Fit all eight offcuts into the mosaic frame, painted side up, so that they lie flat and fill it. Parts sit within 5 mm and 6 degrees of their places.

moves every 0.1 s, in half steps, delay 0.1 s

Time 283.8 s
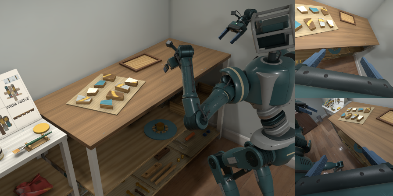C532 R610674680428560464464511592110e699699697 L530673599488565575589474537110e543698514

hold
R500494500 L500494500
R500480500e500480500 L500480500e499480502
R500464500e500464500 L500464500e500464500
R500454500e500454500 L500454500e500454500
R500452500e500454500 L500452500e500454500
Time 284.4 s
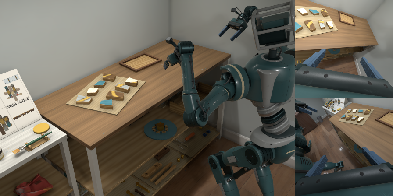C532 R610666680428560464464511592110e699692697 L530664599488565575589474537110e542691514

R500460500e500458500 L500460500e503458497
R500474500e502472499 L500474500e506470495
hold
hold
hold
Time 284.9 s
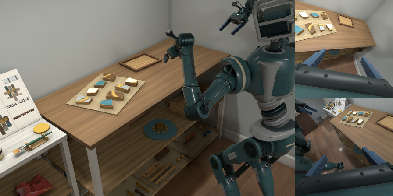C532 R610662680428560464464511592110e699686697 L530660599488565575589474537110e543685514

hold
hold
B500500501
B502501505
B504502511
B506502518
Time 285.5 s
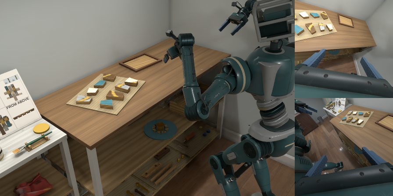C532 R608661680429560464463511592110e696686698 L529660598487565575589474538110e544685513

B509503526
B511504532
B513506539
B515507544
B517508551
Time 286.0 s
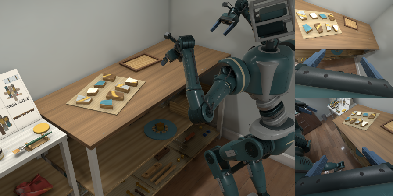C532 R591661679434560454451511586110e677686708 L523660587477565573583474549110e549685504

B518508555
B520509561
B522509565
B523510570
B525511574
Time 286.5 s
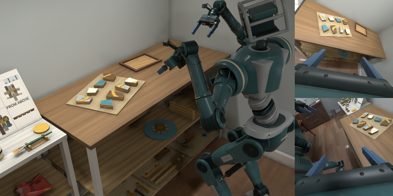C532 R565661672445560442434511574110e638686719 L518660568463565566571474565110e561685491

B526512578
B526513579
B527513581
B528513584
B528513585
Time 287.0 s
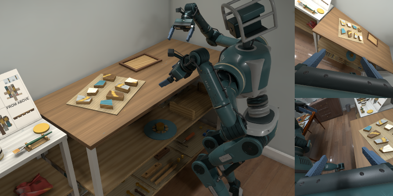C532 R531661653464560428415511552110e586686719 L516660539445565553549474583110e580685479

B528513585
B528513584
B528513584
B527513583
B527513581
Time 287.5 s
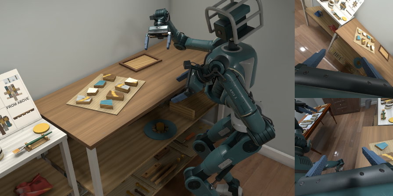C532 R502661622489560421403512522110e534686702 L524660510431565533520474594110e604685473

B526512578
B525512577
B524511572
B523510569
L500500500 B522510566
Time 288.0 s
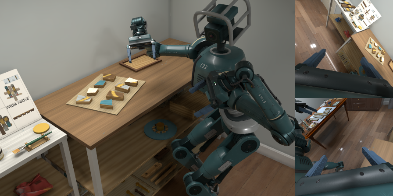C532 R486661587512560421401511494110e495686675 L539660486425565512492474596110e626685473

B520509562
B518508554
B517507549
B515506544
B513505538
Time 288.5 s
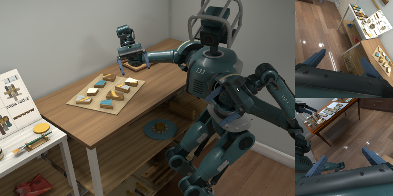C532 R480661558530560426405512471110e471686648 L555660471424565494471474592110e641685478

B510505531
B508504525
B506502518
B504501511
hold
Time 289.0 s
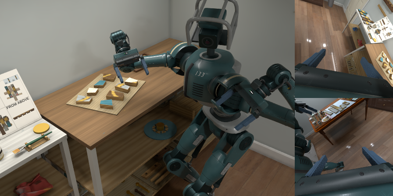C532 R480661547536560428408511464110e464686636 L561660467425565488463474589110e647685481

hold
hold
hold
R500500500
hold
hold
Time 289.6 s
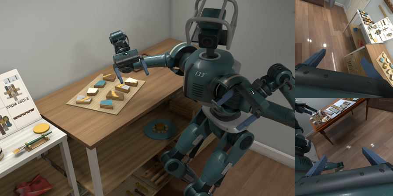C532 R480661547536560428408511463110e464686636 L562660467425565488463474589110e647685481

R486510513504510501500
R469524527509520505462
R452536542513530506500
R443544554517538505500
R434552562522546504500
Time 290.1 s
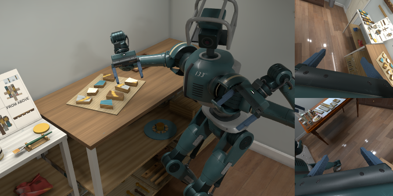C532 R471668555518567428402511485091e465686647 L562660467425565488463474589110e647685481

R429556567522548504500
R427556572524550503500
R429556573525550499500
R429556573523550498500
R428556575522550496500
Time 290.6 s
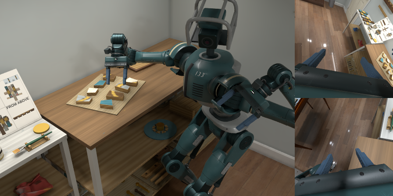C532 R451683574487581443406508532072e469686663 L562660467425565488463474589110e647685481

R430554576523550492500
R433556574524550490500
R435556573522548490500
R435556575520550489500
R436554575517550486500
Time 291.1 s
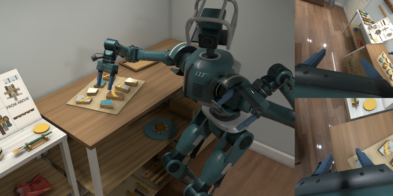C532 R431700596475593473435504576072e472686670 L562660467425565488463474589110e647685481

R439552574515548484500
R440552572516548482500
R438554571514548481500
R440554572512548481500
R440556572508548479500
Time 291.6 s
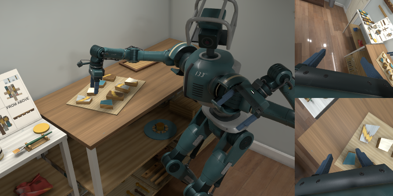C532 R414715615485599494475502597072e472688669 L562660467425565488463474589110e647685481

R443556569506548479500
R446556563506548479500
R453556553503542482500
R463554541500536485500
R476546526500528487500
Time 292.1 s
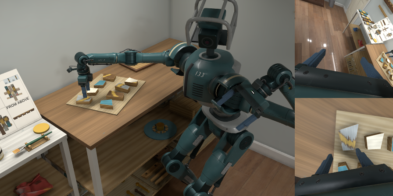C532 R403728629502600499512500599072e469689661 L562660467425565488463474589110e647685481

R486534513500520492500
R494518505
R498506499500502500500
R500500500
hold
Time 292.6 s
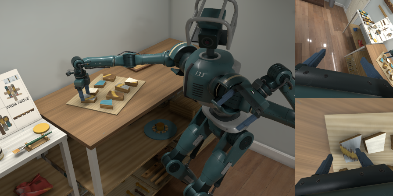C532 R401733631506600499521500598072e468690658 L562660467425565488463474589110e647685481

R501500502
R507498510500506500500
R515496519498510499503
R519496522498512499500
R517496520500510500500
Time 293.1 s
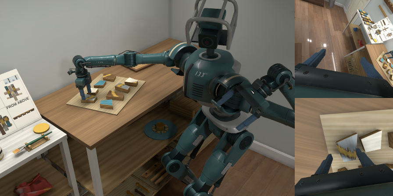C532 R404732635506600498528500596075e470690663 L562660467425565488463474589110e647685481

R509498511500506500500
R503500503
hold
hold
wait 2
R500510500
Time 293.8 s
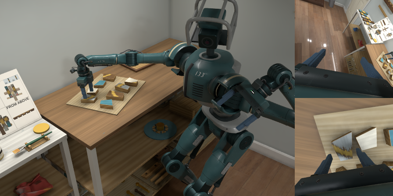C532 R405732636506600498530500596075e471691665 L562660467425565488463474589110e647685481

R499520502
R499528502
R500528500
R500522500
R500514500
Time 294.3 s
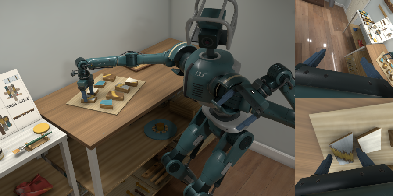C532 R405738636506600498530500596075e471693665 L562660467425565488463474589110e647685481

R500506500
hold
R500500500499498502475
hold
R500500500500500500500
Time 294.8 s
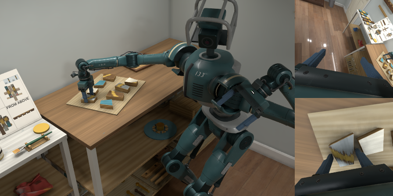C532 R405739636505600498529501596062e472693666 L562660467425565488463474589110e647685481

hold
hold
hold
R500482500
R501462502
R507442510500504500500
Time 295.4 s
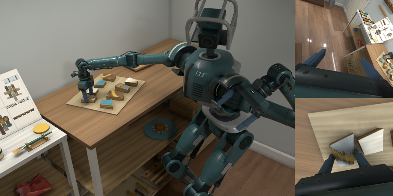C532 R405737636505600498529501596061e471692666 L562660467425565488463474589110e647685481

R516434523500506500500
R534448549500508500500
R552468573500510500500
R561488584499512498500
R564498589501512498500
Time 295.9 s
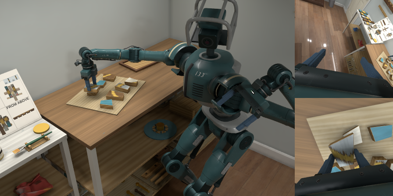C532 R413724649504600497536501593061e480688681 L562660467425565488463474589110e647685481

R562502587500510500500
R563502585500510500500
R562500587501510498500
R560502586501510498500
R560502586501510498500
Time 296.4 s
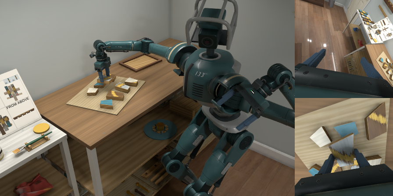C532 R431725675505600497546500589061e500681700 L562660467425565488463474589110e647685481

R562502587500510500500
R562500587500510500500
R560500586500512500500
R560502586501512498500
R562502587501510498500
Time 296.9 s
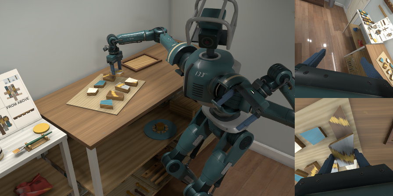C532 R448726699505600497555500583061e520667708 L562660467425565488463474589110e647685481

R562502587500510500500e562468508
R562502587500510500500e559474505
R560502586500510500500e549480502
R562500589501512498500e544484500
R562500587500512500500
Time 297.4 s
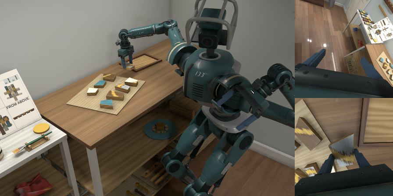C532 R463727720504600496562501578061e535660709 L562660467425565488463474589110e647685481

R560502586500510500500
R560502586501510498500
R562502589502512499500
R560504586502512501500
R560508586500510500500e512516503
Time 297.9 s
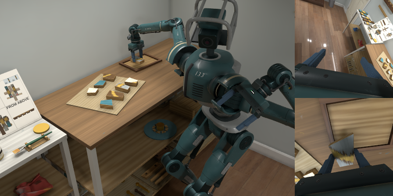C532 R481728746504600495571500570061e542659709 L562660467425565488463474589110e647685481

R554514574500508500500
R543522560501508498500
R528526541502506499500
R514526523502504501500
R507516510
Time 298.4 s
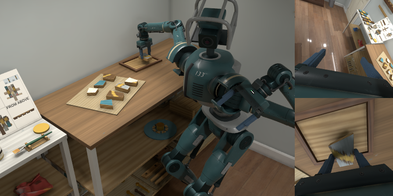C532 R491733760504600495575500566061e541664710 L562660467425565488463474589110e647685481

hold
hold
hold
R500502500
R498506501500502500500
R495510503
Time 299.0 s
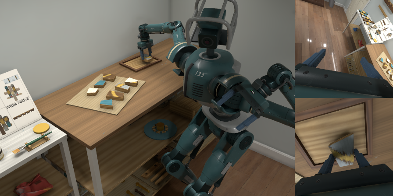C532 R491735761503600496576500565061e541664710 L562660467425565488463474589110e647685481

R496510501
R498510499
R501510498
R501510498
R502508499
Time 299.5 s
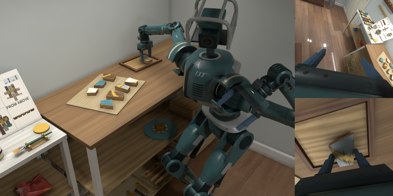C532 R491738761503600496576500565061e540665711 L562660467425565488463474589110e647685481

R502508499
R501508498
R500508500
R500508500
hold
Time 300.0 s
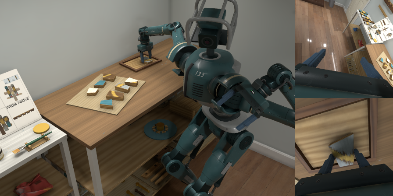C532 R491740761503600496576500565061e540666711 L562660467425565488463474589110e647685481

R500502500
hold
hold
R500502500498500499510
R500502500498500499506
hold
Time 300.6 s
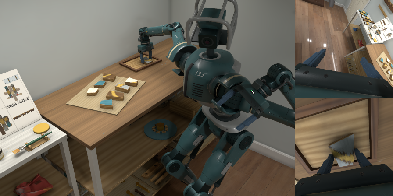C532 R491740761503600495576501565071e540666711 L562660467425565488463474589110e647685481

hold
hold
hold
R500484500
R499466498500498500500
R489450486502486501500
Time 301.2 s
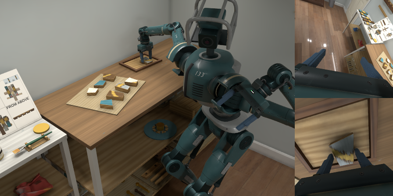C532 R491736760503600495575501566067e540665711 L562660467425565488463474589110e647685481

R473444471500470500497
R454456451500454500500e501484496
R437476432500446500500e494494498
R427490422500444500500e481500501
R425496422500444500500e473504500
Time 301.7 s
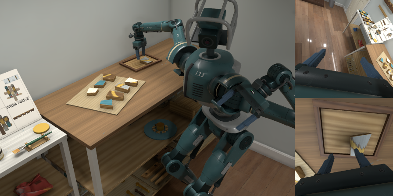C532 R476727744505600498538500593064e540661710 L562660467425565488463474589110e647685481

R425500422500442500500e466508501
R427500422498444499500e458512500
R427500421498444499500e454516499
R427502421500444500500e451522498
R425500422500444500500e447526495
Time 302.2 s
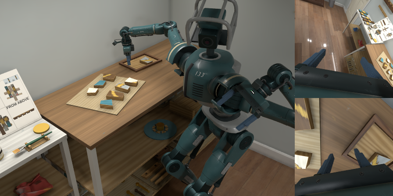C532 R456727722506600501485500599064e528665710 L562660467425565488463474589110e647685481

R425500422500444500500e440534493
R427502422500444500500
R425500420498442499500
R425500422498444499500
R425500422500444500500
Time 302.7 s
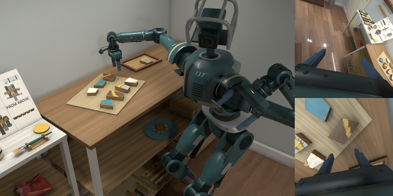C532 R436727701505600503437501578064e511675706 L562660467425565488463474589110e647685481

R425504422500444500500
R427506422500444500500
R435512431499450502500
R444520442499456502500
R461526462500468500500
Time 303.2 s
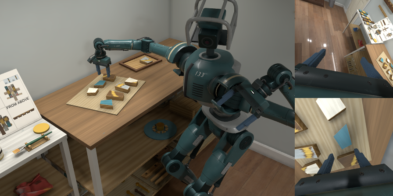C532 R419730683503600504409501541064e492685694 L562660467425565488463474589110e647685481

R479528479500478500500
R492518491500488500500
R499506498
hold
hold
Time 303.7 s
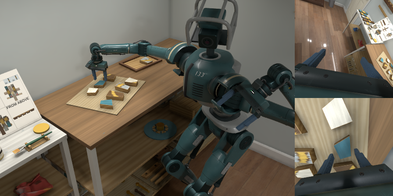C532 R417733681503600505406501534064e490687692 L562660467425565488463474589110e647685481

R500508500
R500518500499500502500
R500526500
R500524500
R500518500
R500514500
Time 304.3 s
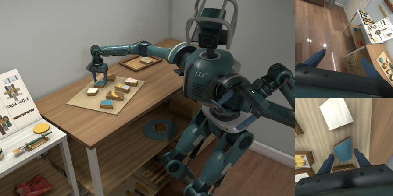C532 R417738681502600505406500534064e490688692 L562660467425565488463474589110e647685481

hold
hold
R500500500500500500475
hold
hold
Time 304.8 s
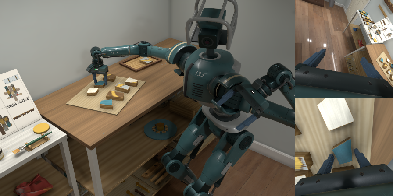C532 R417739681502600504406500534057e490688692 L562660467425565488463474589110e647685481

hold
hold
hold
R500482500
R501462502500504500500
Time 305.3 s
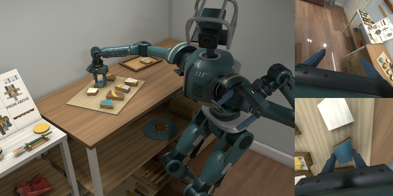C532 R417737681502600504406500534050e490688692 L562660467425565488463474589110e647685481

R508444509500522500500
R520440518500540500500
R536450540500554500500
R552468557500564500500
R562484566500566500500
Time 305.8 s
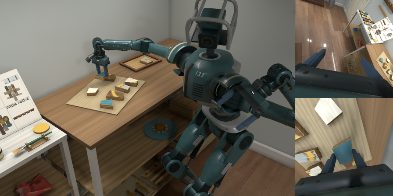C532 R424725689503600503426500567050e496683698 L562660467425565488463474589110e647685481

R565494569500566500500
R565500569500566500500
R564502566500564500500
R564500566500564500500
R563500568500566500500e557468519
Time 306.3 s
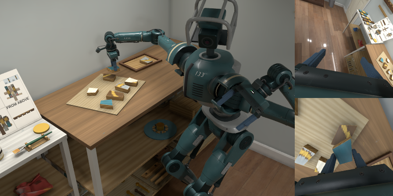C532 R442725708505600501479500598050e515671707 L562660467425565488463474589110e647685481

R563500568500566500500
R562502568500564500500
R564502566500564500500
R564502566500564500500
R563504568500566500500
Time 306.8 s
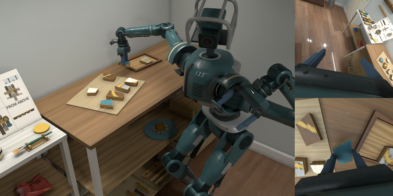C532 R460726728504600497545501590050e529664709 L562660467425565488463474589110e647685481

R562508568500564500500
R554514559500558500500
R546520549500550500500e522500502
R528524531500536500500
R516524517500526500500
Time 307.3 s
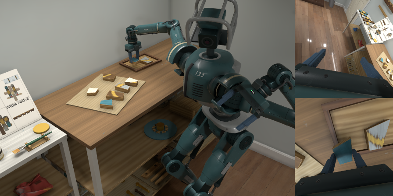C532 R472731741503600495580501560050e537662710 L562660467425565488463474589110e647685481

R506516508502514499500
hold
hold
hold
R499502498
R499506496498498499500
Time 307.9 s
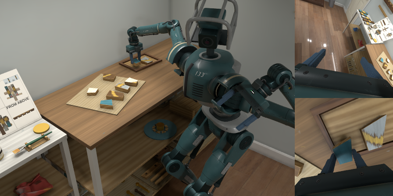C532 R472732741503600496582500557050e537662710 L562660467425565488463474589110e647685481

R499508496
R501510498
R501510498
R500508500
R500508500
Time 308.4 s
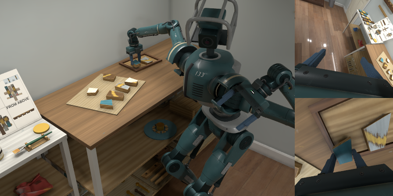C532 R472735741503600495582500558050e536662710 L562660467425565488463474589110e647685481

R500508500
R500508500
R500508500
R501508498
R501508496
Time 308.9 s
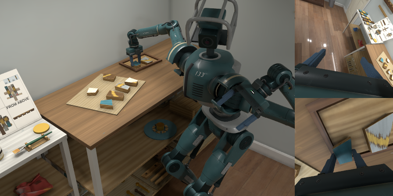C532 R472737740503600495581500558050e536663710 L562660467425565488463474589110e647685481

R501508496
R501508498
R498508499
R498508499
R500506500
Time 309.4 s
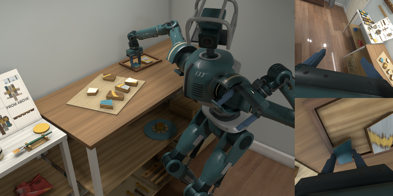C532 R472739740503600495582500558050e535663710 L562660467425565488463474589110e647685481

hold
hold
R500500500500500500510
R500500500500500500506
hold
hold
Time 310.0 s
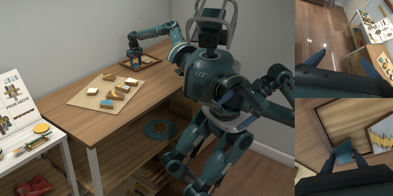C532 R472740740503600495582500558056e535663710 L562660467425565488463474589110e647685481

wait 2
R500486500
R499468496
R499452483500494500500
R498446464500488500509e521486498
R494458434499484502500
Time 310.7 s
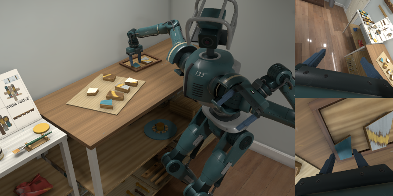C532 R472732737503600495580500560056e538660710 L562660467425565488463474589110e647685481

R491476410499482502500
R490490399500482500500
R490496397500482500500
R491500395498480499500e500500500
R491502393498480499500e493506502
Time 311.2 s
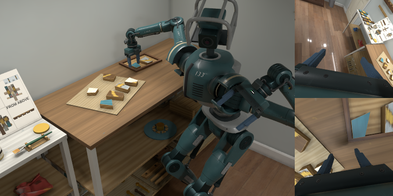C532 R470727710503600496567500574065e542657709 L562660467425565488463474589110e647685481

R489504395498480499500e485506502
R490506397498482501500e477508502
R493512410498484499500
R493518423498486499500
R494526448500488500500
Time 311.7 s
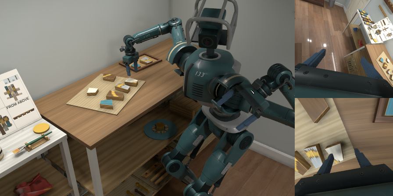C532 R468729686504600496555501583065e536659709 L562660467425565488463474589110e647684481

R496526472499492502500
R499516489
R501506498
hold
R500500500
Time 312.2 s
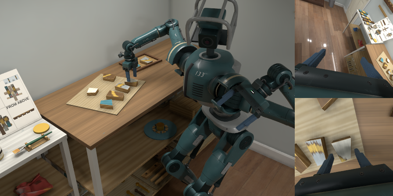C532 R467733681504600496551501586065e534660709 L562660467425565488463474589110e647685481

R500500500
R501506498499500498500
R502512499
R500514500
R500514500
R500512500
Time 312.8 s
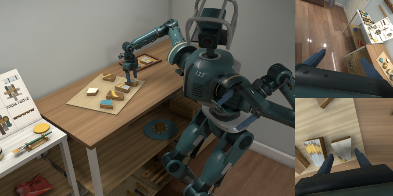C532 R467736680505600496551501586065e533661709 L562660467425565488463474589110e647685481

R501510498
R500506500
R500502500
hold
R500500500500498500475
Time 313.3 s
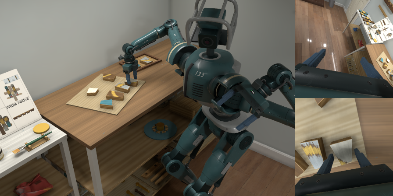C532 R467737680505600496551501586065e532661709 L562660467425565488463474589110e647685481

hold
R500500500500500500500
hold
hold
hold
R500482500
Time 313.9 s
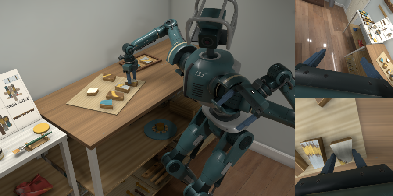C532 R467737680505600496551501586051e532661709 L562660467425565488463474589110e647685481

R500462500500498500500
R501448504500480500500
R503446511501460498500e512502501
R506454531501444498500e518500501
R511466549502436499500e525498501
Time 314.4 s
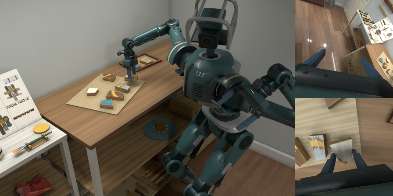C532 R468726682506600497532501595051e536660709 L562660467425565488463474589110e647685481

R513478562502432501500
R512488566500430500500
R513496568501430498500
R513498568501430498500
R513500568501430498500
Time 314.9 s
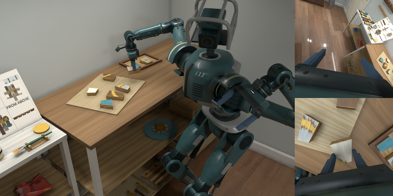C532 R471722699506600501470501595051e543659709 L562660467425565488463474589110e647685481

R512500566500432500500e523506500
R512502566500432500500e525508501
R513500568500430500500e523508500
R512500566501430498500
R512500566502430499500
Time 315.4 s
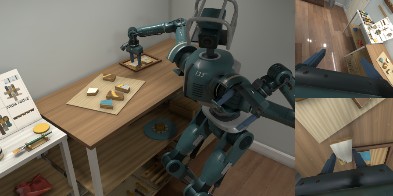C532 R475723719504600504415501553051e548660709 L562660467425565488463474589110e647685481

R514502567502430501500
R514502567500432500500
R512502566498430499500e503514503
R511504564500430500500e501518504
R513508564500432500500e499518504
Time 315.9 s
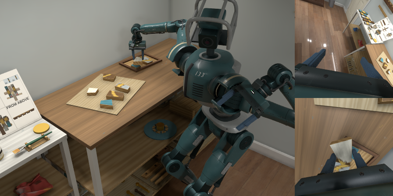C532 R478723735500600505400500497051e550663710 L562660467425565488463474589110e647685481

R513510564501432498500e493516504
R511516555501438498500
R508520544500446500500
R505522526500460500500
R502520513500470500500
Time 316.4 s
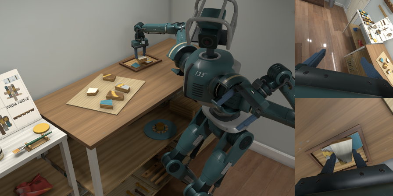C532 R481727750497600504417499445051e548667711 L562660467425565488463474589110e647685481

R500510506
R501502502500496500500
hold
hold
R500502500
R499508502
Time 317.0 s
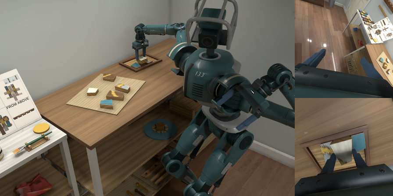C532 R481730751496600504422499437051e548667711 L562660467425565488463474589110e647685481

R498510501500498500500
R498510499
R500510500
R500512500
R500510500
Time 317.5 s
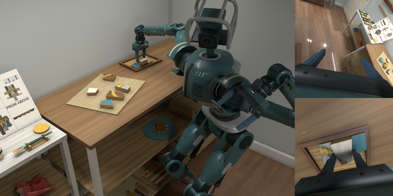C532 R481733751496600504423500436051e547668711 L562660467425565488463474589110e647685481

R498508499500502500500
R498508499
R498510499
R500508500
R501508498
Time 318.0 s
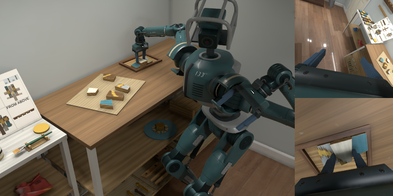C532 R480735751496600504422500437051e547669711 L562660467425565488463474589110e647685481

R501508498
R502508499
R502508499
R502508499
R501506498
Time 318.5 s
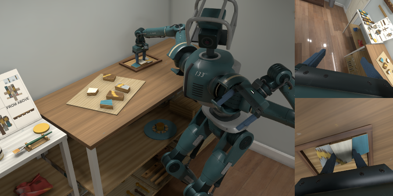C532 R480737751496600504422499437051e547669711 L562660467425565488463474589110e647685481

hold
hold
hold
R501502498500500500510
R501502498500500500506
hold
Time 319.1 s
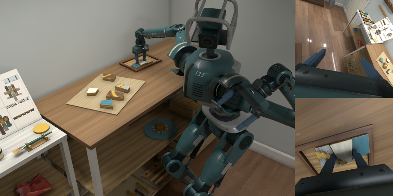C532 R481738751496600504422499437057e547669711 L562660467425565488463474589110e647685481

hold
R500500500
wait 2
R500486500500502500500
R497470497500508500514e500496500
R485458481500522500500e498494499
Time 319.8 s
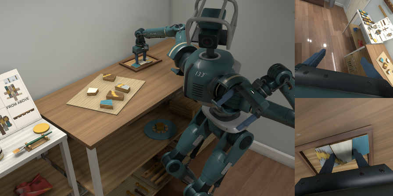C532 R480736751496600504421499438057e547668711 L562660467425565488463474589110e647685481

R469456462500536500500
R453468440500548500500
R441482424500554500500
R436494419500558500500
R436498419500558500500e454508501
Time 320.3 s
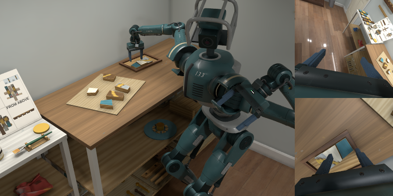C532 R468727734499600505402500479071e541665711 L562660467425565488463474589110e647685481

R435500416500558500500
R434500418500558500500
R436500419500558500500
R435500416499560502500
R436500419499558502500
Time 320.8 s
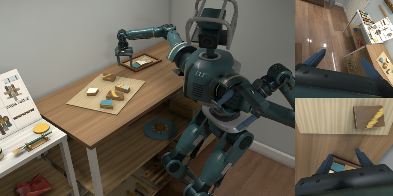C532 R452727714502600505404501527071e524669709 L562660467425565488463474589110e647685481

R436500419500558500500
R434500418500558500500
R435500416499560502500
R436500419499558502500
R435500416500558500500
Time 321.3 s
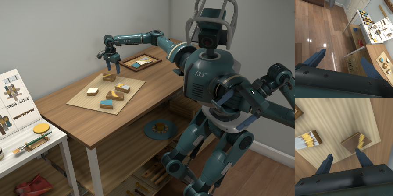C532 R435727691505600503432501573071e504679702 L562660467425565488463474589110e647685481

R433502416500558500500
R435500416500558500500e424518445
R436502419502558501500e432510441
R436504419501558502500e434514435
R442514427499552502500
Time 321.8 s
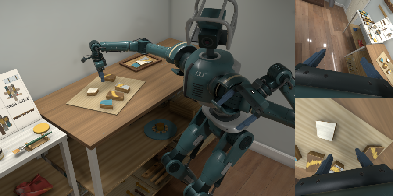C532 R417727669507600501480501598071e484685686 L562660467425565488463474589110e647685481

R453522440499544502500
R468526459500534500500
R481526478500524500500
R492516491
R499506498
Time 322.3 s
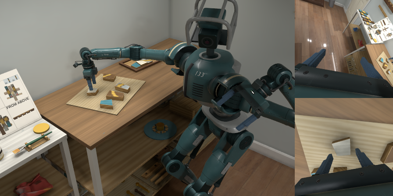C532 R408732657507600498512501599071e477687677 L562660467425565488463474589110e647684481

hold
hold
R500510500499502502500
R501518498501504502500
R502524499
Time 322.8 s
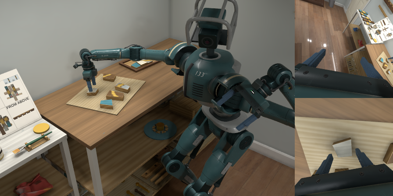C532 R408734656506600498513501599071e477688678 L562660467425565488463474589110e647684481

R500522500
R500518500
R500512500
R500506500
hold
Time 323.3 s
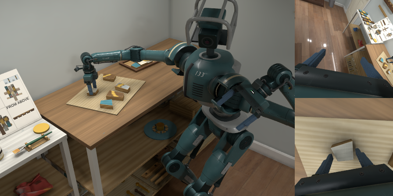C532 R408739656505600499514500599071e478690678 L562660467425565488463474589110e647684481

hold
R500500500500500500475
hold
hold
hold
hold
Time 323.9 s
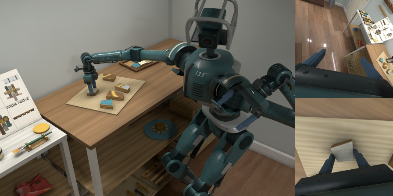C532 R408739656505600499514500599057e478690678 L562660467425565488463474589110e647684481

hold
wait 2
R500482500500498500500
R501462502500494500500
R510442517500488500500
R519436537500484500500
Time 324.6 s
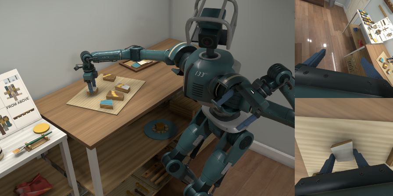C532 R408733657505600499511500599057e478687679 L562660467425565488463474589110e647684481

R532446563500478500500
R544466586500476500500
R551482598500474500500
R550494600500474500500
R551498598501474498500
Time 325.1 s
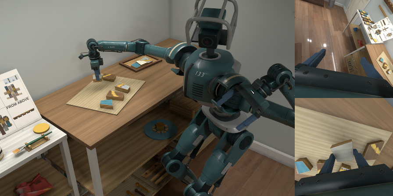C532 R418723677504600500489501599057e490683693 L562660467425565488463474589110e647684481

R550496600501474498500
R550496600500476500500
R550498600500476500500
R550498600500474500500
R550496600500474500500
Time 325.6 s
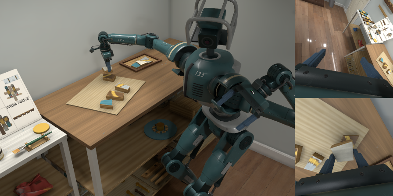C532 R432723704504600501466501594057e506677703 L562660467425565488463474589110e647684481

R550496600500474500500
R551498598502474501500
R551498598502474501500
R550496600500474500500e522496509
R548500599501476498500
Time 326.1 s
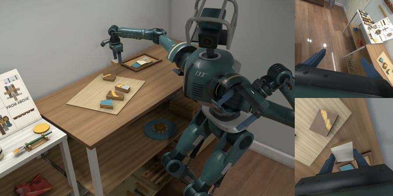C532 R445722732503600502445500583057e516673707 L562660467425565488463474589110e647685481

R549504597501476498500
R544510586500476500500
R537516573500480500500
R525524551502484501500
R513526529502488501500
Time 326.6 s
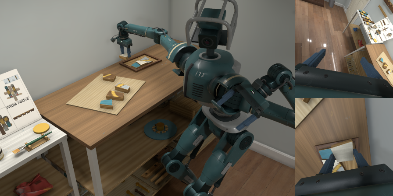C532 R457726755503600502428500570057e515674707 L562660467425565488463474589110e647685480

R505516512
hold
hold
hold
B499500500
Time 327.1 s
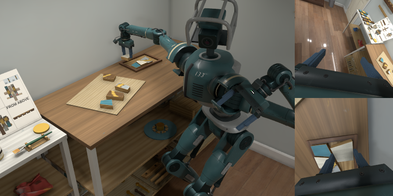C532 R458728757503600503426500568057e514674707 L562660467425565488463474589110e647685480

B492497500
B480491500
B466485500
B455480500
B448478500
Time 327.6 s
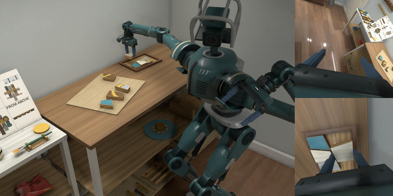C532 R467728767503600503426500568057e524674717 L571660477425565488463474589110e656685491

B447477500
R502500501 B451479500
B459482500
B471488500
B485494500
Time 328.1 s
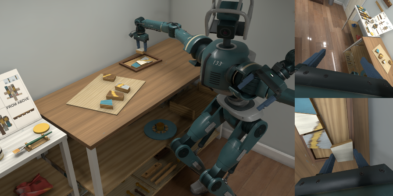C532 R487728787502600503426500568057e542674736 L590659497425565488463474589110e674685510

hold
hold
hold
hold
hold
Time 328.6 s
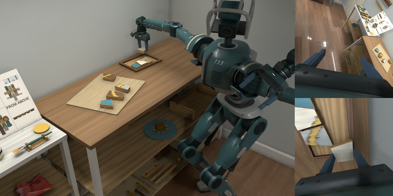C532 R486728787502600503426500568057e543674737 L590660497425565488463474589110e675685510

hold
hold
R504504501
R506508500501500498500
R504510499
R500510500
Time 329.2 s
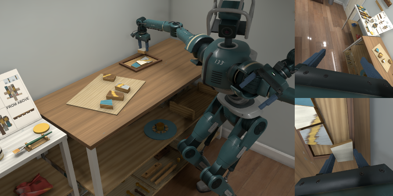C532 R487730787503600503426500568057e543674737 L590660497425565488463474589110e675685510

R500510500
R500512500
R500510500
R500510500
R500510500
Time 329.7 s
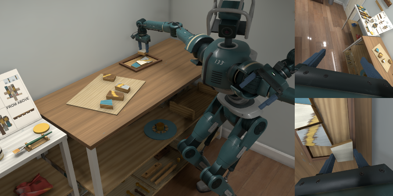C532 R487733787503600503426500568057e543674737 L590660497425565488463474589110e675685510

R500510500
R500510500
R501510498
R502510499
R504508499
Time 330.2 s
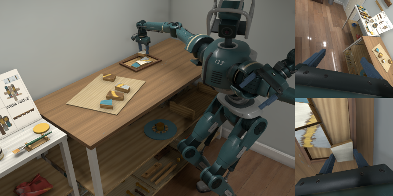C532 R487735787503600503426500568057e543675737 L590660497425565488463474589110e675685510

R502508499
R501510498
R499510502
R501508504
R501508502
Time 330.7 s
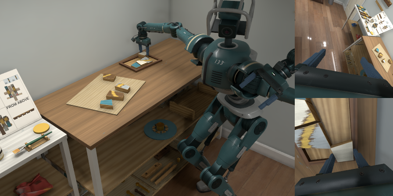C532 R487738787503600503426500568057e543675737 L590660497425565488463474589110e675685511

R502508501
R500508500
R500506500498500499500
hold
R500502500
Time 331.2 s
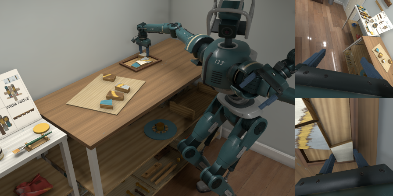C532 R488739787503600503426501568057e543675737 L590660497425565488463474589110e675685511

hold
hold
R500502500500500500510
R500502500500500500506
hold
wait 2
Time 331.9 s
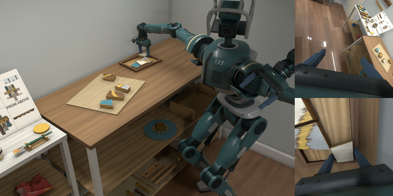C532 R488740787503600503426501568063e543675737 L590660497425565488463474589110e675685511

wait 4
R498500499
hold
hold
R500498500
R500484500
R499468498500502500500
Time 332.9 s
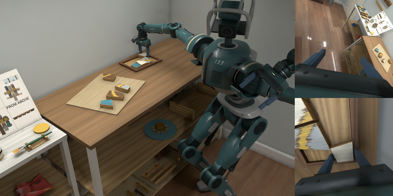C532 R487738787503600503426501568063e543675737 L590660497425565488463474589110e675685510

R490454485500510500500
R478450469500518500511
R461462447499524502500
R448478429499530504500
R440492418499532502500
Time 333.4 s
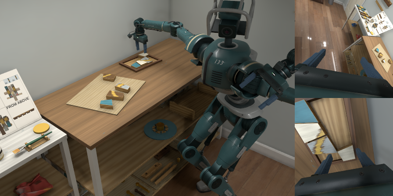C532 R480728776502600501440500580074e543674737 L590660497425565488463474589110e675685510

R439498416498532501500
R439500416497530503500
R439502416499530504500
R439502416499532504500
R439502416499532502500
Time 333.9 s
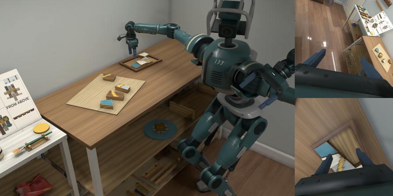C532 R462728751501600500468500595074e536677734 L590660497425565488463474589110e675685510

R439500418499532502500
R439500418499532504500
R439500418499532504500
R440502418499532504500e449514467
R440502418499532504500e449508462
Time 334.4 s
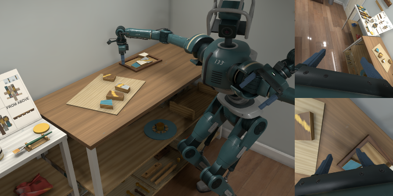C532 R447728730499600499495501600074e523683726 L590660497425565488463474589110e675685510

R440502418499530504500
R439504416499530502500
R440508420501530502500
R448514429501528502500
R457520442501524502500
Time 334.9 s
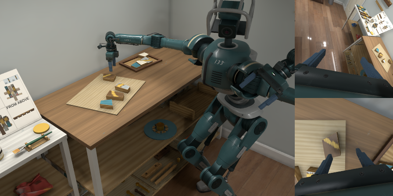C532 R430730707496600500525501597074e508685712 L590660497425565488463474589110e675685510

R470524460499518502500
R483526478499512502500
R494518492499506502500
hold
hold
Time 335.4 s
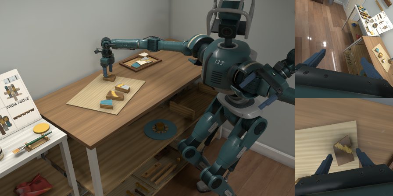C532 R427734703495600501532501595074e505687707 L590660497425565488463474589110e675685510

R498508499
R496516499
R499518498502500501500
R501518498
R500514500
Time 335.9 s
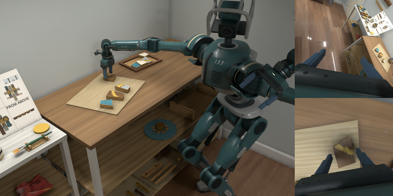C532 R427738703495600501532500595074e505688707 L590660497425565488463474589110e675685510

R500512500
R500506500
hold
R500500500500500500475
hold
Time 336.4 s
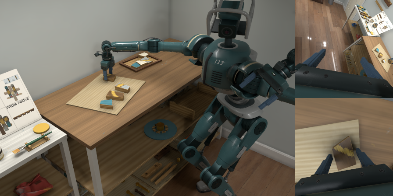C532 R427739703495600501532500595068e505689706 L590660497425565488463474589110e675685510

hold
hold
hold
hold
R500484500500496500500
R499466502500490500500
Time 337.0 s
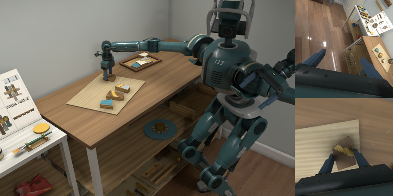C532 R427738703495600501531500595059e505688707 L590660497425565488463474589110e675685510

R504452507500474500500
R510448515500456500500
R522452531500444500500
R532462547500438500500
R539476559500436500500
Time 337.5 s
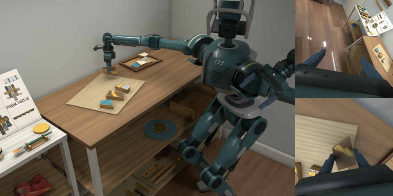C532 R432725711494600499484500599059e509684712 L590660497425565488463474589110e675685510

R542486562500434500500
R543494560500436500500
R543498560500436500500
R542500562500434500500
R542502562501434498500
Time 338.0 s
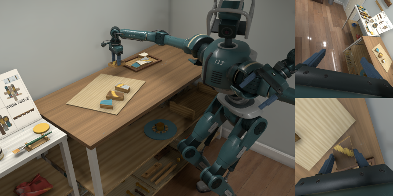C532 R442724726495600496435500576059e520682724 L590660497425565488463474589110e675685510

R544500563501434498500
R542500562500436500500
R542500562500436500500
R542500562498436499500
R542500562499436498500
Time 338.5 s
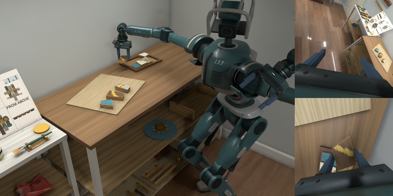C532 R454725743498600493403500525059e528680730 L590660497425565488463474589110e675685510

R543502560500436500500
R544506563500434500500
R543510560500436500500
R537516552501442498500
R529518544501450498500
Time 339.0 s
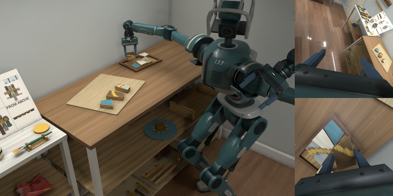C532 R465727759502600493405499468059e533678733 L590660497425565488463474589110e675685510

R521522529500460500500
R511522514500474500500
R505512506500486500500
hold
R500500500
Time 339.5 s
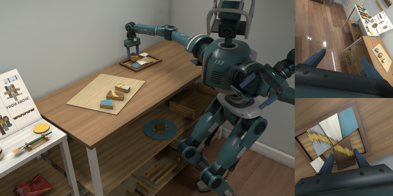C532 R468731763503600493414499448059e534678733 L590660497425565488463474589110e675685510

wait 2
R498502499
R496504499502500501500
R496506499
R500508500
R500510500
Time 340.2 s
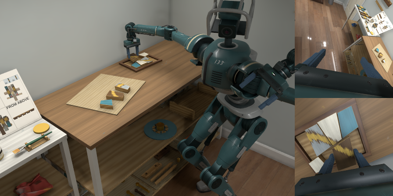C532 R467732763503600494414499448059e534679733 L590660497425565488463474589110e675685510

R499512502
R500512500
R500510500
R502508499
R505508497
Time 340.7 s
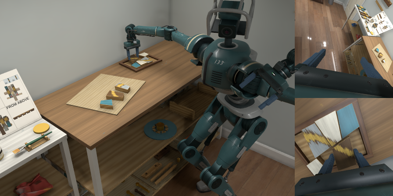C532 R467735763503600494414499448059e534679733 L590660497425565488463474589110e675685510

R504508499
R500508500
R498508499
R500508500
R500508500
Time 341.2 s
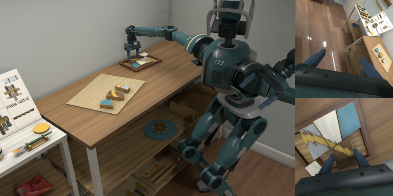C532 R468738763503600494414499448059e534679733 L590660497425565488463474589110e675685510

R500508500
R500508500
R499508502
hold
R500502500
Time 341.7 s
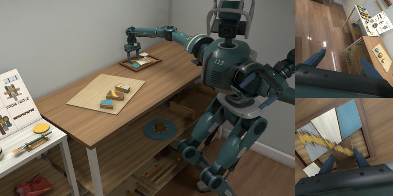C532 R468740763502600494414499448059e534679733 L590660497425565488463474589110e675685510

hold
hold
R500502500500500500510
R500502500500500500506
hold
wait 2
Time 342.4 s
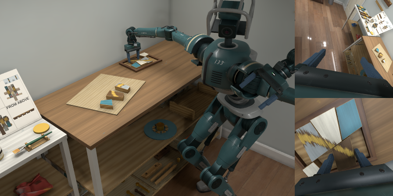C532 R468740763502600494414499448065e534679733 L590660497425565488463474589110e675685510

hold
R500484500
R499466496500502500500
R497448480498514499500
R491444458494526498503
R483456428490536497500
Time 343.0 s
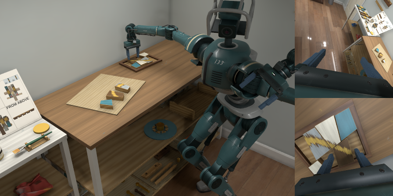C532 R466729757502600491408498460068e535678734 L590660497425565488463474589110e675685510

R478476402491544495500
R475492391490546497500
R474498388488546499500
R472500388488546499500
R471500385487546500500
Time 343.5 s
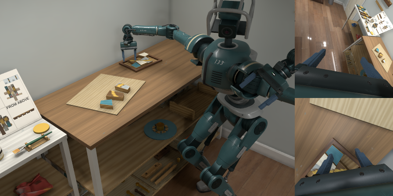C532 R460727727499598481400499502068e536677734 L590660497425565488463474589110e675685510

R472498388487546502500
R472498388487546502500
R472500390487546502500
R470500387489546503500
R470498387488546505500
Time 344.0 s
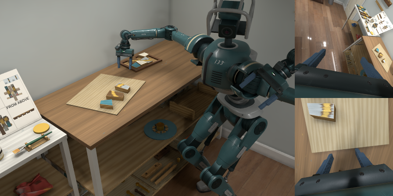C532 R452726697487596474410500543068e532679732 L590660497425565488463474589110e675685510

R471498392488546507500
R471498394490546507500e469510485
R470498389490548507500e461510476
R470496389491548508500
R471498392491546508500
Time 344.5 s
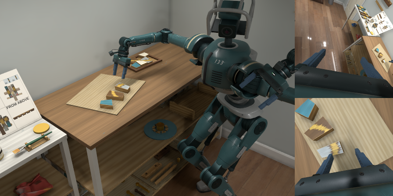C532 R445726670472593475433500574068e523683726 L590660497425565488463474589110e675685511

R470498395491546510500
R468498395493546510500
R471498394493546510500
R470498395495546511500
R471500398495546511500e438514411
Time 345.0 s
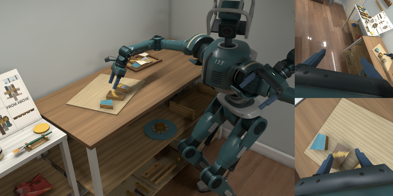C532 R437725642455588485469500595068e507689710 L590660497425565488463474589110e675685511

R471504398497546510500e441508402
R474510409497542510500e451510403
R480516425497536510500e466518411
R487524450500526506500e481518436
R493528473501518504500e490512462
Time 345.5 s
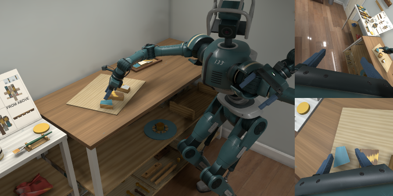C532 R431728620445584501504501600068e496692686 L590660497425565488463474589110e675685511

R497518489499510504500
hold
R500500500
hold
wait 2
R502508501502500499500
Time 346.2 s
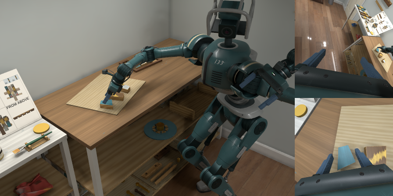C532 R431731619444583503508501600068e496693684 L590660497425565488463474589110e675685510

R504516499503500497500
R504518499503500497500
R502516501
R500514500
R500512500
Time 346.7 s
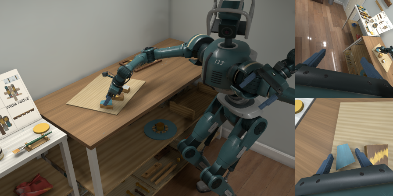C532 R432735619446584505508499600068e496694683 L590660497425565488463474589110e675685510

R500508500
hold
hold
R500500500500500500475
hold
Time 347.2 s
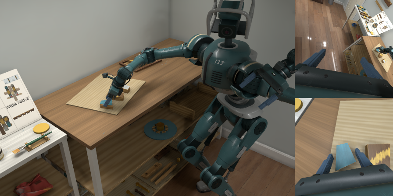C532 R432736619446584505508499600061e496695683 L590660497425565488463474589110e675685510

hold
hold
hold
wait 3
R500480500
R501460502
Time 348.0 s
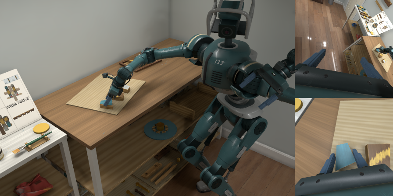C532 R432736619446584505508499600054e496694683 L590660497425565488463474589110e675685510

R506440516500506500500
R510434536500510500500
R518448568500512500500
R526470595500514500500
R533488609500516500500
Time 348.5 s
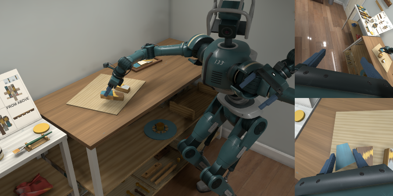C532 R435721629446584509515499599054e498689694 L590660497425565488463474589110e675685510

R532498611500516500500
R532502611500516500500
R533502609500516500500
R535500610501516498500
R533500608501514498500
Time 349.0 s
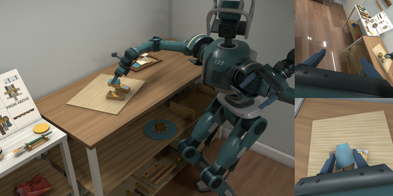C532 R443721659447583516530500596054e512686717 L590660497425565488463474589110e675685510

R531500607500514500500
R532500611500516500500
R533500609500516500500
R533498608501514498500
R533500609501514498500
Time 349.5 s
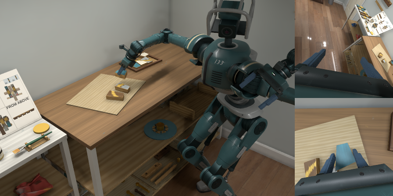C532 R452721689450584523543500590054e533679733 L590660497425565488463474589110e675685510

R533500608500514500500
R535500610502516501500
R533498609502516501500e575476522
R533500609500516500500
R533500609500516500500
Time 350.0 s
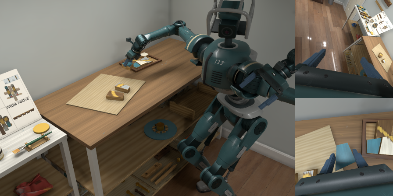C532 R461721718454584530555500584054e553671740 L590660497425565488463474589110e675685510

R534500612500514500500
R533498608500514500500
R533500609500516500500
R533500609500516500500e539494501
R533502608500514500500e531500501
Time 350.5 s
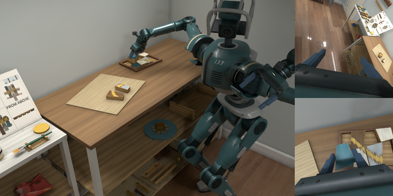C532 R469721748459584536566501575054e567666741 L590660497425565488463474589110e675685510

R533504608500514500500
R528510596502514501500
R523518578502512501500
R518524553500510500500
R510526530500506500500
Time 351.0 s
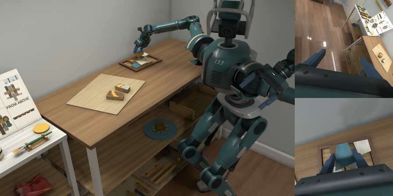C532 R477725774463584540575501566054e571666741 L590660497425565488463474589110e675685511

R503516511
R501506504
hold
hold
hold
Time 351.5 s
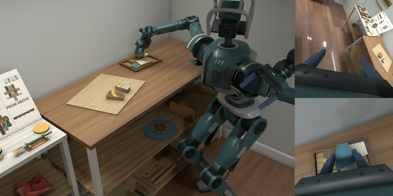C532 R478728776464584541576501565054e571666741 L590660497425565488463474589110e675685511

R498502501500502500500
R495506503
R497510503
R500512500
R500512500
R500510500
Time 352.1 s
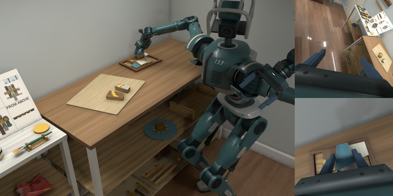C532 R477730777464584542577501564054e569666741 L590660497425565488463474589110e675685511

R500510500
R501510498
R502510499
R502510499
R502508499
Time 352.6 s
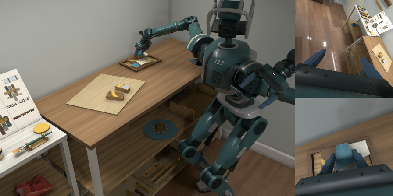C532 R477733777464584542576501564054e569667741 L590660497425565488463474589110e675685511

R501508498
R500508500
R499510502
R499508502
R500508500
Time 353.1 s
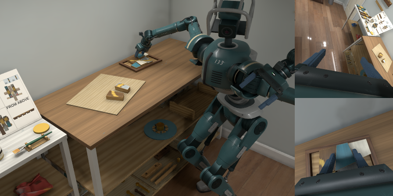C532 R477735777464584542576501564054e568667741 L590660497425565488463474589110e675685511

R500508500
R500506500
R502504501
hold
hold
R500502500
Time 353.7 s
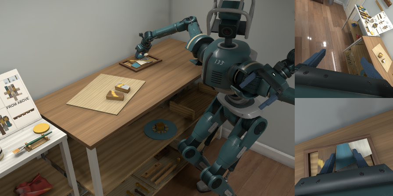C532 R477736777464583542576500565054e568667741 L590660497425565488463474589110e675685511

R500502500500500500510
R500502500500500500506
hold
hold
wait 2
R500484500498500499500e508504500
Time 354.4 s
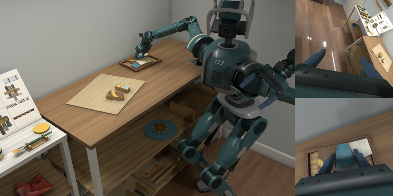C532 R478736777464583542576500565060e568667741 L590660497425565488463474589110e675685511

R500468494496500499497
R494456471495498496500
R489458445492496493500
R483472416488496490500
R478486396487494488500
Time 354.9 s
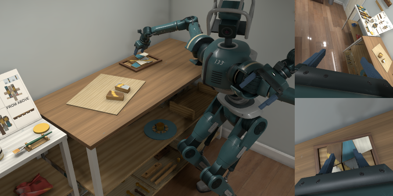C532 R476727766467588536575501566057e568666741 L590660497425565488463474589110e675685510

R476496389487494488500e465510500
R478500389489494488500e463516500
R477502387486494490500e451520498
R478502389487496488500
R477500387487494488500
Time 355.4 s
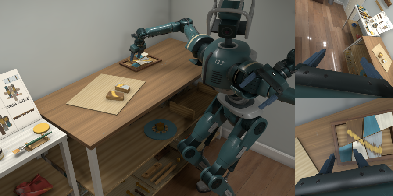C532 R469726732477595522571501570057e556670740 L590660497425565488463474589110e675684511

R479502388487494488500
R479500388487494488500
R477500387487494488500
R476502389487494488500
R479500388487496488500
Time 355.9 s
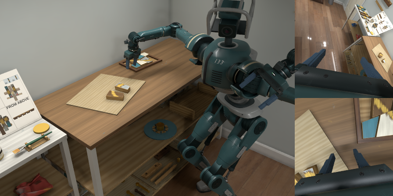C532 R464726705486598511567501574057e538676735 L590660497425565488463474589110e675684511

R479500388489496486500
R478500389489494486500
R479502388487494488500
R479504392489494488500
R480512403491494489500
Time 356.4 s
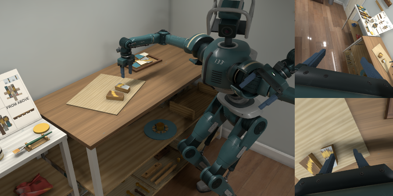C532 R458727672499600500563501578057e517684721 L590660497425565488463474589110e675684511

R484518420490496491500
R491526445492498493500
R494528469495498494500
R498518487
hold
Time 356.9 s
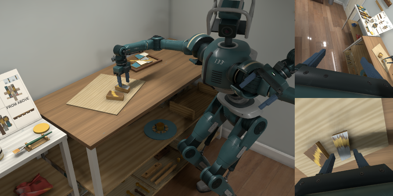C532 R456732661504600495561501579057e510688713 L590660497425565488463474589110e675684511

hold
hold
R501508502500498500500
R503514503
R503518503502498501500
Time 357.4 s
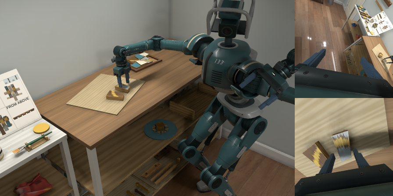C532 R456733661504600495561501579057e510688714 L590660497425565488463474589110e675684511

R501516502
R500514500
R500510500
R500506500
hold
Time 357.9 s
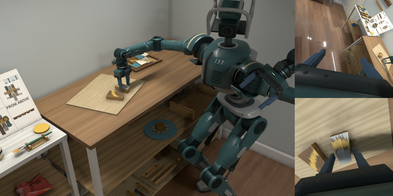C532 R456737662504600496560501580057e511689714 L590660497425565488463474589110e675684511

hold
R500500500500500500474
hold
hold
hold
hold
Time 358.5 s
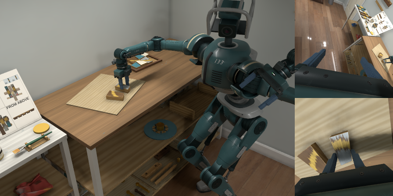C532 R456737662504600496560501580043e511689714 L590660497425565488463474589110e675684511

hold
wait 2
R501484498
R500464500
R500444513500502500500
R500436529500506500500
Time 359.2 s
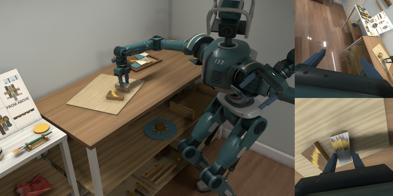C532 R456730662504600496561501579043e510687714 L590660497425565488463474589110e675684511

R502448559500508500500
R505468585500508500500
R505484599500508500500
R505494604501508498500
R505498604501508498500
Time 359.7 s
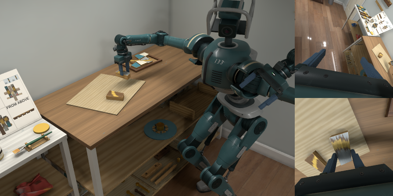C532 R457722684504600495567501575043e519682724 L590660497425565488463474589110e675684511

R505500604500508500500
R504500601502508501500
R503500603502508501500
R503500603500508500500
R505500606500508500500
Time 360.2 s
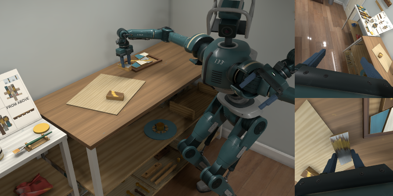C532 R458722712504600495572501569043e529679731 L590660497425565488463474589110e675684511

R505500604502508501500
R505500604502508501500
R505502604502508501500
R506506602502508501500
R503512588500506500500
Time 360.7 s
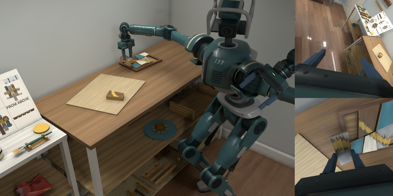C532 R460723743503600495577501563043e532678732 L590660497425565488463474589110e675684511

R504518574500506500500
R501524548502504501500
R500526527502504501500
R499516510
hold
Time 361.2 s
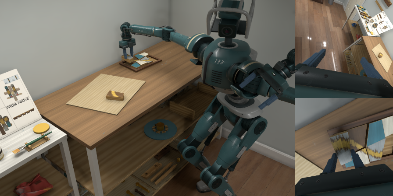C532 R460728752503600495579501561043e530679731 L590660497425565488463474589110e675684511

R500500500
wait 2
R499502498
R497504495501498502500
R497506495
R501508498
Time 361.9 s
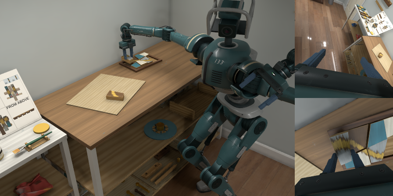C532 R460729752502600495579501561043e530679731 L590660497425565488463474589110e675684511

R500510500
R500512500
R500512500
R500510500
R504506501
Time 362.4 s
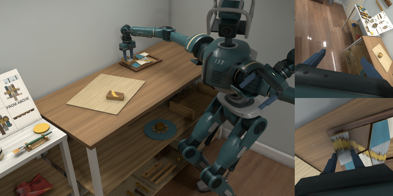C532 R460732751502600495579501561043e531679731 L590660497425565488463474589110e675684511

R506504502
R508504502
R506504502
R504506501
R500508500
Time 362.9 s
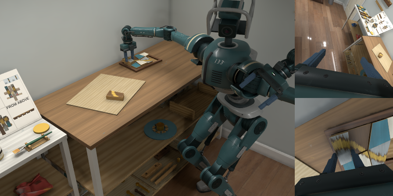C532 R461734752502600495579502561043e532679732 L590660497425565488463474589110e675684511

R498508499
R498508499
R498508499
R500508500
R500508500
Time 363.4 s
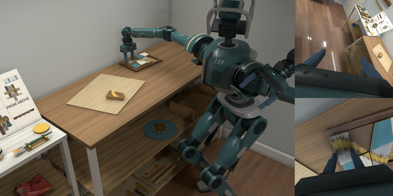C532 R461736752502600495579501561043e532679732 L590660497425565488463474589110e675684511

R500508500
hold
hold
hold
R500500500500500500510
R500500500500500500507
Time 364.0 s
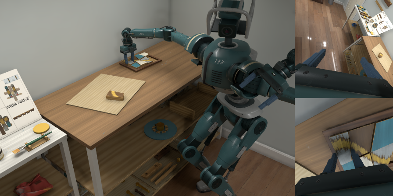C532 R461737752502600495579501561046e532679732 L590660497425565488463474589110e675684511

hold
hold
hold
hold
hold
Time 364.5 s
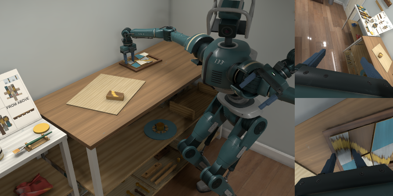C532 R461737752502600495579501561050e532679732 L590660497425565488463474589110e675684511

hold
R500484500
R498468493500498500519
R496458472500494500500
R493458446500490500500
R488470419500488500500
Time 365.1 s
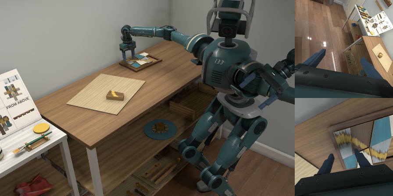C532 R460729746502600495576502565069e533678733 L590660497425565488463474589110e675684511

R485484402500486500500
R481494392498484499500
R482500391499486498500
R484502391499486498500
R484500391500486500500
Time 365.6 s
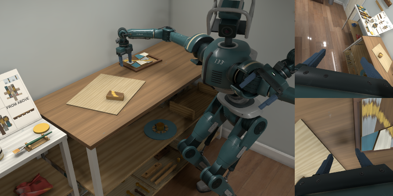C532 R456727718503600496567501574069e528680730 L590660497425565488463474589110e675684511

R484500391500486500500e463510477
R483500393498484499500e460510472
R483498393498484499500e456508466
R483500393500486500500
R482500391500486500500
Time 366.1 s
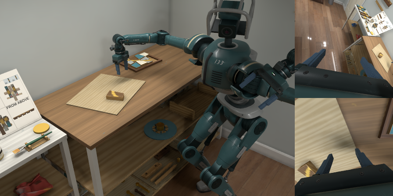C532 R451726688504600497556501583069e517683721 L590660497425565488463474589110e675685510

R484502391498486499500
R483500393498486499500
R484500391500484500500
R484504391500484500500
R485506396500486500500
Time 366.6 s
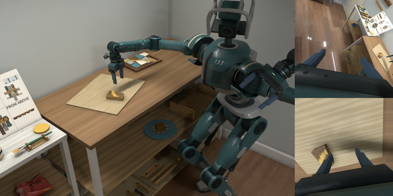C532 R447727659505600497544500590069e504686705 L590660497425565488463474589110e675685511

R486512406500488500500
R488518419498490499500
R491526445498492499500
R494528469500494500500
R497518489499496502500
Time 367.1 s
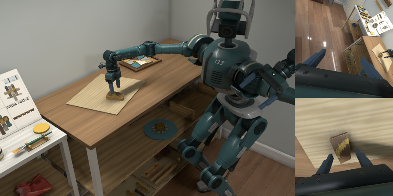C532 R444732640506600498535500594069e497689691 L590660497425565488463474589110e675685511

hold
hold
hold
R502506501
R504512501501500498500
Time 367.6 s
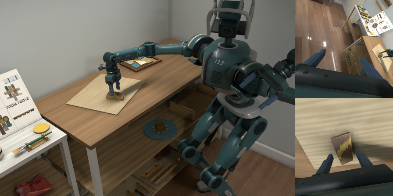C532 R444733640505600497535501594069e497689692 L590660497425565488463474589110e675685511

R502516501
R500514500
R500512500
R500510500
hold
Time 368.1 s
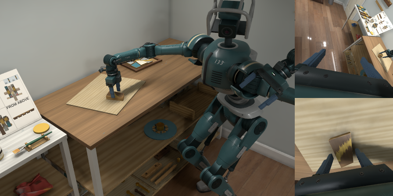C532 R445736640506600498535500594069e498691692 L590660497425565488463474589110e675685511

R500502500
R500500500500500500474
hold
hold
hold
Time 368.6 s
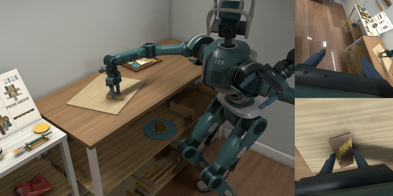C532 R444737640506600498535500594055e498691692 L590660497425565488463474589110e675685511

hold
hold
R500482500500496500500
R501462502500492500500
R508444517500478500500
R517436536500464500500
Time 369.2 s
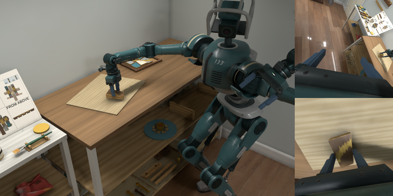C532 R445732641506600498530500595054e498688693 L590660497425565488463474589110e675685511

R527448564500454500500
R538468586500450500500
R544484598500448500500
R544494598502448499500
R544498598502448499500
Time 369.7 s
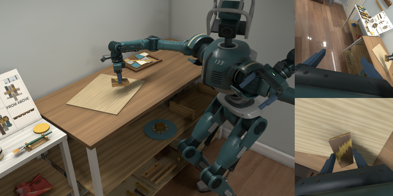C532 R455722664505600501481500598054e508684711 L590660497425565488463474589110e675685511

R544500598501448498500
R544500600501448498500
R544498600500448500500
R542498598500448500500
R542498598501448498500
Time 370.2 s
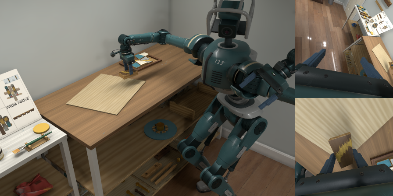C532 R465722689504600503441500581054e527680729 L590660497425565488463474589110e675685511

R542498598502448499500
R544498598502448501500
R544498598500446500500
R542498598501446498500e576480524
R542500598501448498500e574482517
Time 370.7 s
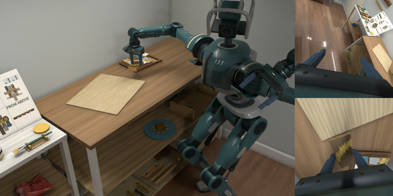C532 R478722718502600505408499539054e549673739 L590660497425565488463474589110e675685511

R542500598500448500500e573482513
R542498598500448500500e566484509
R542498598501448498500e557492506
R542500598501448498500
R542500598500446500500
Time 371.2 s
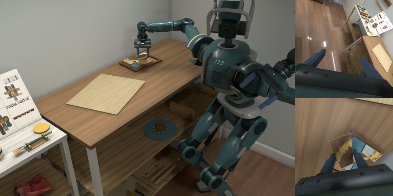C532 R488722742499600505400499496054e566670741 L590660497425565488463474589110e675685511

R544500598500446500500
R543504596500448500500
R538512584502454499500
R531518572502458499500
R520522547500468500500e508512500
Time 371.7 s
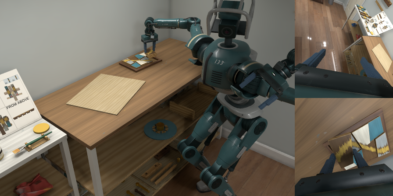C532 R499724767497600504412499452054e573669741 L590660497425565488463474589110e675685510

R511526526500478500500e504514501
R505516510
R501504502
R500500500500498500500
hold
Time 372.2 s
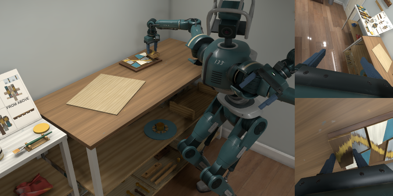C532 R501728772496600504420499440054e574671741 L590660497425565488463474589110e675685510

hold
hold
R497502503
R494506505500502500500
R495508503
R498508499
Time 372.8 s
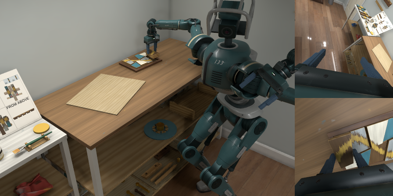C532 R501729773496600504420499441054e572671741 L590660497425565488463474589110e675685510

R500510500
R500510500
R500510500
R500510500
R500510500
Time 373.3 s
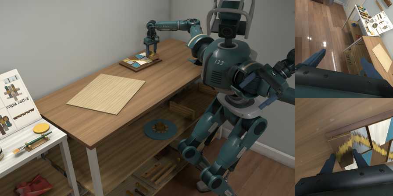C532 R501732773496600504420499441054e572671741 L590660497425565488463474589110e675685510

R500508500
R498506499
R494504498
R492504498
R495504496
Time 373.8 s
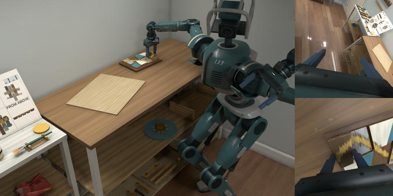C532 R500734773496600504420499441054e571672741 L590660497425565488463474589110e675685510

R497506497
R498508499
R500508500
R502508501
R502508501
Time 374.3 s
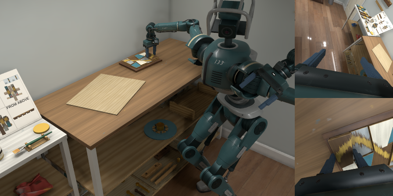C532 R499736772496600504420499441054e571672741 L590660497425565488463474589110e675685510

R502508501
R500508500
R500508500
hold
hold
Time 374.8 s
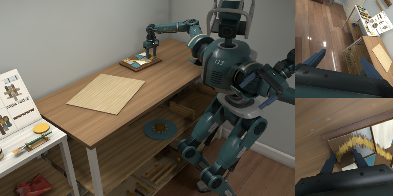C532 R500738772496600504420499441054e571672741 L590660497425565488463474589110e675685510

hold
R500502500500500500510
R500502500500500500506
R500500500
hold
hold
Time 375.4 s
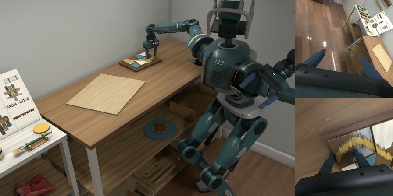C532 R500738772496600504420499441060e571672741 L590660497425565488463474589110e675685510

hold
R500484500
R502468501500502500500
R504462499496514499500
R507464496491532495540e494498500
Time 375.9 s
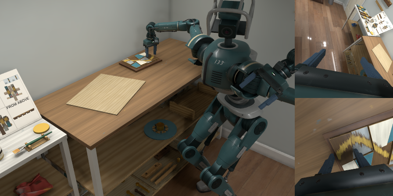C532 R500732772496600503417499444060e571671741 L590660497425565488463474589110e675685510

R512470495487548494540e494500500
R517474492483558493540e498500499
R520476489481564494539e504500499
R520478489478564496500
R521480492479564500500
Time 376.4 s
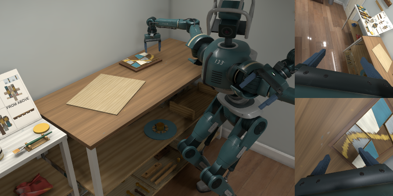C532 R505725770499599485400499500103e571671741 L590660497425565488463474589110e675685511

R519480491480562503500
R520480489480564505500
R518480489479564507500
R517482490481562509500e550508494
R519480493482562511500e557512491
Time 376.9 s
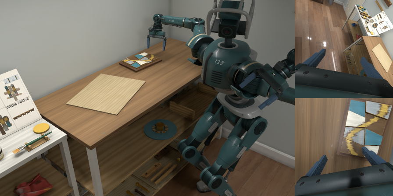C532 R509720767483595474414499551110e582671740 L590660497425565488463474589110e675685510

R518480495483562514500e564514487
R516480496485562514500
R516482496487564515500
R515480498491560518500
R513484500494546515500
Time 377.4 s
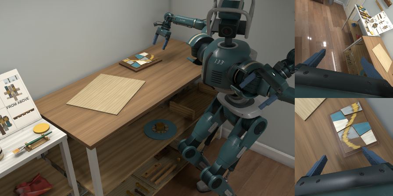C532 R514714767453586482461499592110e601673735 L590660497425565488463474589110e675684511

R508490500495532511500
R506492500498526508500e529518486
R506492500498524508500e524546490
R506492500498522508500e506598493
R508492502500526508500e484644491
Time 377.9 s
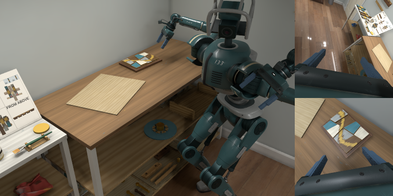C532 R516712766444583490482499598110e608684731 L590660497425565488463474589110e675685510

R509492505499532510500e463656483
R512492503499534510500e450634479
R512490503499534510500e442612477
R515486504500542513500e429606471
R520484504504552516500e415602463
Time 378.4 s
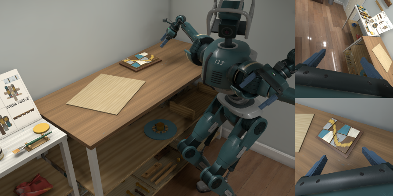C532 R519709767436576510515500599110e594719725 L590660497425565488463474589110e675685510

R524482505505560518500e402592457
R526480505508562517500e398574458
R524482505508556515500e408552465
R501506504499502498500 L496498505
R501500504
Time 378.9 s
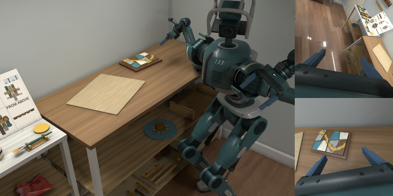C532 R523706768435570531543500590110e582732719 L590660496425565488463473589110e675684511

hold
R499502504501498498500
hold
hold
hold
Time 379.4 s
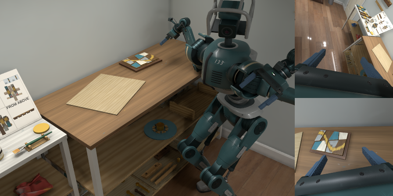C532 R523706768436570531542499591110e582731720 L590660497425565488463474589110e675685511

hold
hold
hold
hold
hold
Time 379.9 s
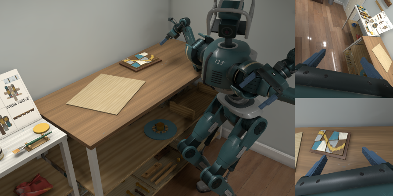C532 R523706768436570531542499591110e582731720 L590660497425565488463474589110e675684511

hold
hold
hold
hold
hold
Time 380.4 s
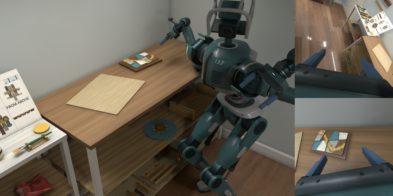C532 R523706768436570531542499591110e582731720 L590660497425565488463474589110e675684511

done
